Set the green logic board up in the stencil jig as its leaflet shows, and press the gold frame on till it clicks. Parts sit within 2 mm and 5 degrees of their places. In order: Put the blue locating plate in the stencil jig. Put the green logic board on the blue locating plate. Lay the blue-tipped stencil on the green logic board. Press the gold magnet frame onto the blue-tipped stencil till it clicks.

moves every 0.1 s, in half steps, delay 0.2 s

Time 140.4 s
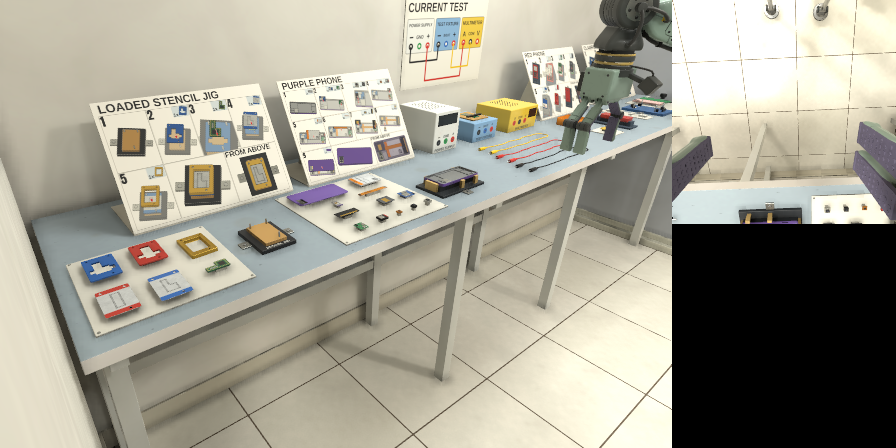C527 R622563467500600500418500443120e706535457

hold
B502501500
B506505500
B512510500
B518516500
B523521500
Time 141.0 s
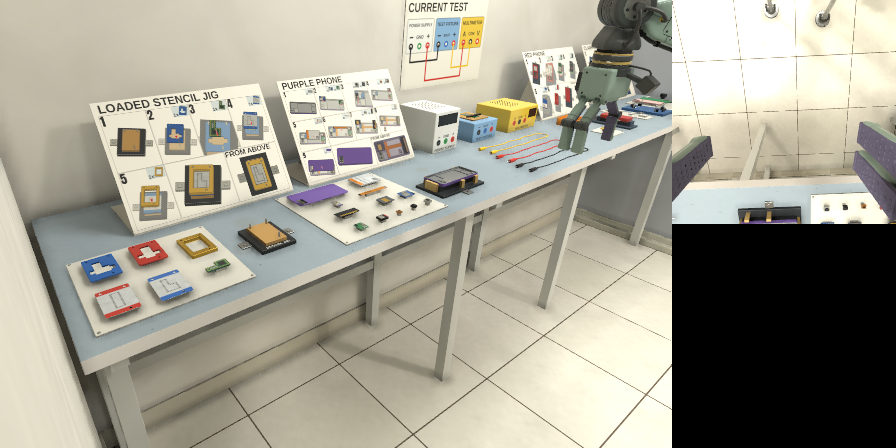C527 R620563468500600500418500443120e703535457

B528525501
B534529501
B538532500
B542536500
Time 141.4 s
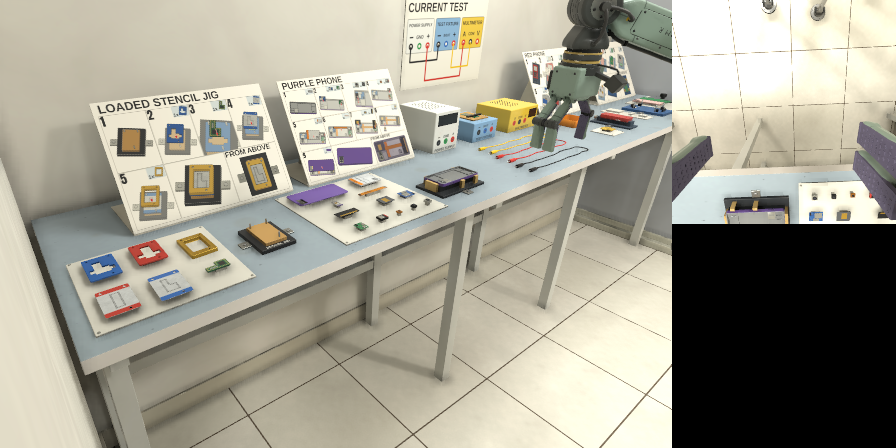C527 R604563471500600500418500443120e688535461

B544539501
B546541501
B550543500
B552544500
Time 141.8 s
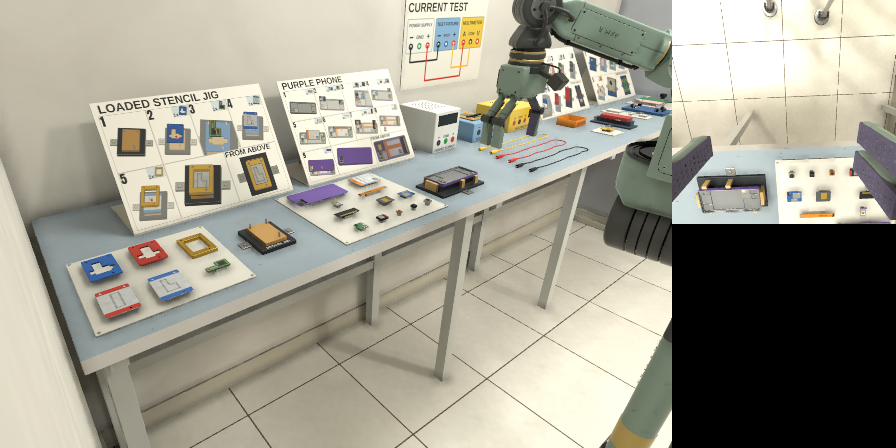C527 R580563477500600500418500443120e664535467

B551544501
B549543501
B548542500
B548541500
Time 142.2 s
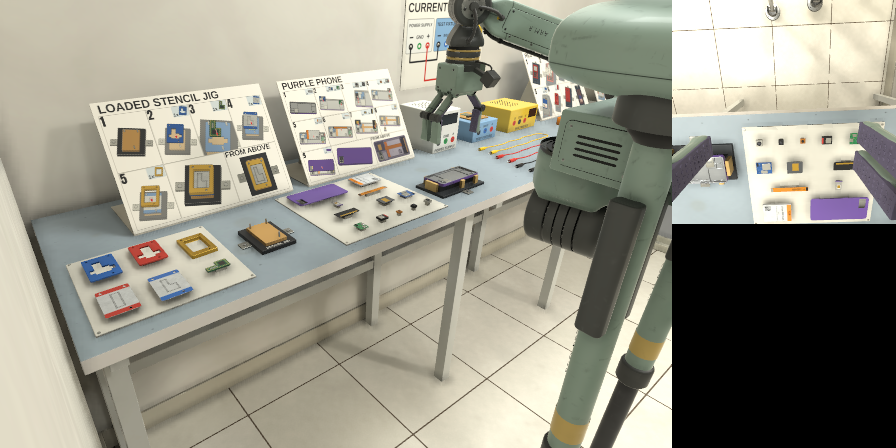C527 R552563484500600500418500443120e635535474

B545538501
B543537501
B538533500
B535530500
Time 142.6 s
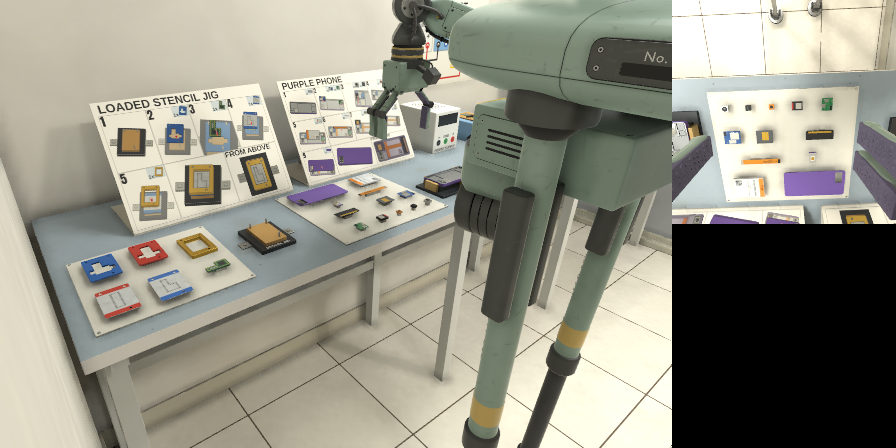C527 R527564491500600500418500442120e611535481

B529525500
B525522501
B519517500
B513512500
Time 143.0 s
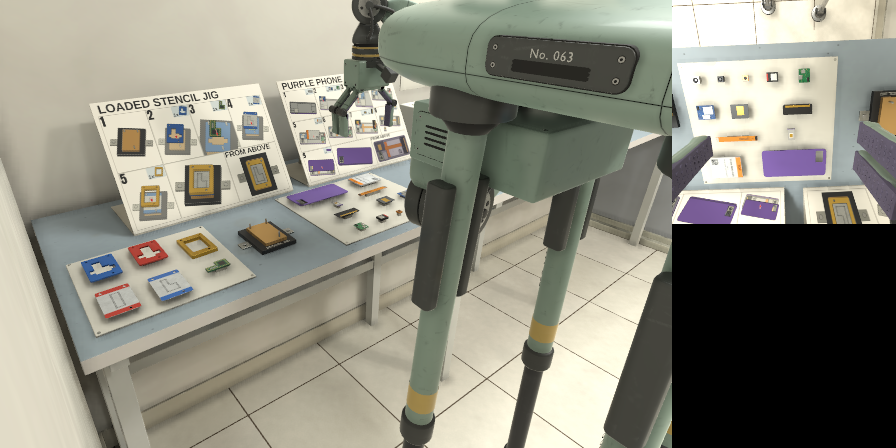C527 R510563495500600500418500442120e593535485

B507506500
hold
hold
hold
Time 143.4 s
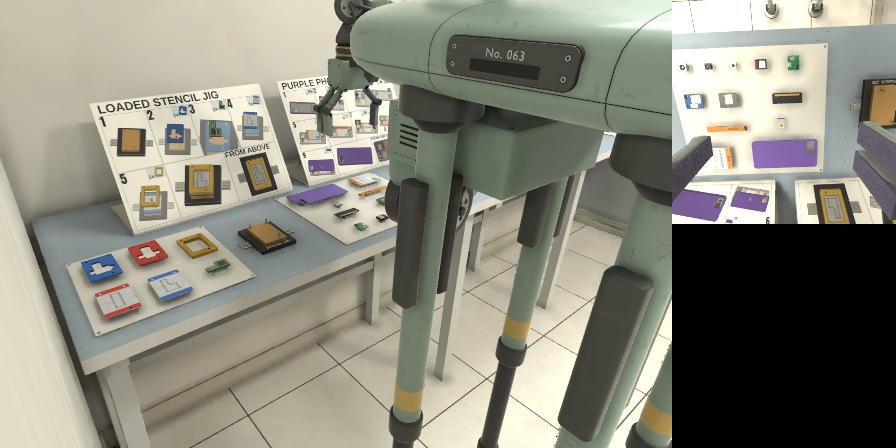C527 R505563496500600500418500442120e589535486

hold
hold
hold
R486502493500500500460
R470506484500500500460
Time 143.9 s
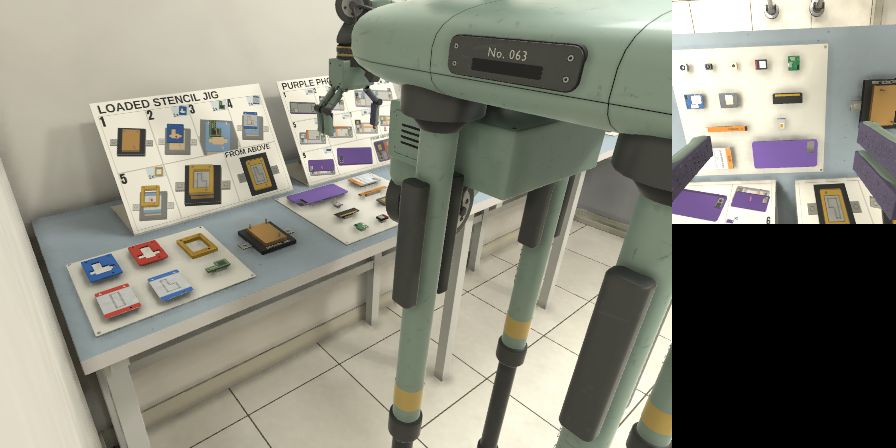C527 R505563496500600500418500442120e589535486

R445512471500500500460
R424518461500498500460e443470522
R410524453500498500461e428470527
R408528450e413492545
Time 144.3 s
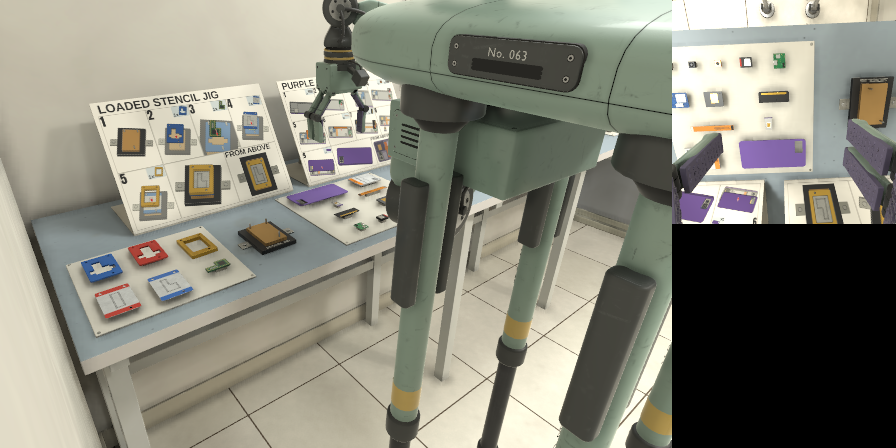C527 R494566490500600500419500442098e581531490

R406532450e400516558
R404532451e393520553
R403532449500498502500e387522546
R403532449e385522536
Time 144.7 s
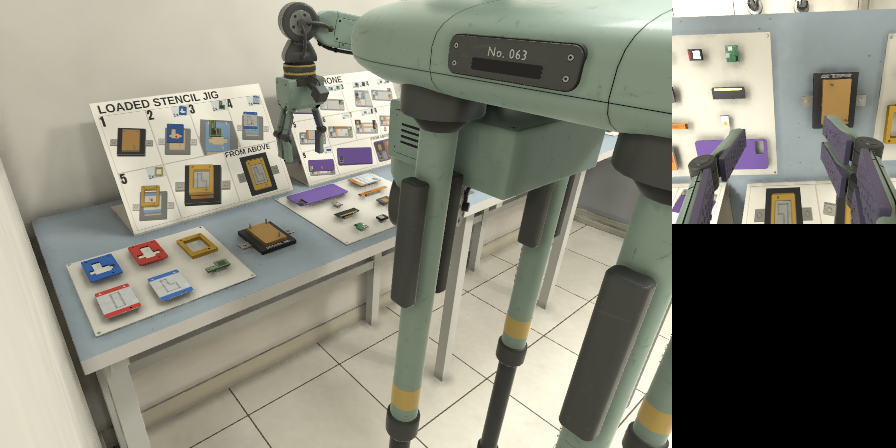C527 R475572480501600500419501442068e560531500

R406534450
R406532450498498502500e390514511
R406530450e386526510
R406532450e389520499
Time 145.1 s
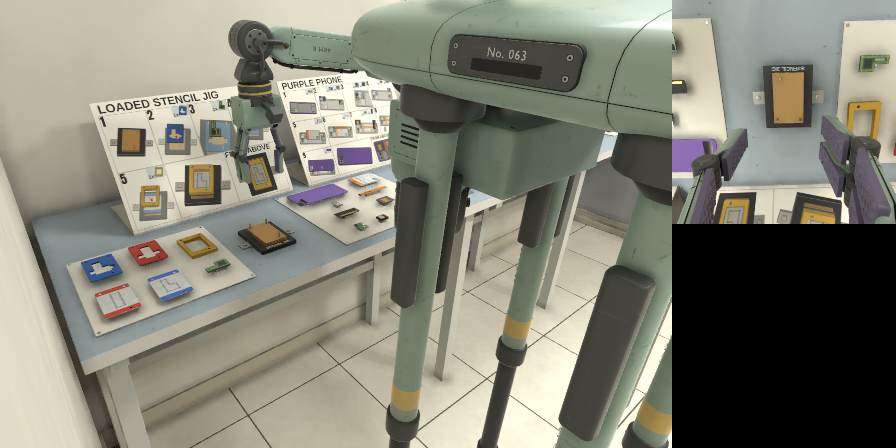C527 R454579469501600500419501441068e535534505

R403534449
R404532451500498502500
R404532451
R404532451
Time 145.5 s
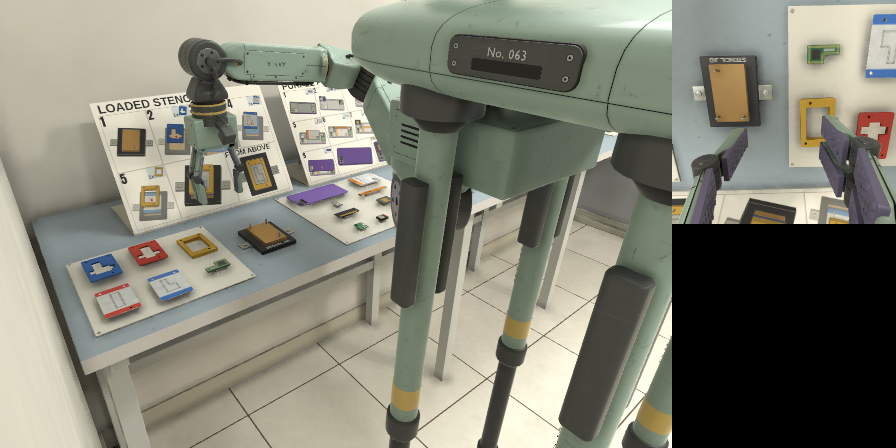C527 R434586458501600500420501440068e511537502

R406532450
R404532451500498502500
R404534451
R404534453
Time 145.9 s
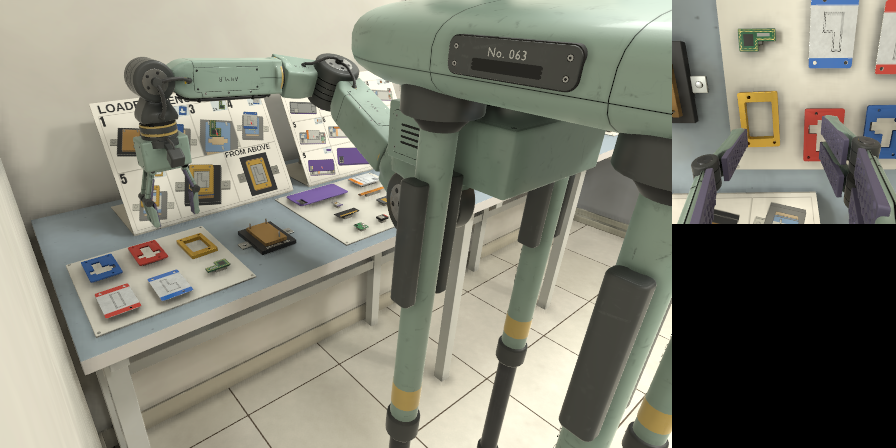C527 R414593447501600500421501439068e490540494

R409532454
R416532458500498502500
R434530467
R452526475
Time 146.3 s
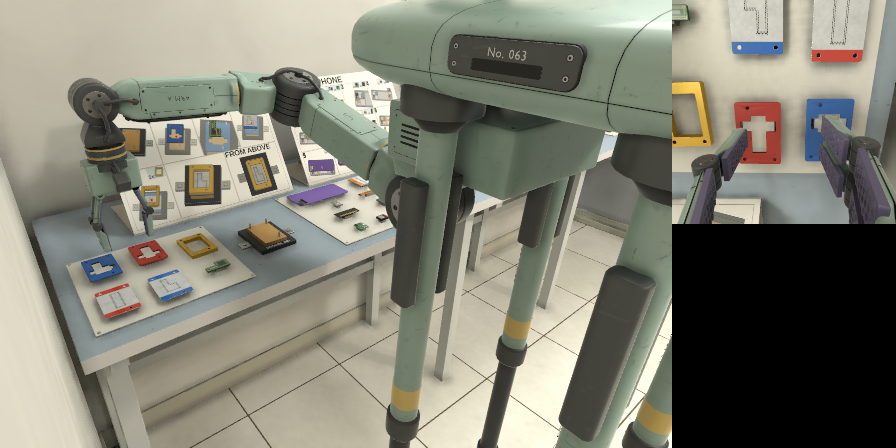C527 R395600437501600500421501439068e473545481

R473518487
R485510495
hold
hold
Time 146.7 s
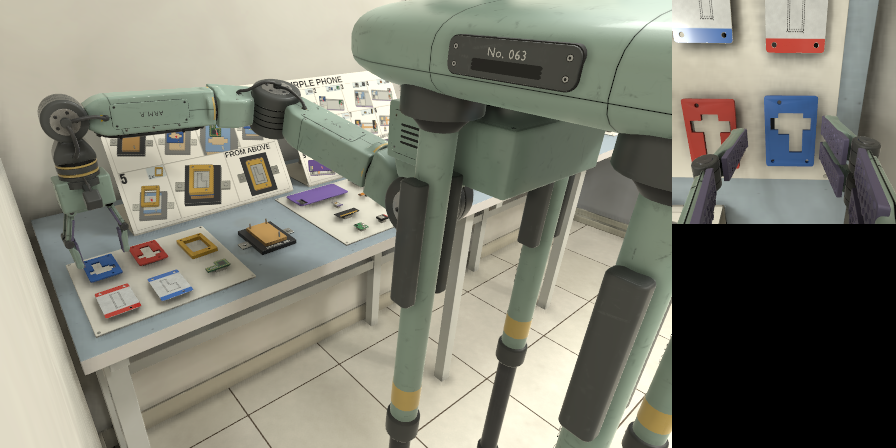C527 R388604433501600500421501438068e467548476

hold
R498504500
R494508501
R492512502498498502500
R492514502
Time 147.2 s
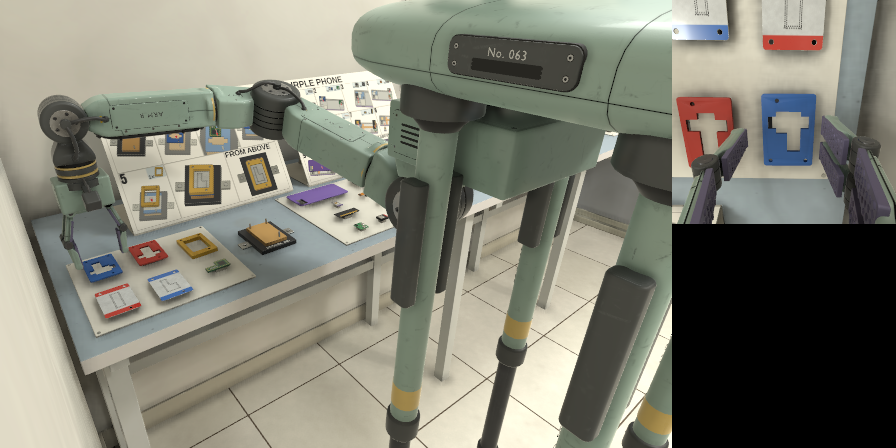C527 R387605433500600500421500438068e467549476

R496518501500500500500
R498520500
R500518500
R500512500
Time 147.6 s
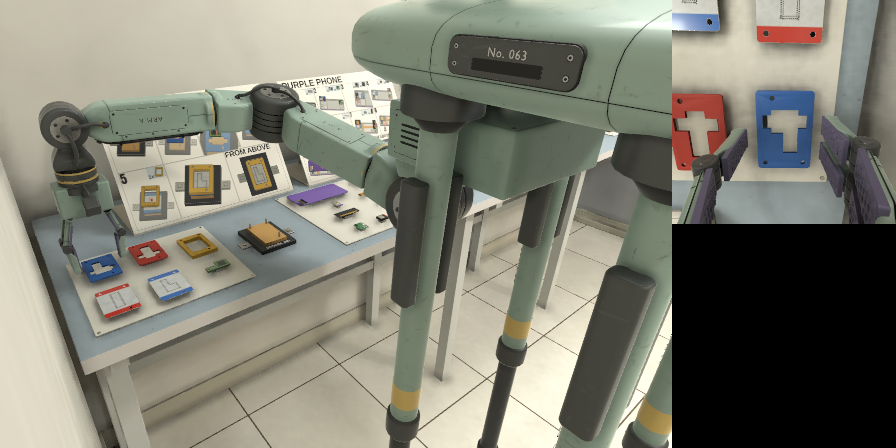C527 R386608434500600500422500438068e466551476

hold
hold
R500500500500500500481
hold
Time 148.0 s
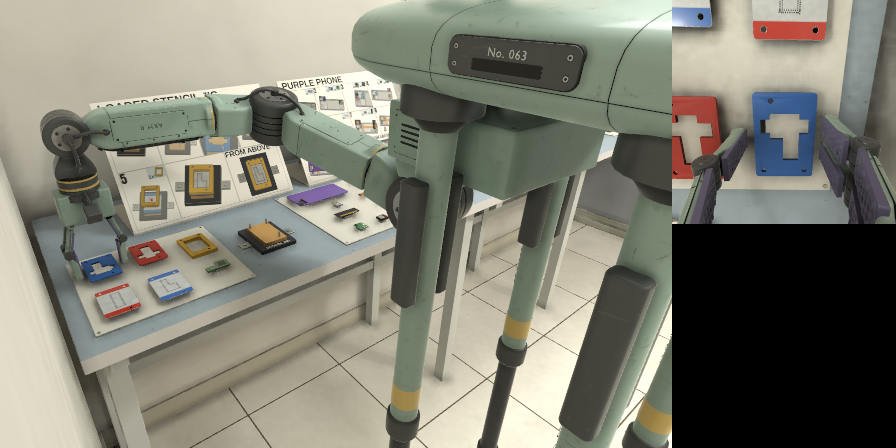C527 R386610434500600500422500438068e466552476

hold
hold
hold
hold
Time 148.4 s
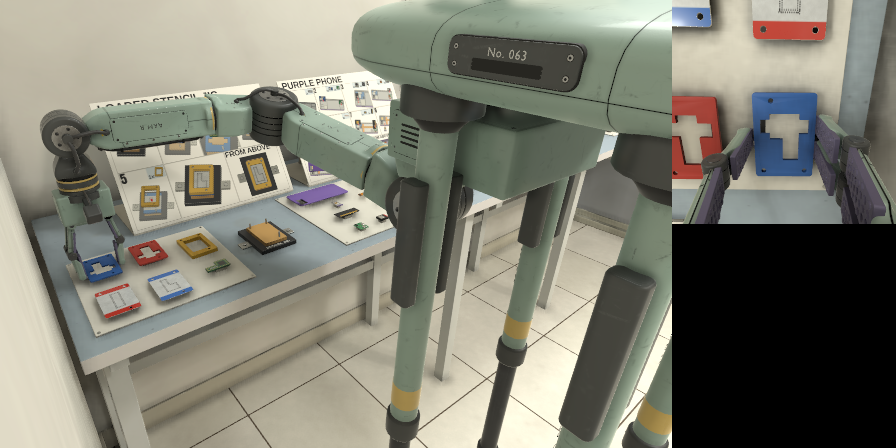C527 R386610434500600500422500438055e466552476

hold
R500500500500500500490
hold
hold
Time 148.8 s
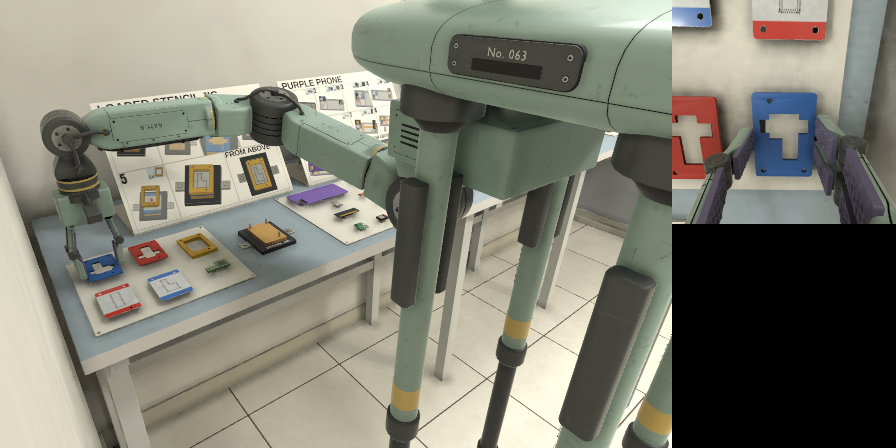C527 R386610434500600500422500438054e466552476

hold
hold
R500490498
R502478500
R509464504
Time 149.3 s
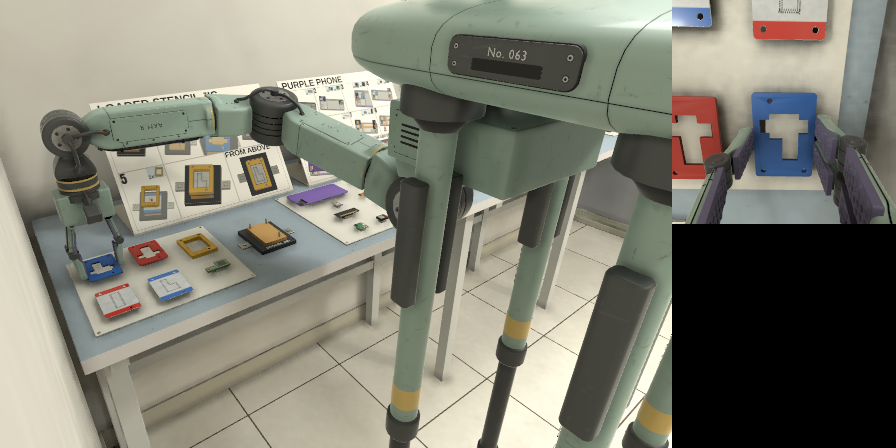C527 R386610434500600500421500438054e466551476

R520456510
R548464523
R573480536
R589494543
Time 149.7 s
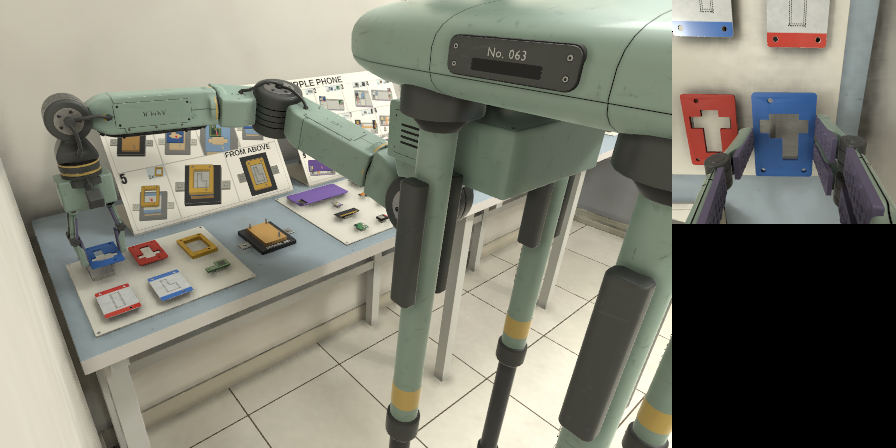C527 R391602436499600500422500438054e471547480

R595498545
R602500548e591484563
R600500548
R600502548
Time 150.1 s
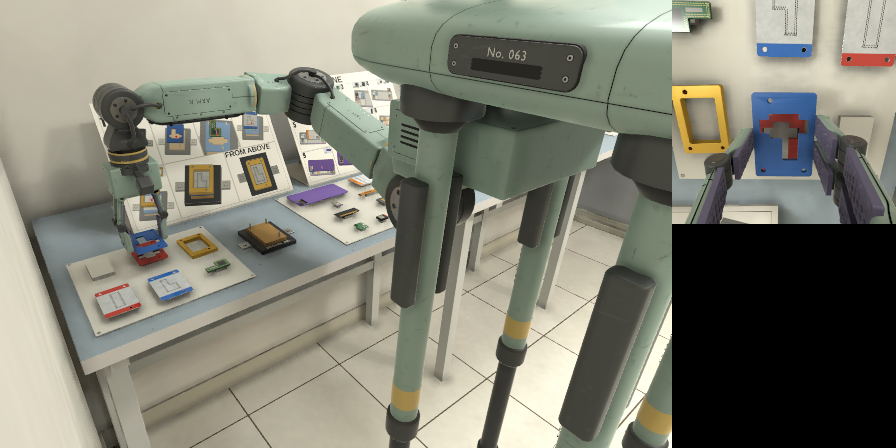C527 R411601445499600500422499438054e488544494

R600500546
R600500546
R602502548
R600506548
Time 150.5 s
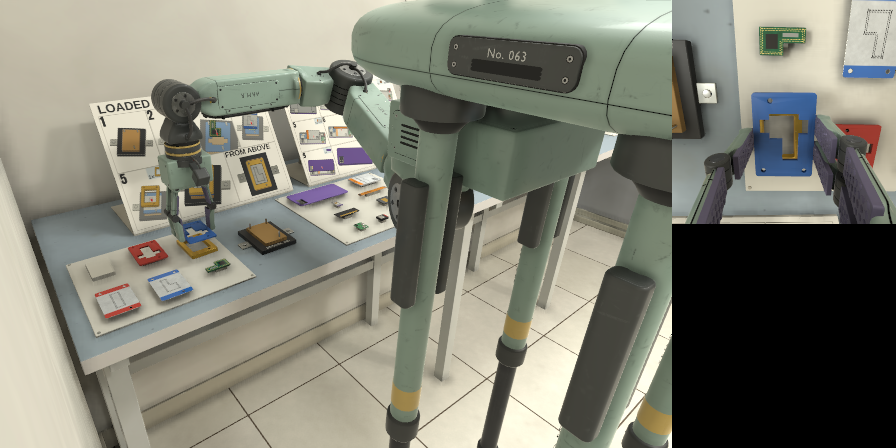C527 R432601455499600500422499438054e509542504

R598510547
R584512540
R570512532
R550510524
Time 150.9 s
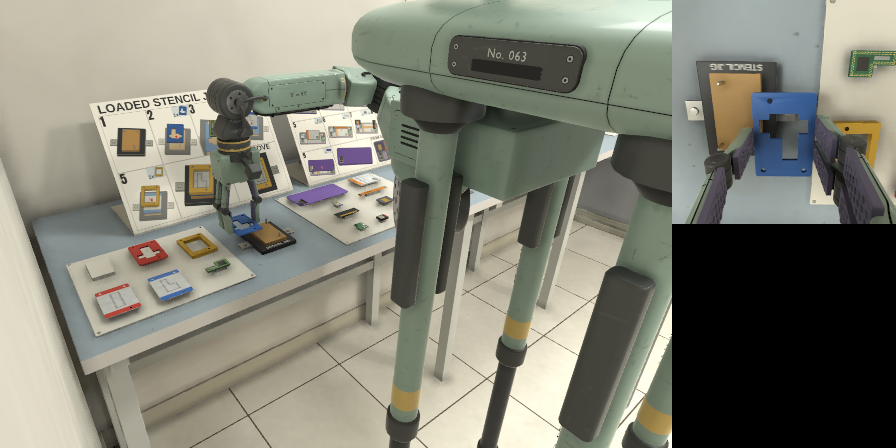C527 R452603465499600500422499438054e531545509

R532506514
R514504507
hold
hold
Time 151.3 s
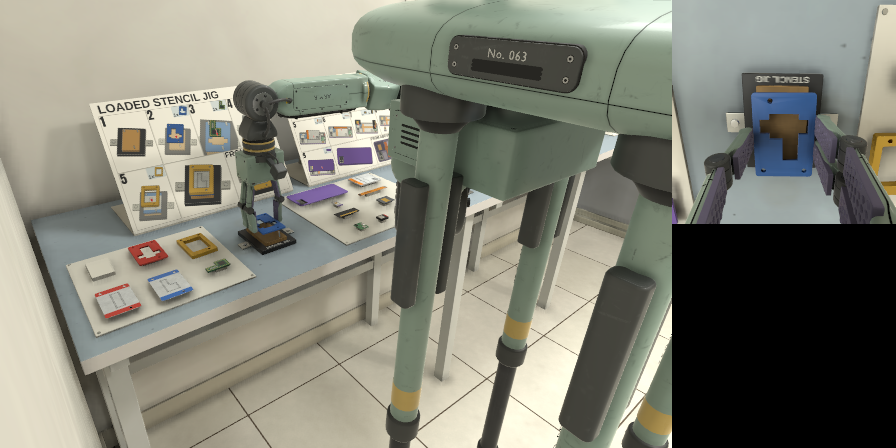C527 R460604468500600500422500438054e540547510

hold
R500502498
R500506498502502500500
R498512500
R498514500
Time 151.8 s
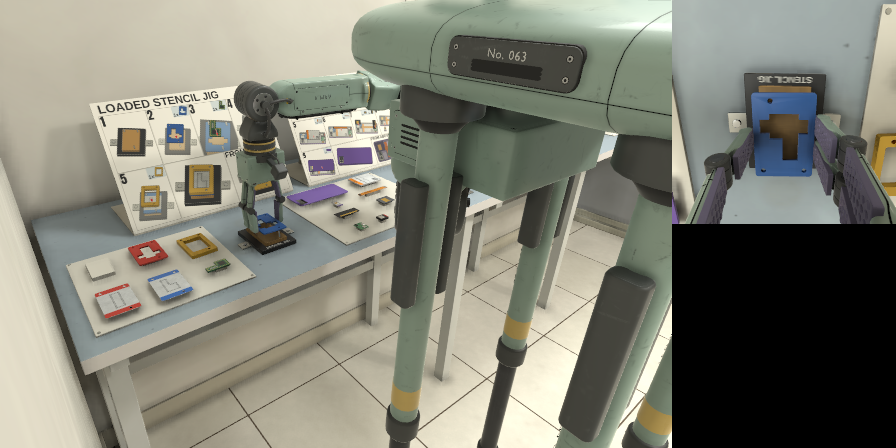C527 R459604468500600500421500438054e540547510

R500514500
R500514502
R500512502
R500508500
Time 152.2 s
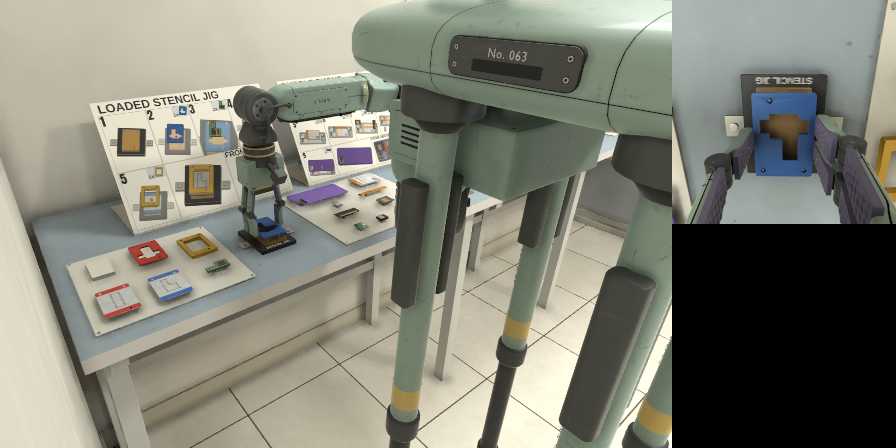C527 R459607468500600501421501439054e539548510

R498506500
hold
hold
R500500500500500502510
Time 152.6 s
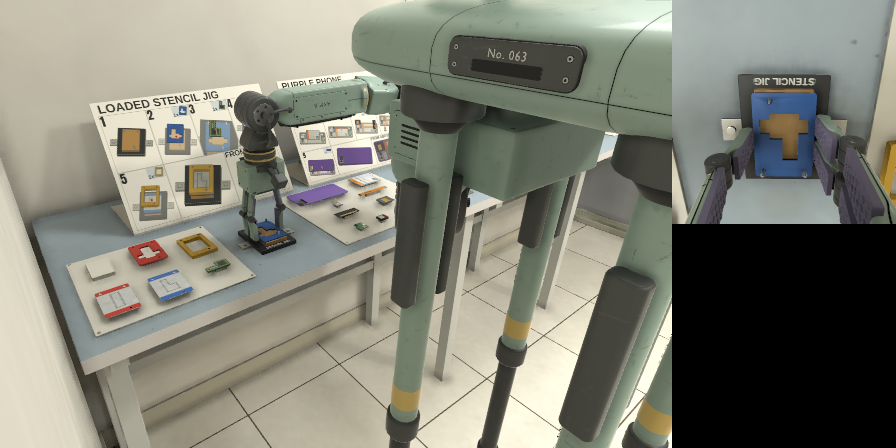C527 R459609468500600501421501439054e539548510

hold
hold
R500500500
hold
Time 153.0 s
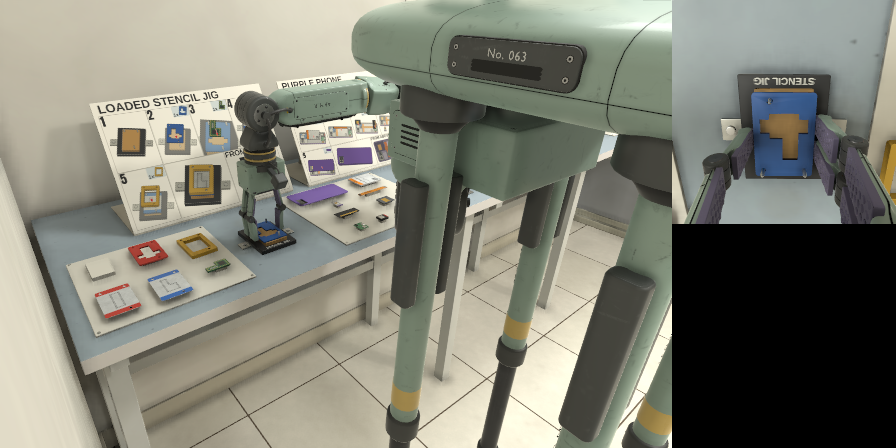C527 R459609468500600501421500439062e540549510

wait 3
R500490500
R500478500
R497466496500506500500
R494462489500514500471e492468489
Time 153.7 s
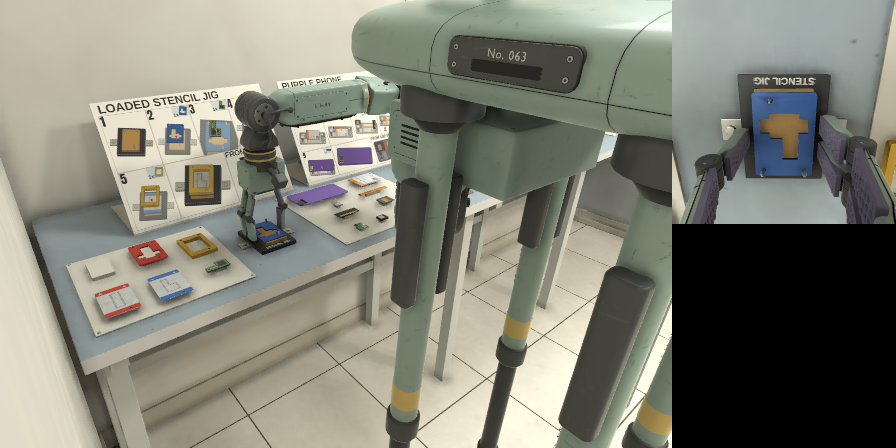C527 R459607468499600501421500439064e540548510

R486472474500534500500e475466489
R477486460500554498500e454488497
R471496449500570498500e442490496
R467500441500578500500e434500496
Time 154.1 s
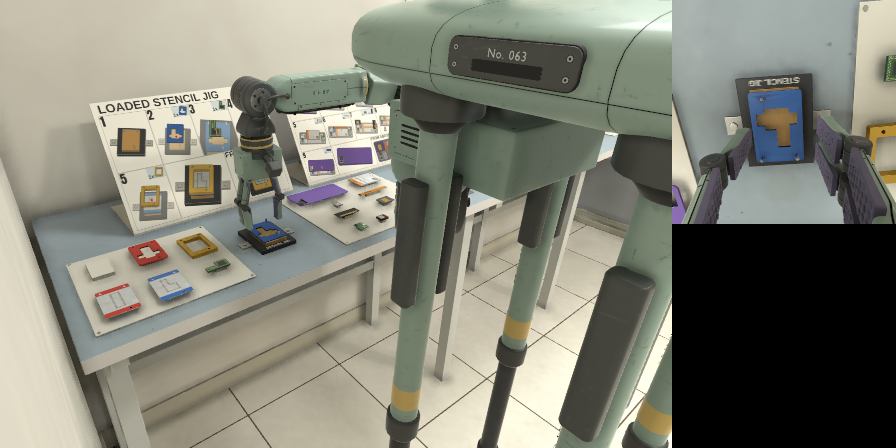C527 R457601465500600501411500454053e535542508

R467500440500580502500e431504494
R465502440498582502500e431508492
R465504440498582500500e432502488
R467508441498580500500e432508486
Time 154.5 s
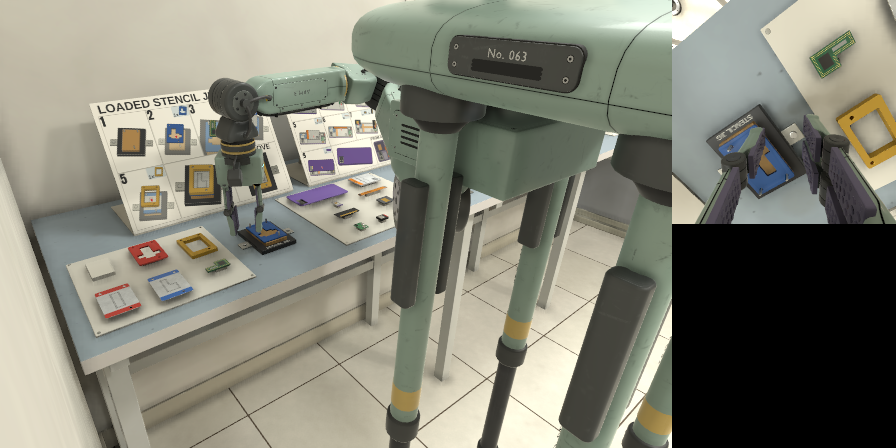C527 R450601452500600501400500509035e520542507

R473510448500578502500e444502485
R477512460500572502500e453512489
R484508471500556500500e466512493
R490506482498538500500e480504494
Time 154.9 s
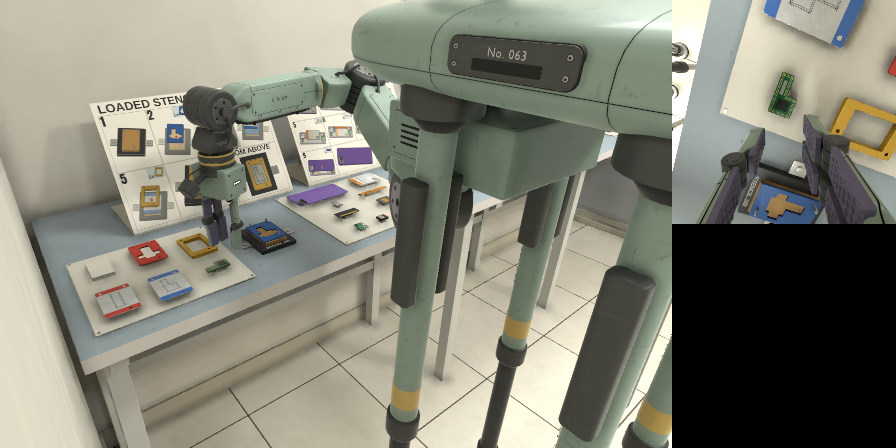C527 R444602441500600501422499562035e507543503

R496502493500518500500e496498499
R500500498
hold
hold
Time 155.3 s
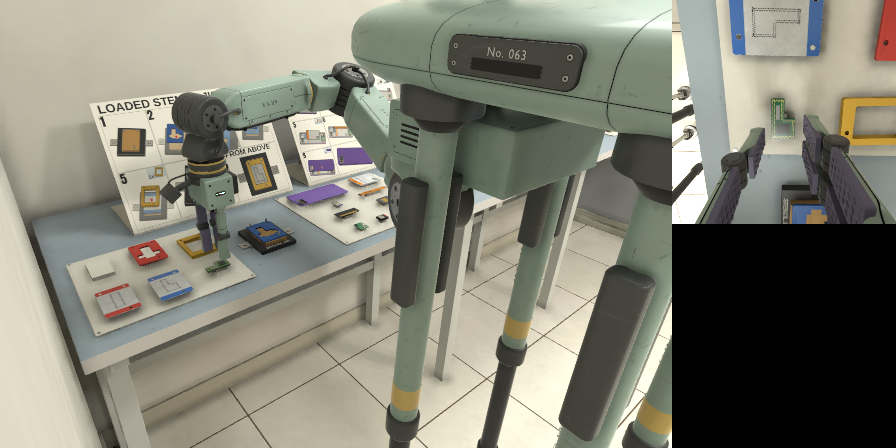C527 R442603437500600501438500579035e504544502

R500510500498500502500
R500520500498502502500
R500526500
R500524500
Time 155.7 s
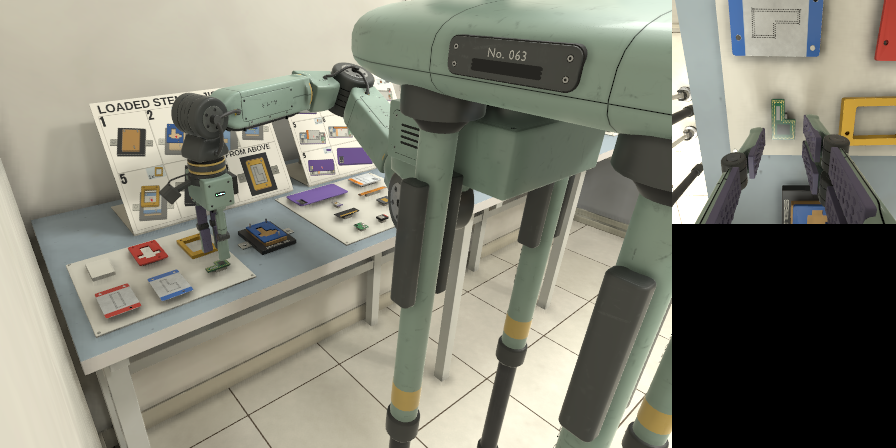C527 R442605437500600500439500579035e504545503

R500518500
R500512500
hold
hold
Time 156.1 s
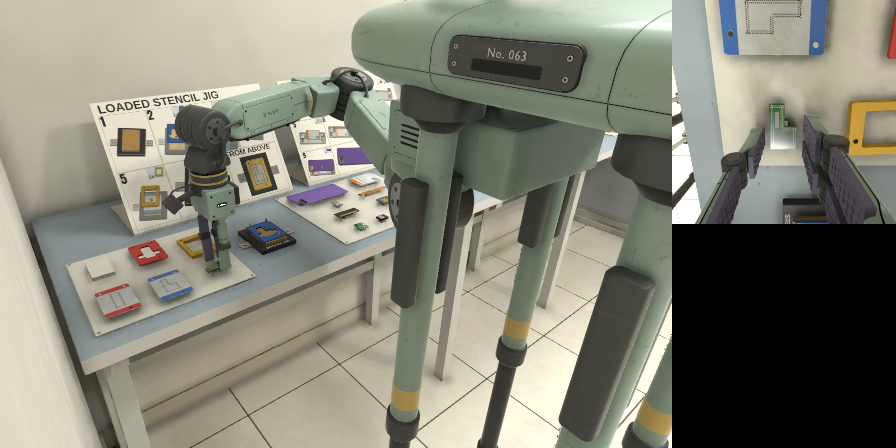C527 R442609437499600500439500579035e504547503

R500500500
hold
R500500500500500500484
hold
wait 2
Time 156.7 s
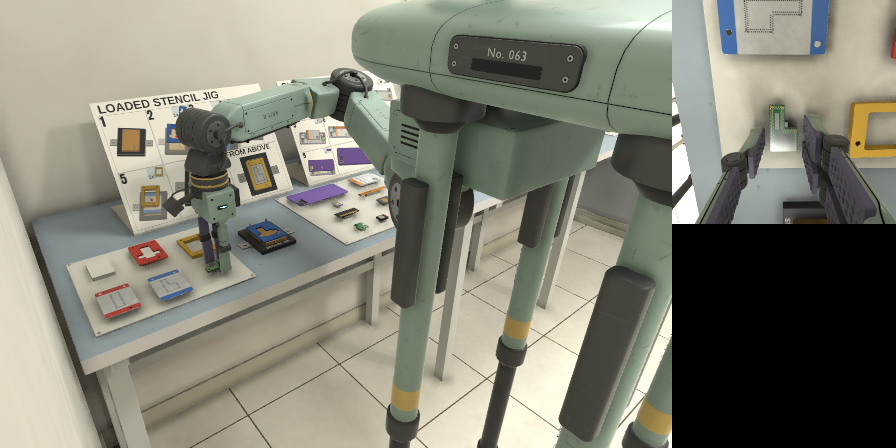C527 R442610437499600500439500579034e504547503

hold
hold
hold
R500500500500500500490
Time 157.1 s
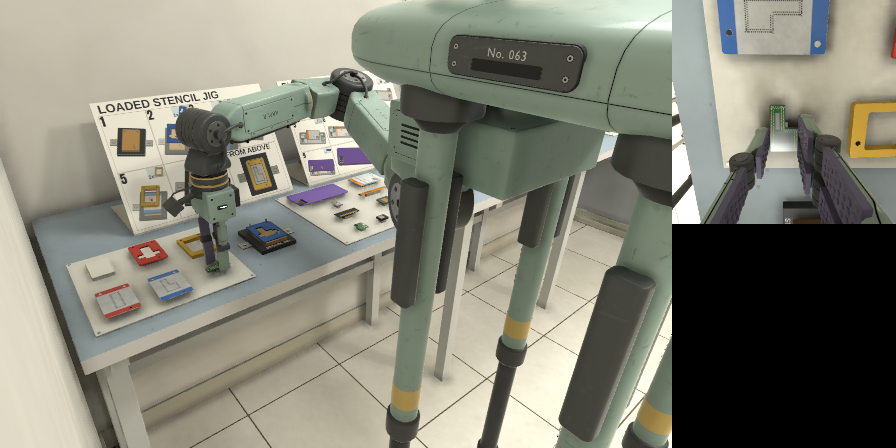C527 R442610437499600500439500579025e504547503

hold
hold
hold
hold
R500490500
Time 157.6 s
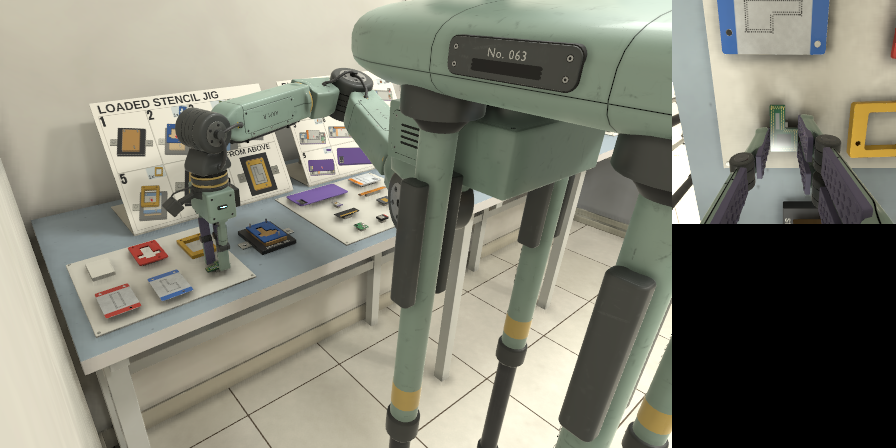C527 R442610437499600500439500579025e504547503

R500478500
R503464505500508500500
R509456514500518500500
R518466529500538500500
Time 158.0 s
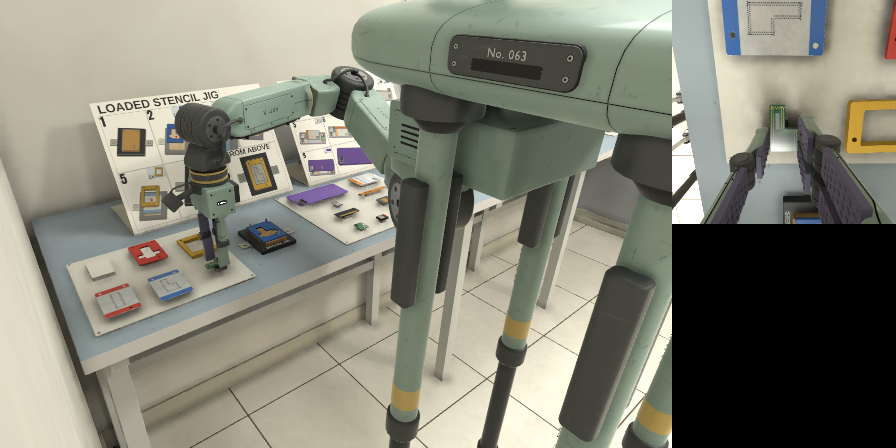C527 R442605438499600500441499581025e505545503

R527480539500558500500e548498514
R533492548500572498500e554514521
R534498554500578498500e563504517
R534502556500578500500e569486508
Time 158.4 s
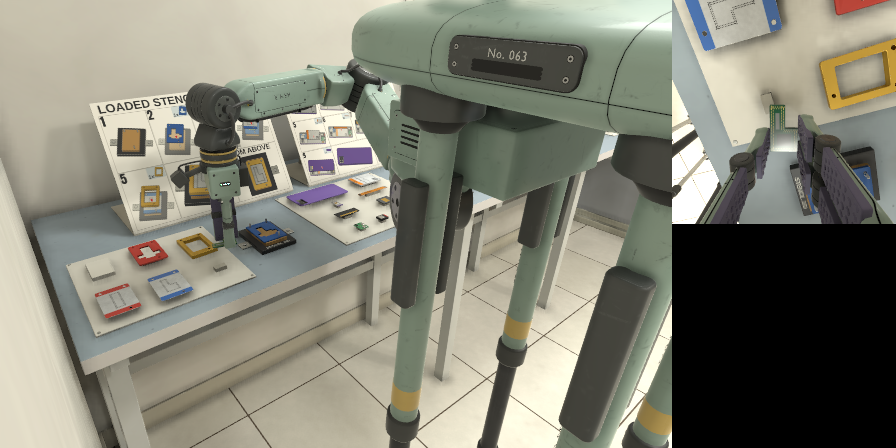C527 R447600445499600500476500597025e515543506

R536502554502578500500e571488508
R536504556502580500500e562514512
R536508554500580498500e561516510
R530512547500576498500e553498501
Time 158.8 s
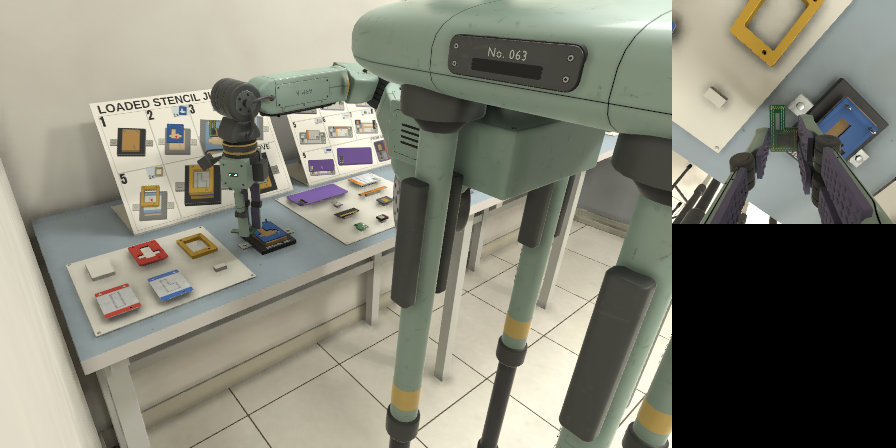C527 R455601457499600501533500594025e529543508

R525512540502572500500
R518508527502556500500
R510506516500536500500
R504504507500516500500
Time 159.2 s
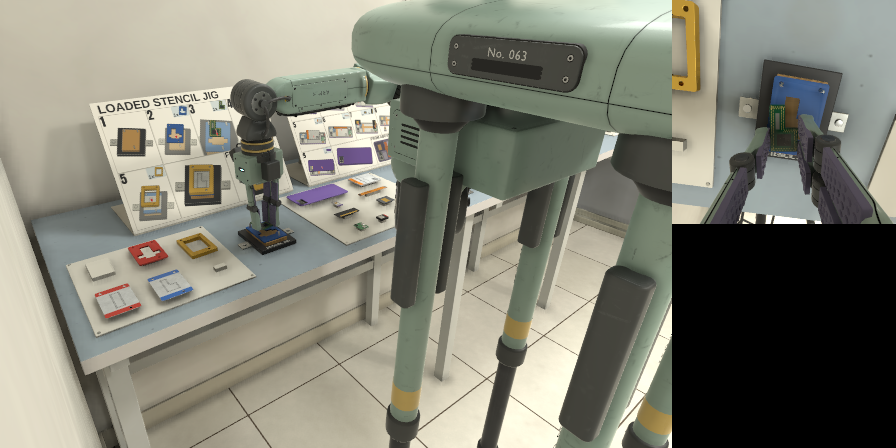C527 R460603465500600501575499567025e540542508

hold
hold
R502506500
R502512500
R500514500
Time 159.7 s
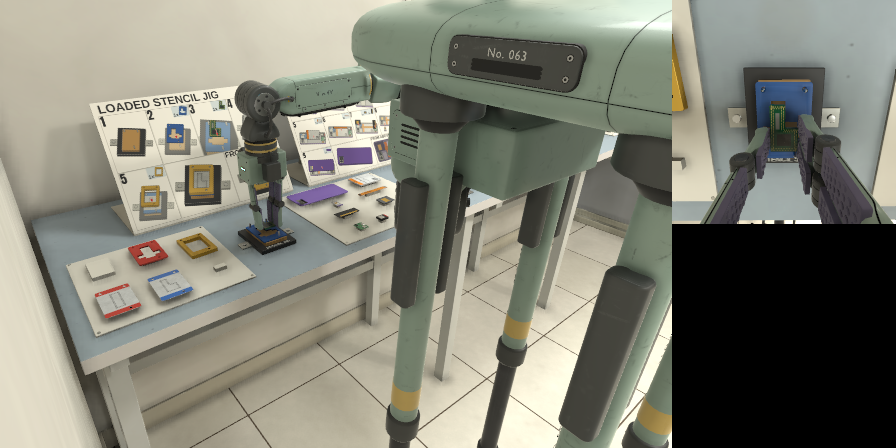C527 R461604466500600501579499561025e541541508

R498512500
R500510500
R500508500
R500504500
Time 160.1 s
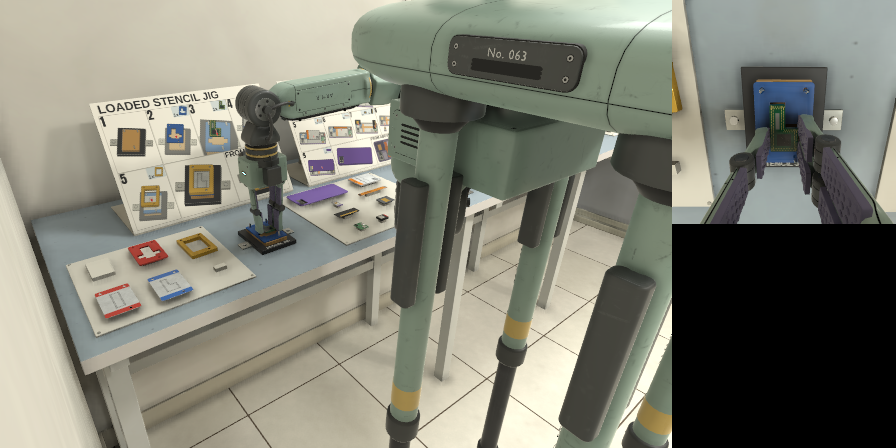C527 R461606466500600501579499561025e541542508

hold
hold
R500500500498500500510
R500500500498500500508
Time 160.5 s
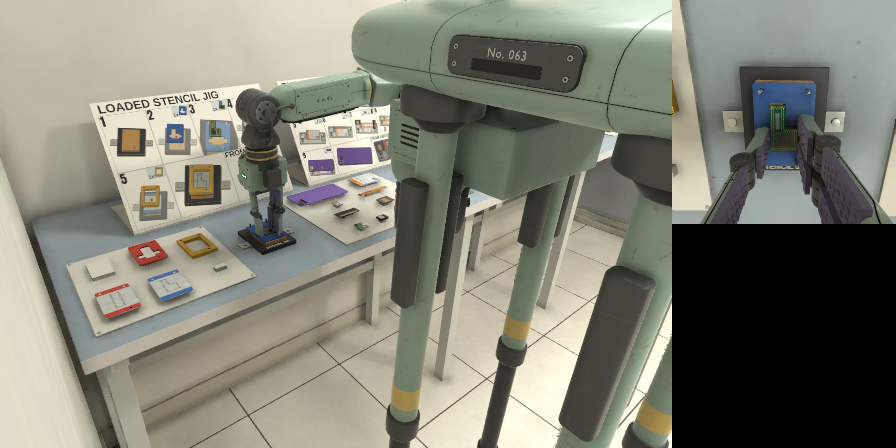C527 R461607466500600501579499561025e541542508

hold
hold
hold
hold
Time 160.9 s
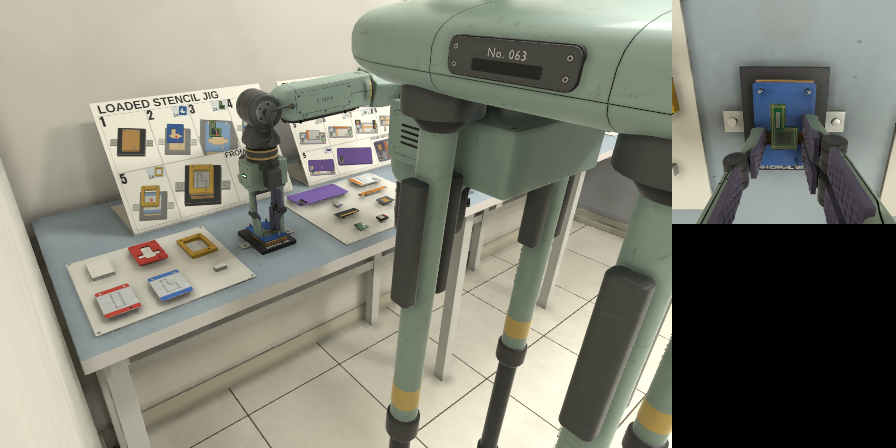C527 R461607466500600500579500561033e541543508

R500492500
R500484500
R495476495
R487472484500500500534e476502501
R469478461e445502501
R450490439e416496497
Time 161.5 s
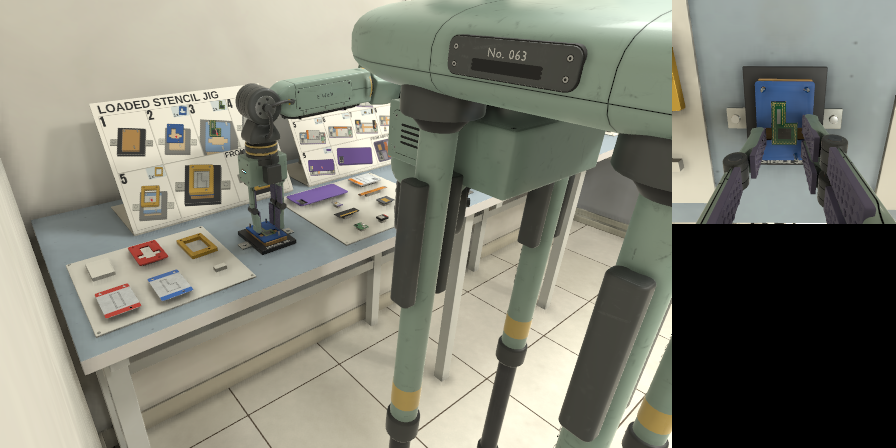C527 R460603466500600500579500561033e539542508

R436498421e386510493
R430500412e376512483
R426500409e377500471
R426500409e385488459
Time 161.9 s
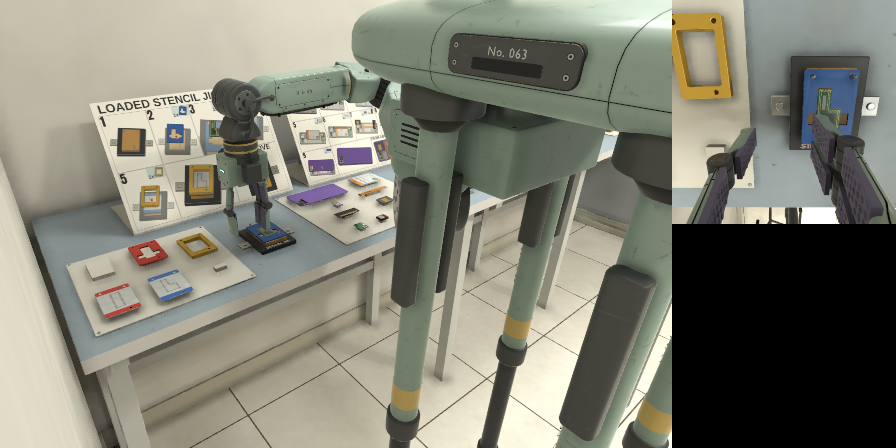C527 R449601452500600500579500561061e517543506

R426506409e392488451
R429510417e396514452
R437512423e403534455
R448514435e424528461
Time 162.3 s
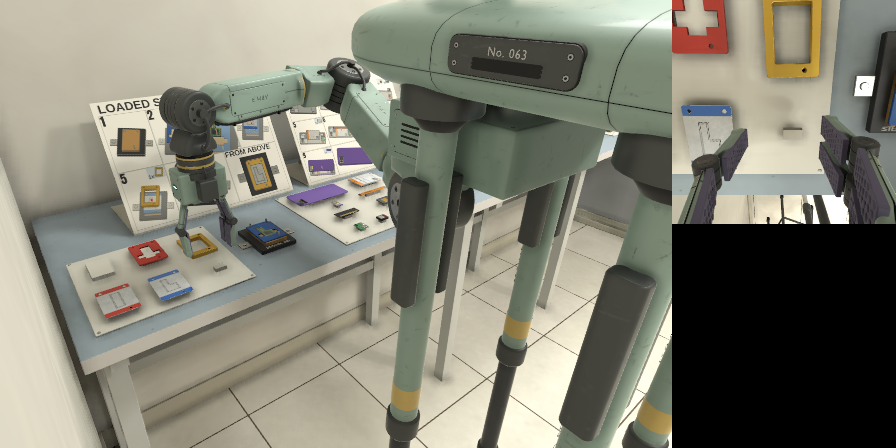C527 R434602433501600500579499561067e493542496

R464510456500502502500e453512471
R478506474
R490504490
hold
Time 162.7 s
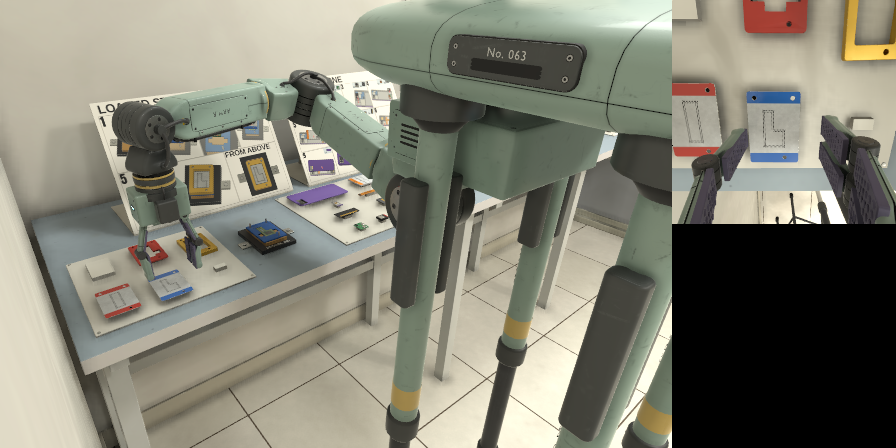C527 R424604421501600501579499561067e481546489

hold
hold
R502510500
R502520500
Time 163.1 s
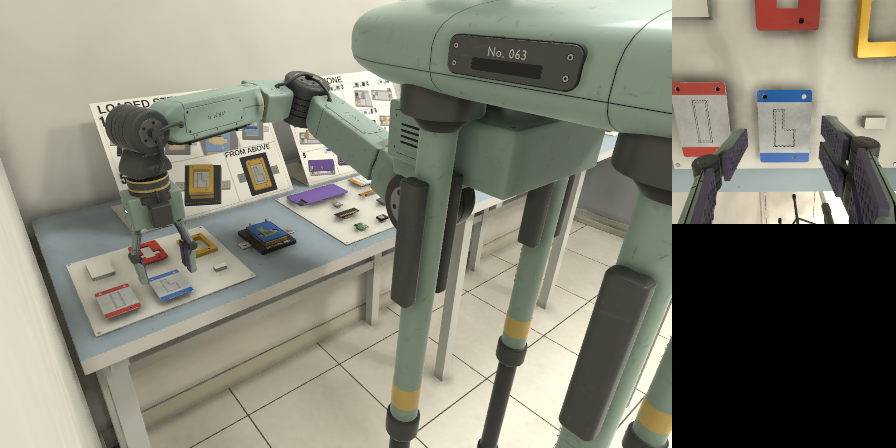C527 R423605420500600501580500561067e481546489

R500524502
R500522502
R500518500
R500512500
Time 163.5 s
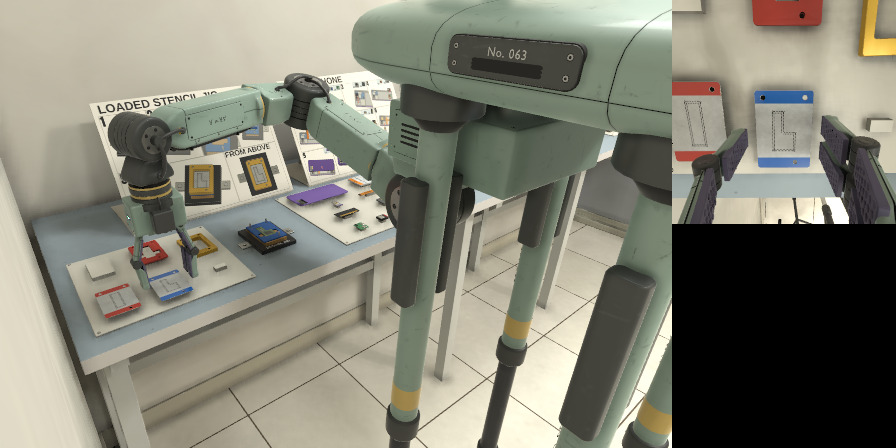C527 R423608420500600500579500561067e480548490

R500506500
hold
hold
R500500500500498500481
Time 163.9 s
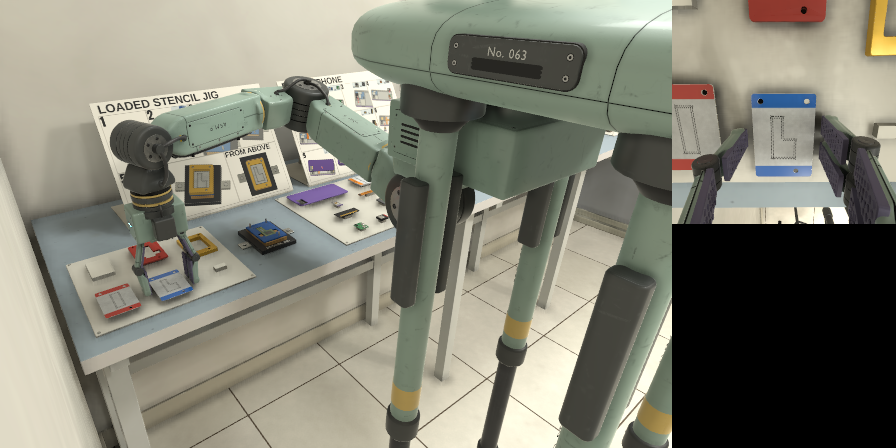C527 R423611420500600500580500561067e480549490

hold
hold
hold
hold
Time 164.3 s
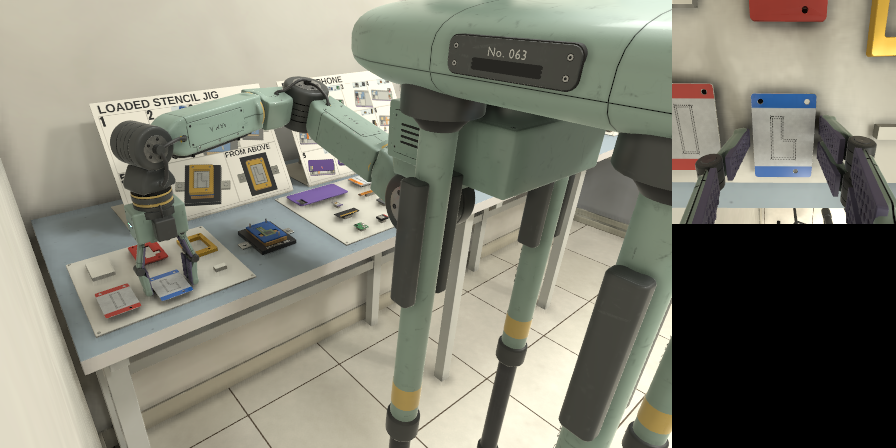C527 R423611420500600500579500561056e480549490

hold
hold
R500500500500500500492
hold
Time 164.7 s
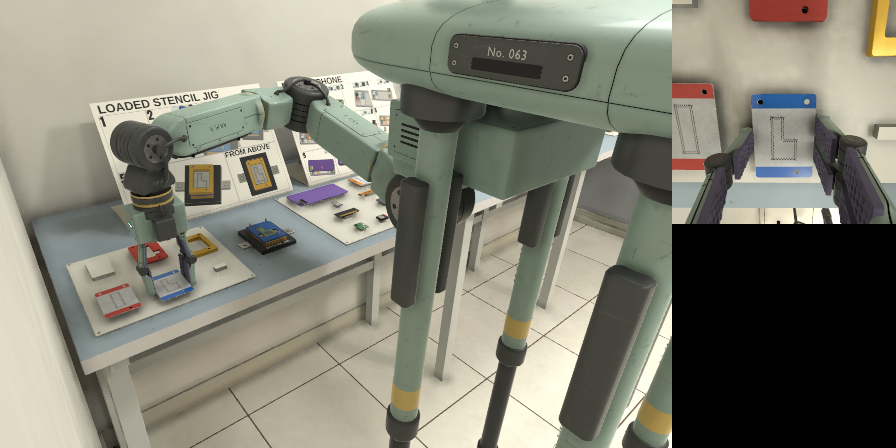C527 R423611420500600500579500561054e480549490

hold
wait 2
R500488500
R500476500
R505464505
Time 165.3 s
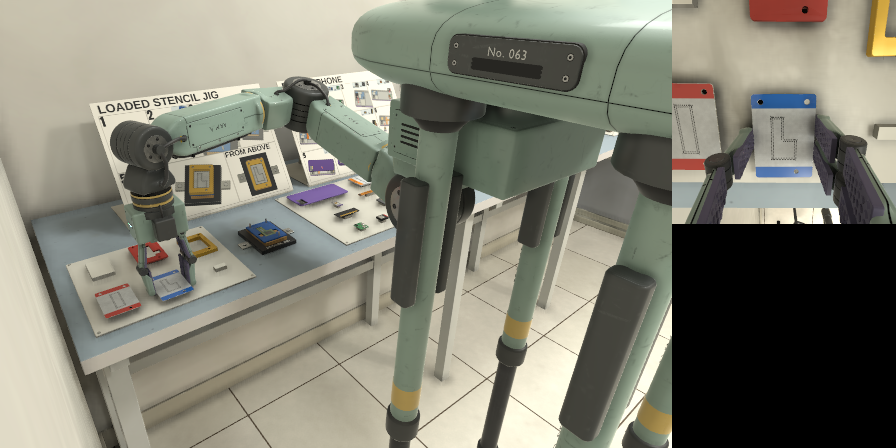C527 R423611420500600500579500561054e480549490

R513458516
R529466541
R548482563
R560494581
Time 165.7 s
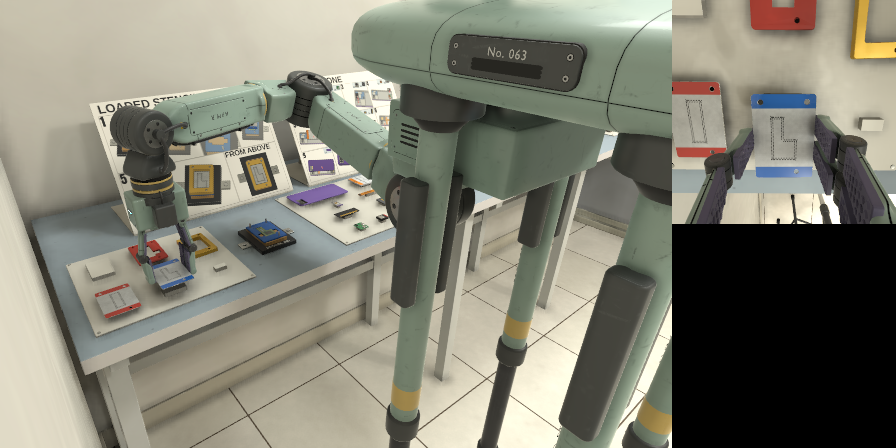C527 R425603422500600500579500561054e485545492

R568498588e598514557
R571500593e605520553
R570502591e608520545
R571506593e612522538
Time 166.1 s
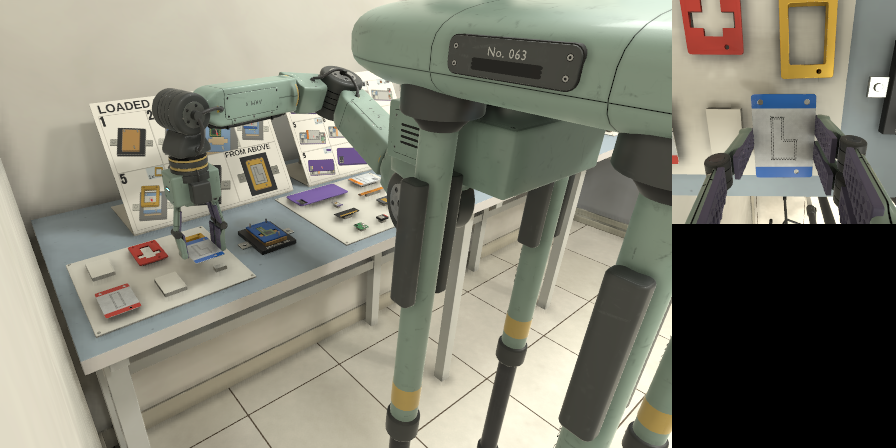C527 R438601440499600500579501561054e506547504

R570508591e612524529
R560510579
R550512565
R534510544
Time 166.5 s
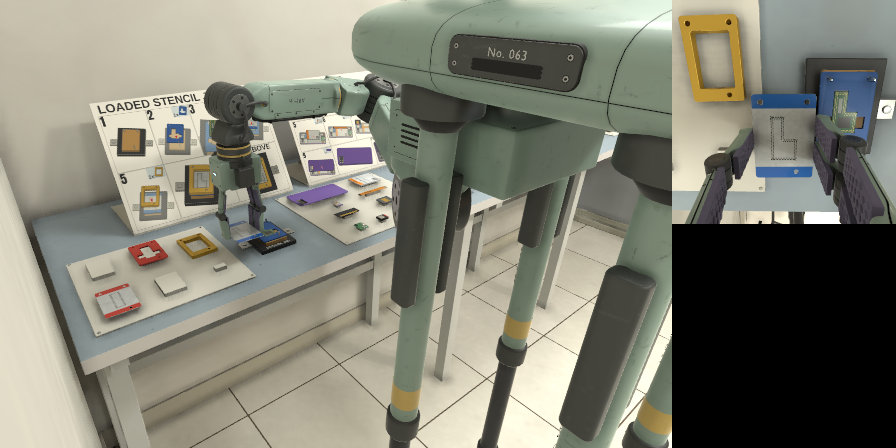C527 R453603459499600500579501561054e530552511

R520506528
R509504514
hold
hold
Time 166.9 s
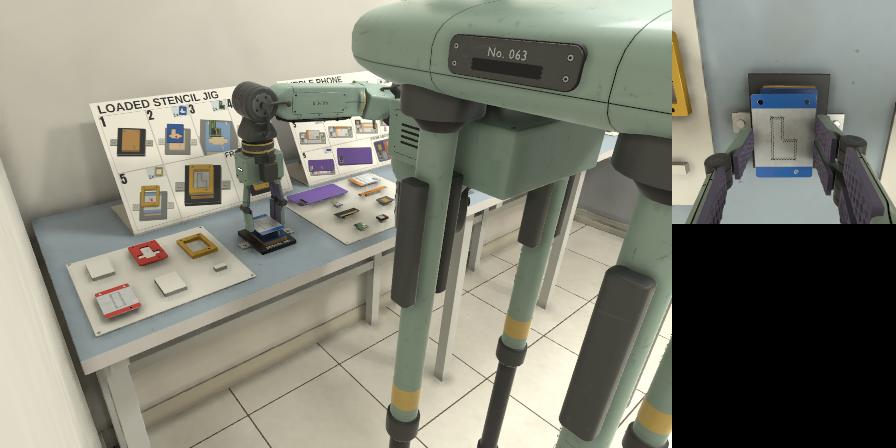C527 R460604468500600500579500561054e538554512

hold
R500502500
R500504500
R500508500500502500500
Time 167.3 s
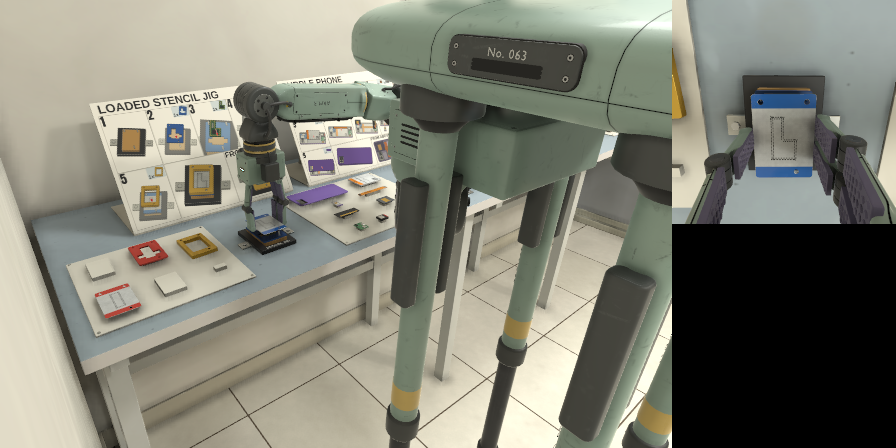C527 R460605468500600500579500561054e538554512

R500508500
R500508500
R500508500
R500508500
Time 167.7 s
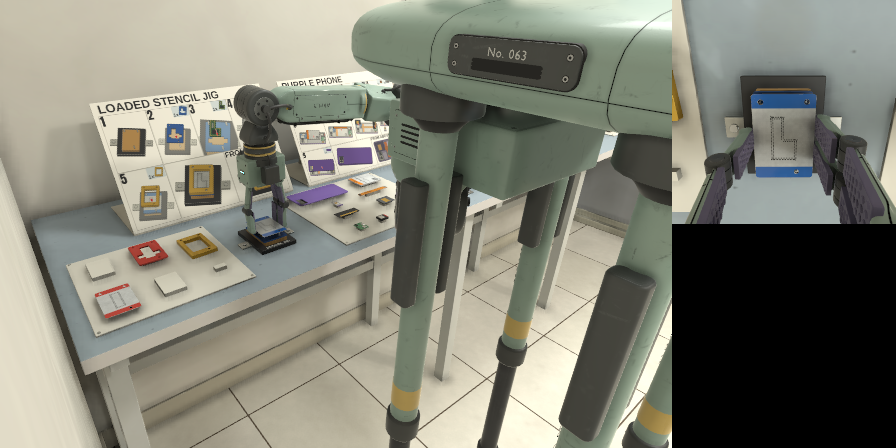C527 R460606468500600500579500561054e538555512

R500506500
hold
hold
hold
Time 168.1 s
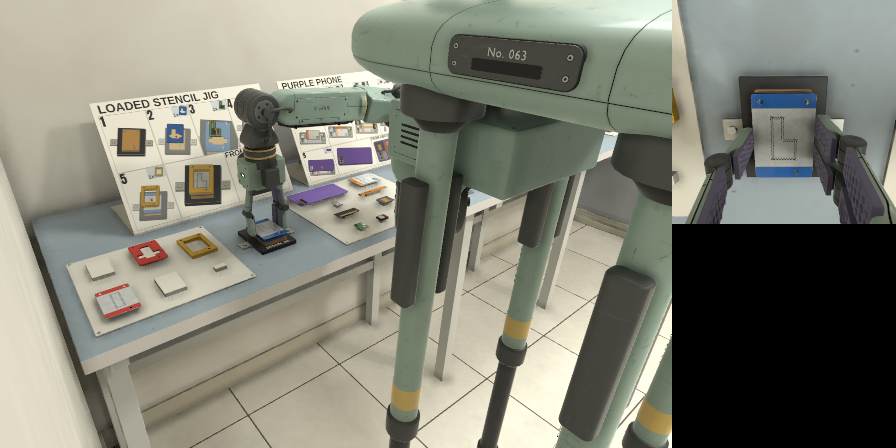C527 R460608468500600500580500561054e538556512

R500500500500500500510
hold
hold
hold
hold
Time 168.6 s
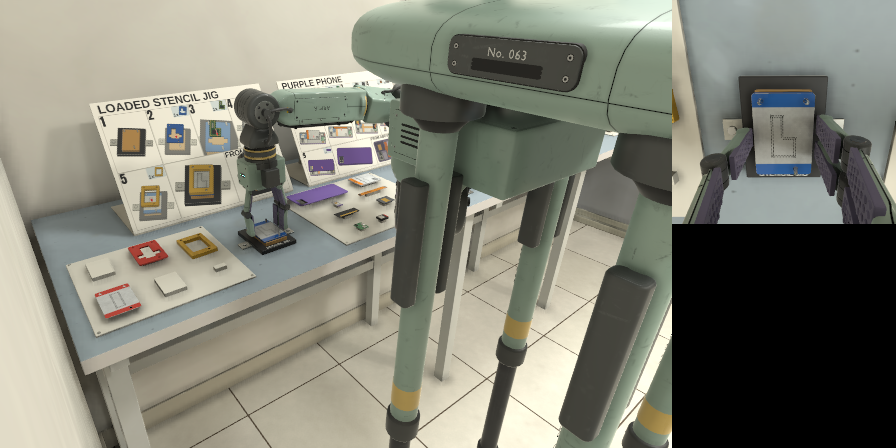C527 R460608468500600500580500561064e538556512

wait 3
R500492500
R498484498
R491476498
R478472494500498500503
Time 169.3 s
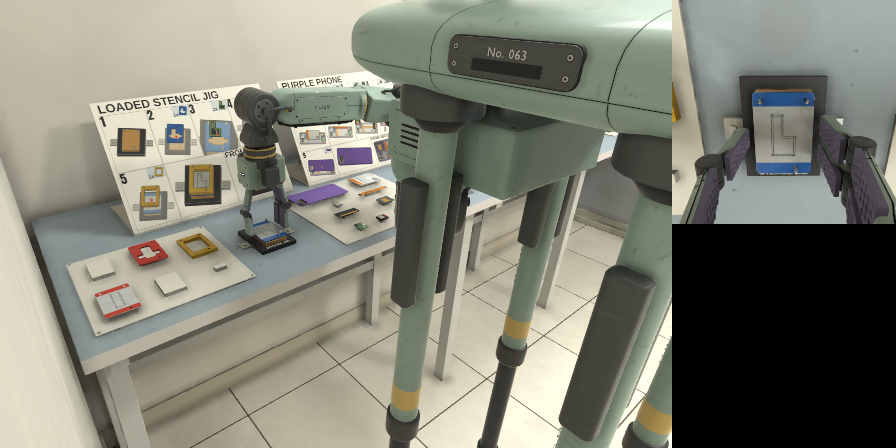C527 R460606468500600500580500561064e538555512

R450480484
R421492476500498500500e412492492
R400504470500498500500e393496486
R393508467500496502500e392500480
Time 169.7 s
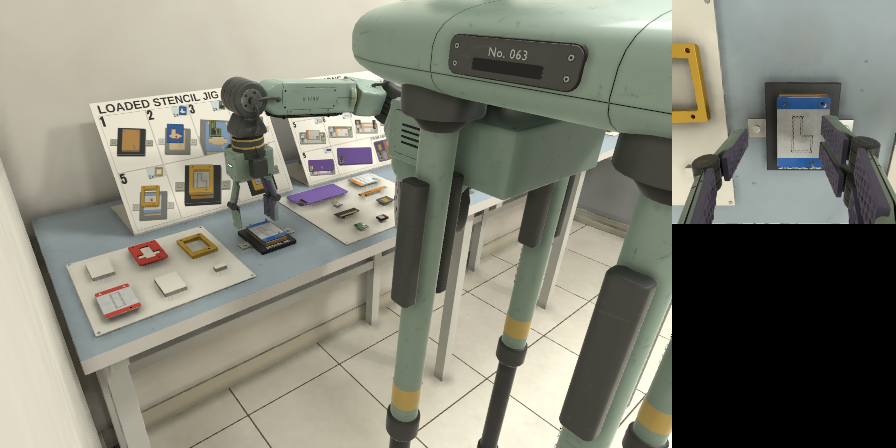C527 R449602465500600500579500562067e526552511

R404512469500496502500
R419514474
R443512483500498502500
R465508489
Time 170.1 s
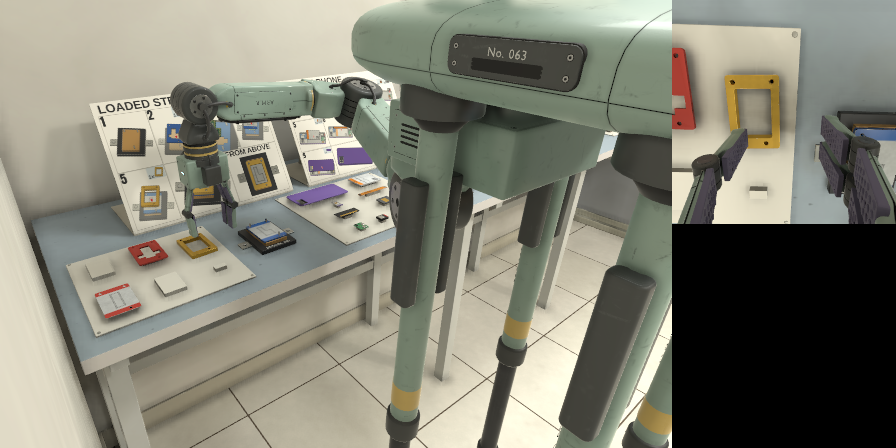C527 R429604459501600500577499563067e506552506

R485504495
hold
hold
hold
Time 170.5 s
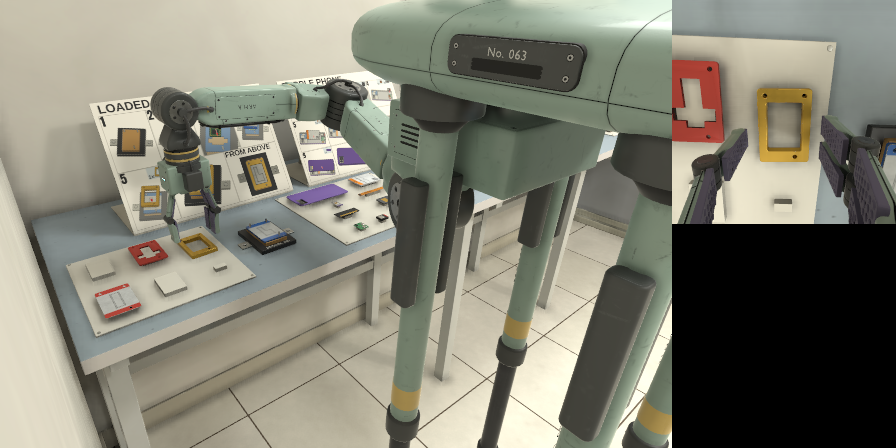C527 R425605457500600501577500564067e501552504

hold
R500510502
R500520502
R500524500
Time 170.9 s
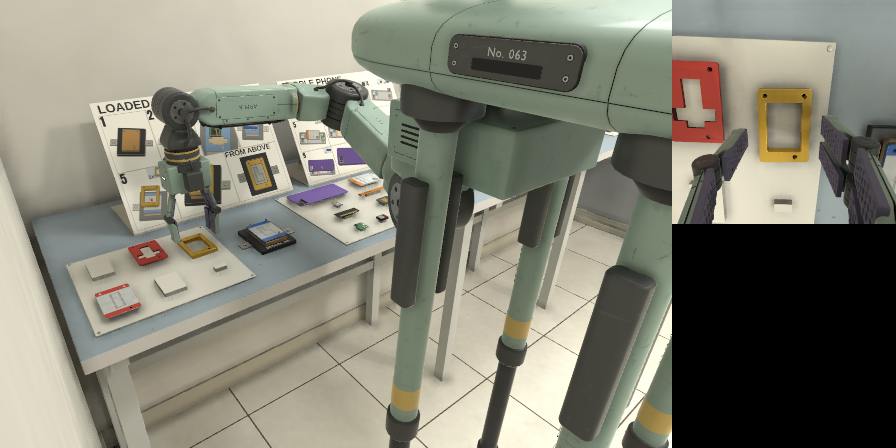C527 R425606457500600500577500564067e502552504

R500524500
R500518500
R500512500
R498506500
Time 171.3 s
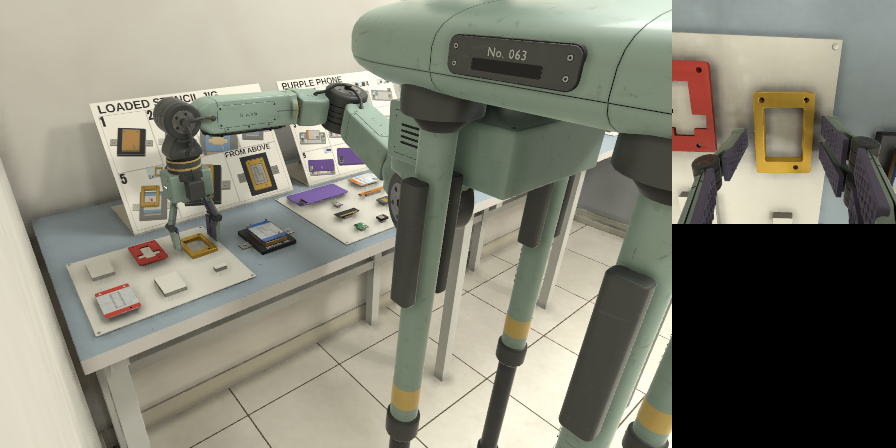C527 R425611457500600501577500564067e502555505

hold
R500500500
R500498500498500500468
hold
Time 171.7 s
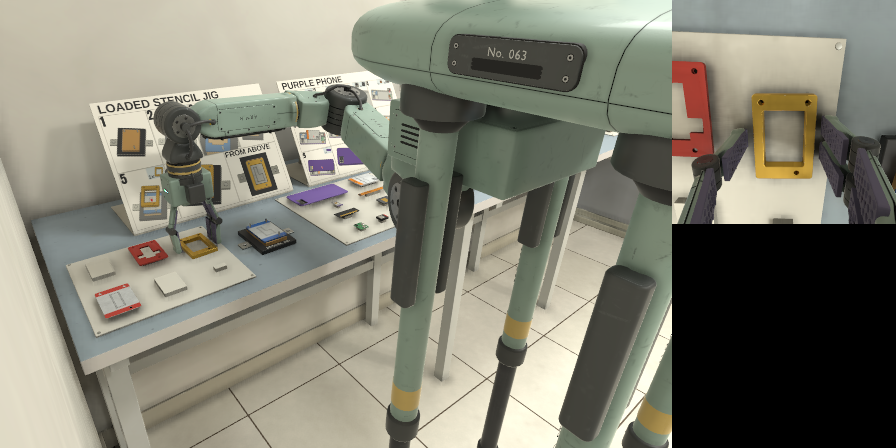C527 R424611457500600500577500564067e501555505

R500500500
hold
hold
hold
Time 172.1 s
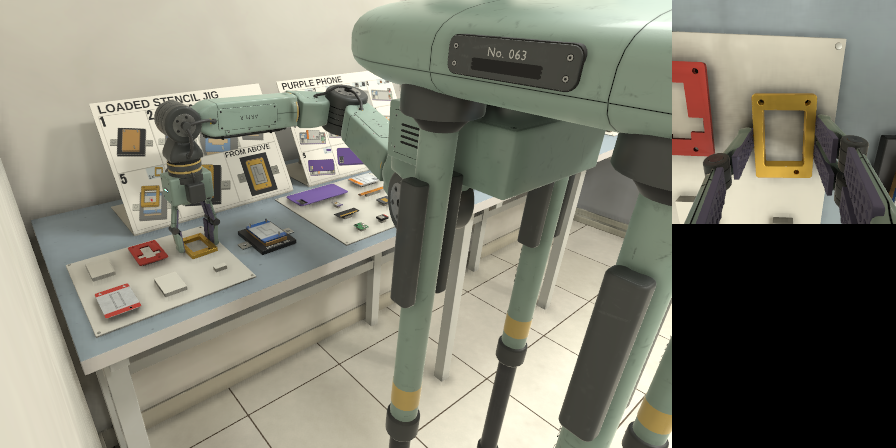C527 R424611457499600500577501564055e502555505

hold
hold
hold
hold
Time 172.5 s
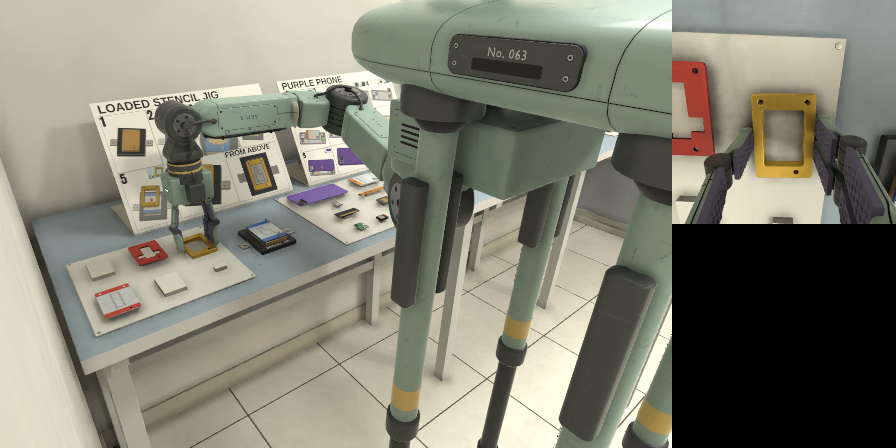C527 R424611457499600500577501564054e502555505

R500490500
R502478500
R504458501
R511448504
R531456510
R553472518
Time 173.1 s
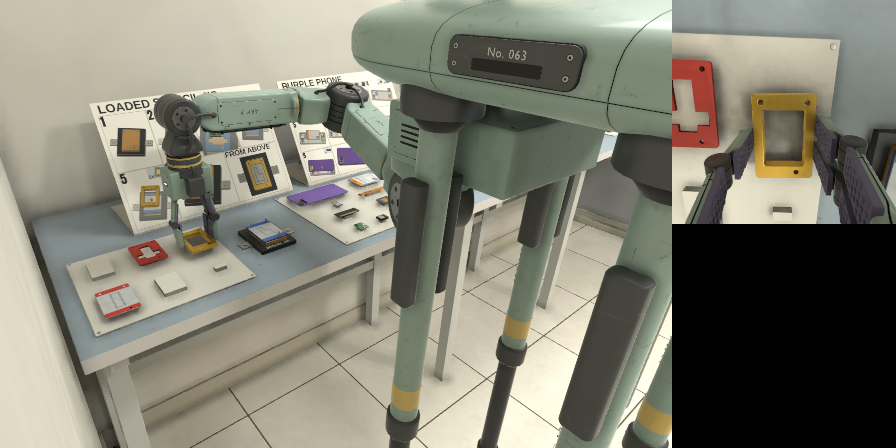C527 R425605458499600500577501564054e503551505

R572486524500502500500e570500522
R583498525e581510524
R587506527500502498500e586510521
R587508527e587512516
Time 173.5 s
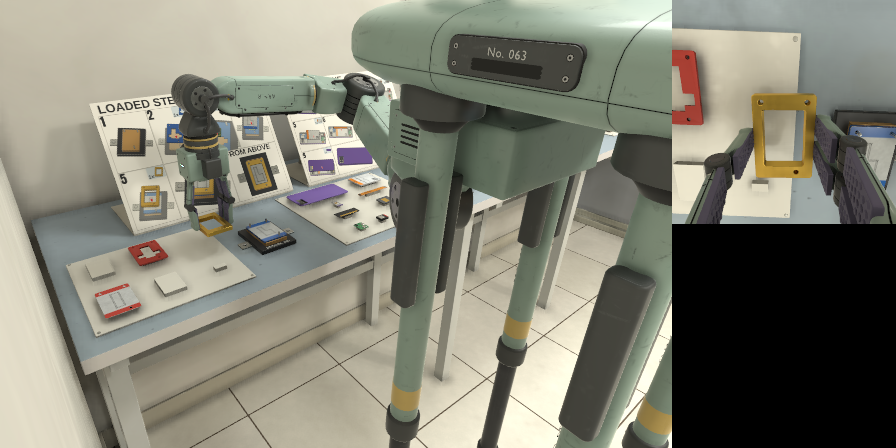C527 R437600461499600500577501563054e517551509

R578510522500502498500
R563512519
R542510514500502498500
R526506509
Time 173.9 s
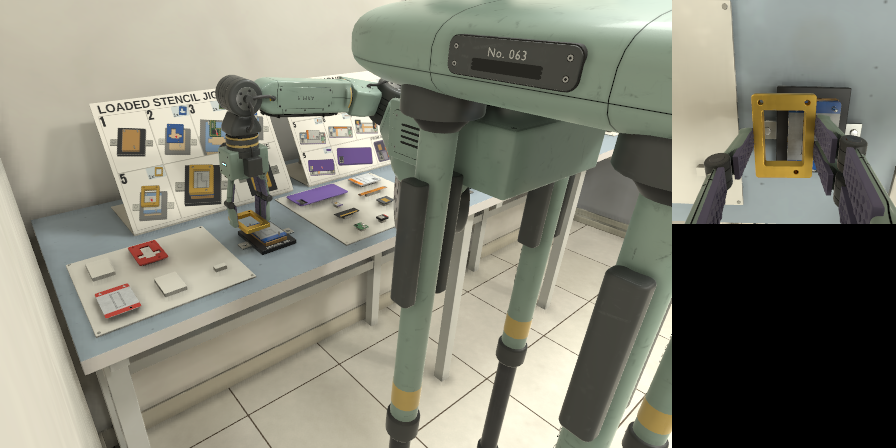C527 R455602467499600500578501562054e535553511

hold
R504502499
hold
R500500500
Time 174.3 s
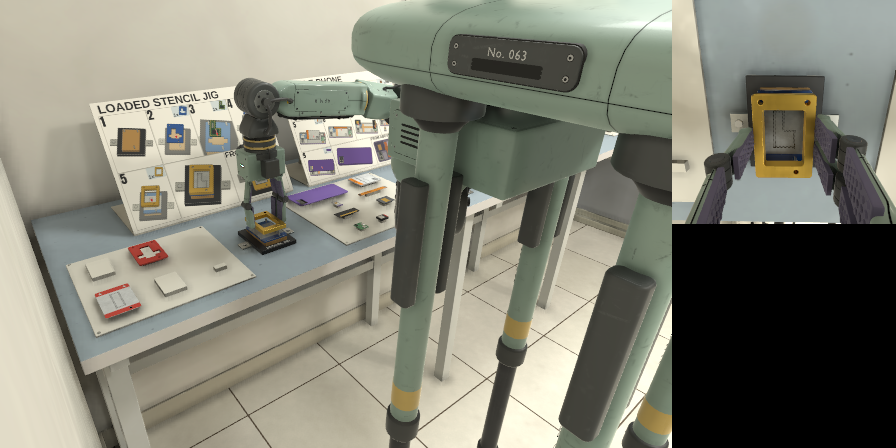C527 R460603468499600500579501562054e538554512

hold
R500502502498502502500
R500504502
R500508500
R500510500
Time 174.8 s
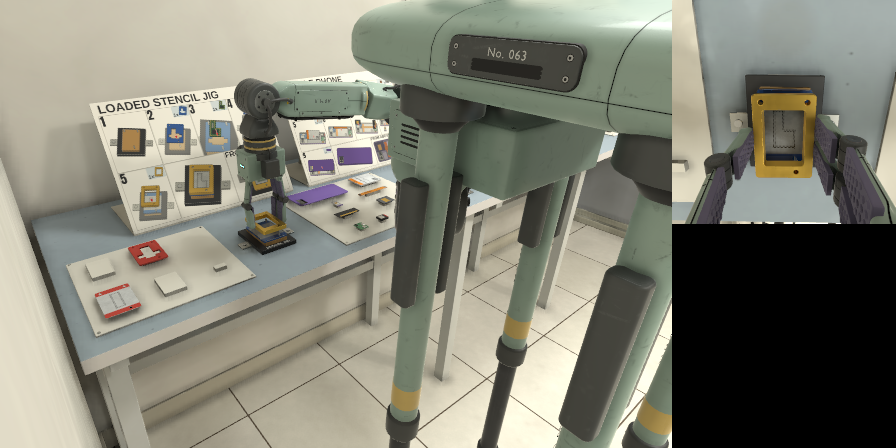C527 R460603468498600499579502561054e539555512

R500510500
R502508500
R500508500
R500506500
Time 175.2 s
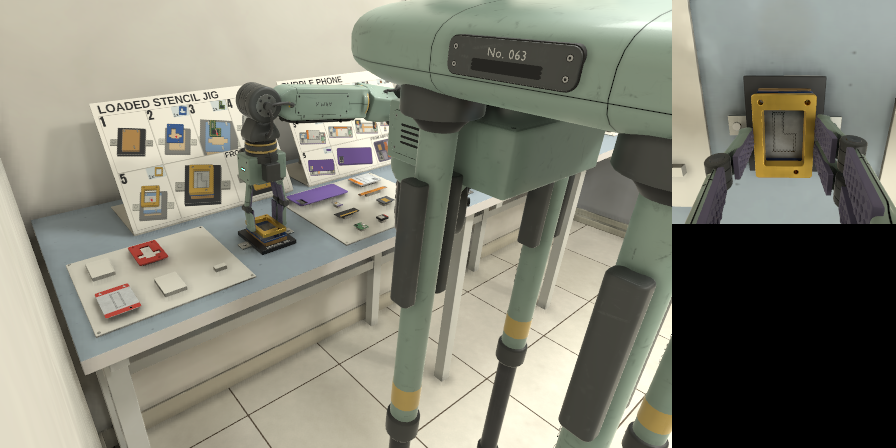C527 R460605468498600499579502561054e539556512

hold
R500500500
hold
hold
R500504500
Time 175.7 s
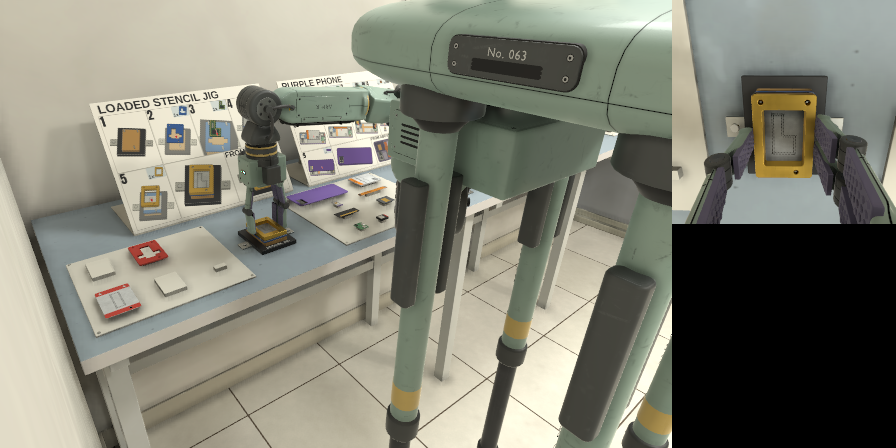C527 R460606468498600499579502561054e539556512

R500508500
R500508500
R500510500
hold
hold
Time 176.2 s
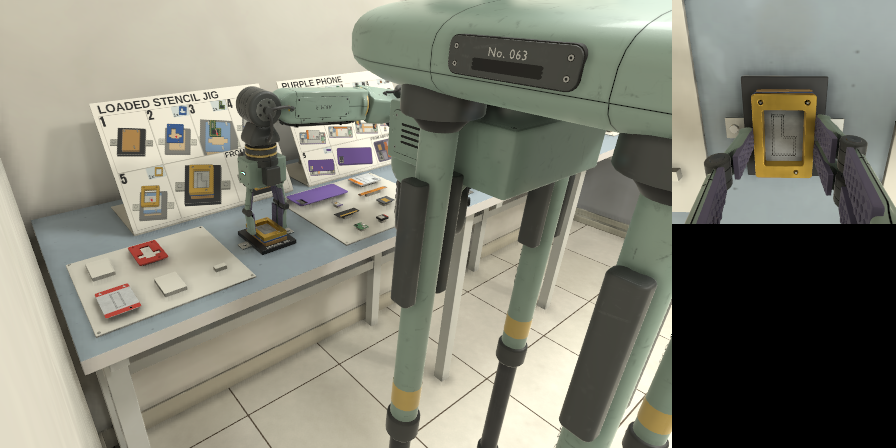C527 R460607468499600499579502561054e539556512

R500506500
R500502500
R500498500
R500494500
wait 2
R500494500500500502510
R500494500500500502509
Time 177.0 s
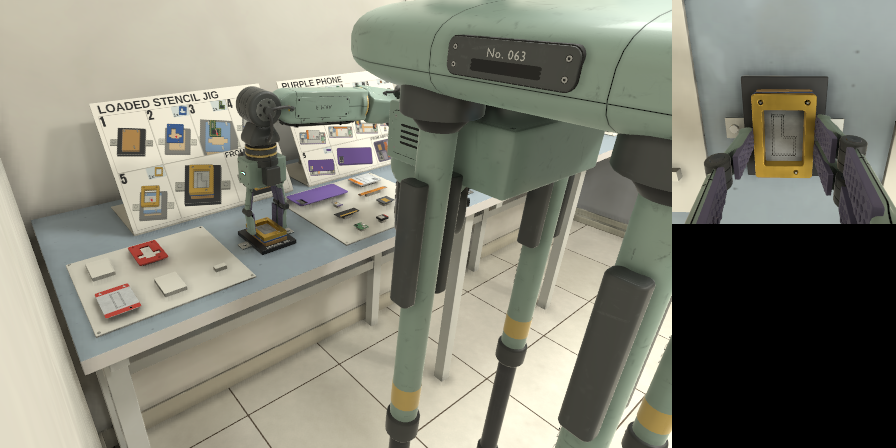C527 R460607468499600499579501561054e539556512

hold
hold
R500496500500500500540
R502486500500500500540
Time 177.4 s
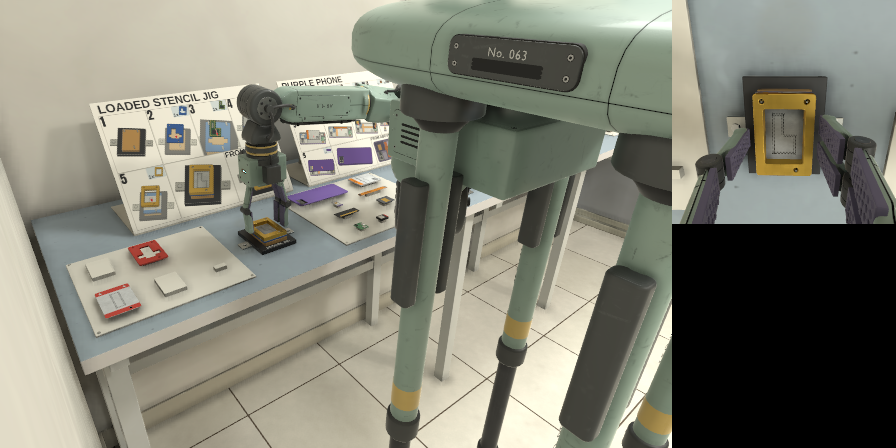C527 R460606468498600500579502561064e540556512

R500470500500500500540
R500452500500500500540
R500438500500500498540e495476495
R500430500500500498536e491474494
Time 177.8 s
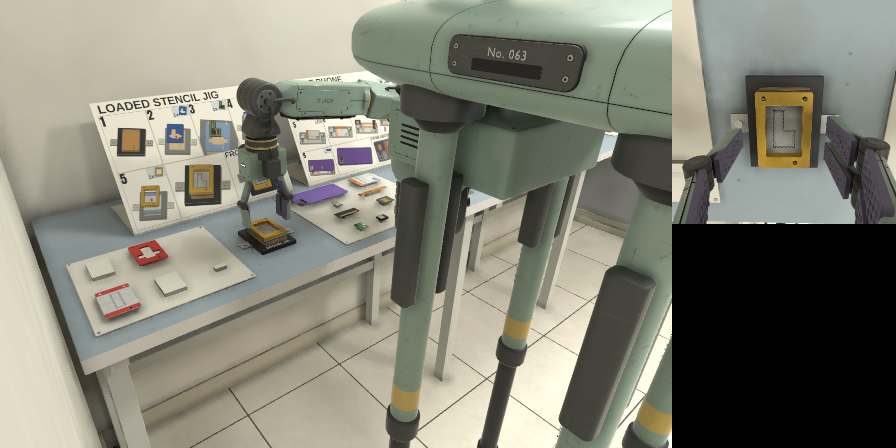C527 R460600468498600500579502561084e540553511

R498434500
R500446500
R500464500
R500484500
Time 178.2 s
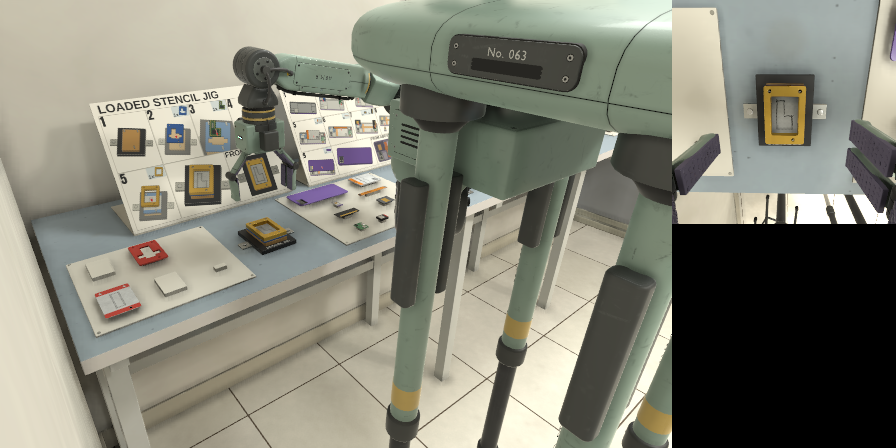C527 R460586468498600500579502561119e538547510

hold
hold
hold
hold
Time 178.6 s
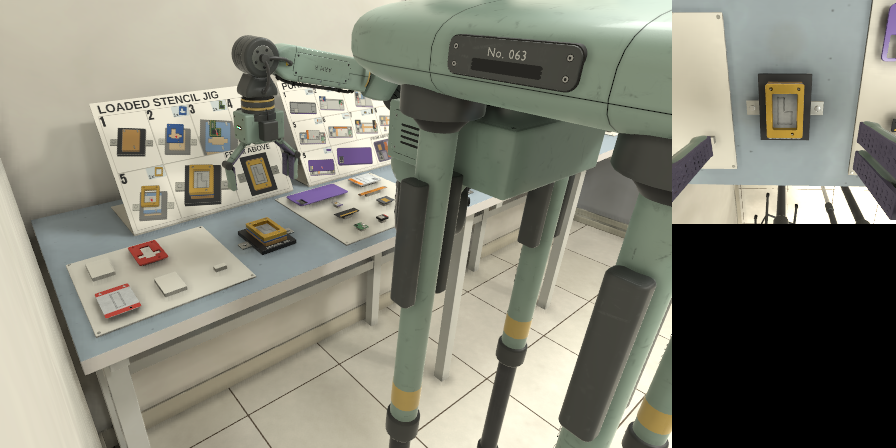C527 R460584468498600499579502561120e538546509

hold
hold
hold
hold
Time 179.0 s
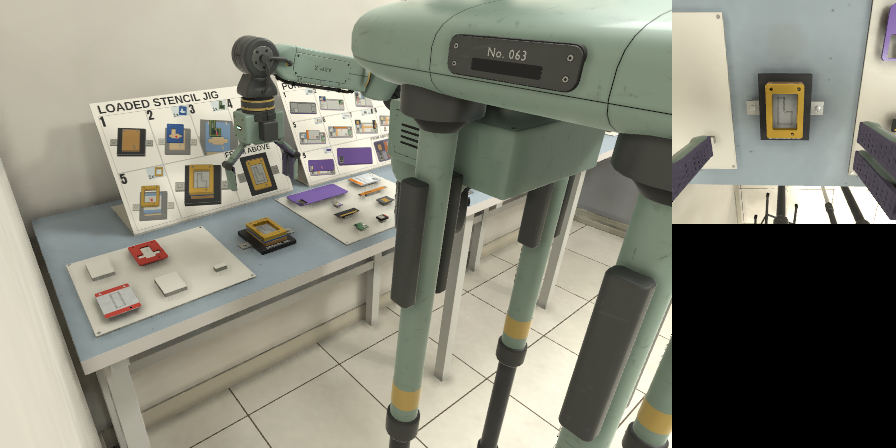C527 R460584468498600499579502561120e538546509

hold
hold
hold
hold
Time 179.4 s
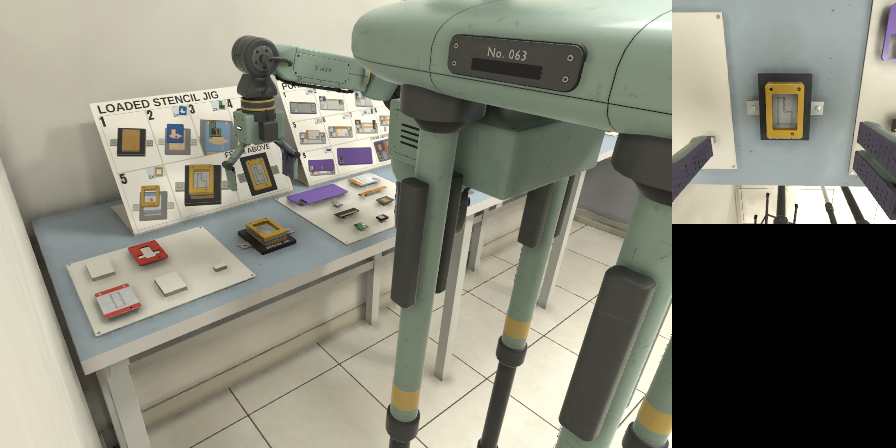C527 R460584468498600499579502561120e538546509

done
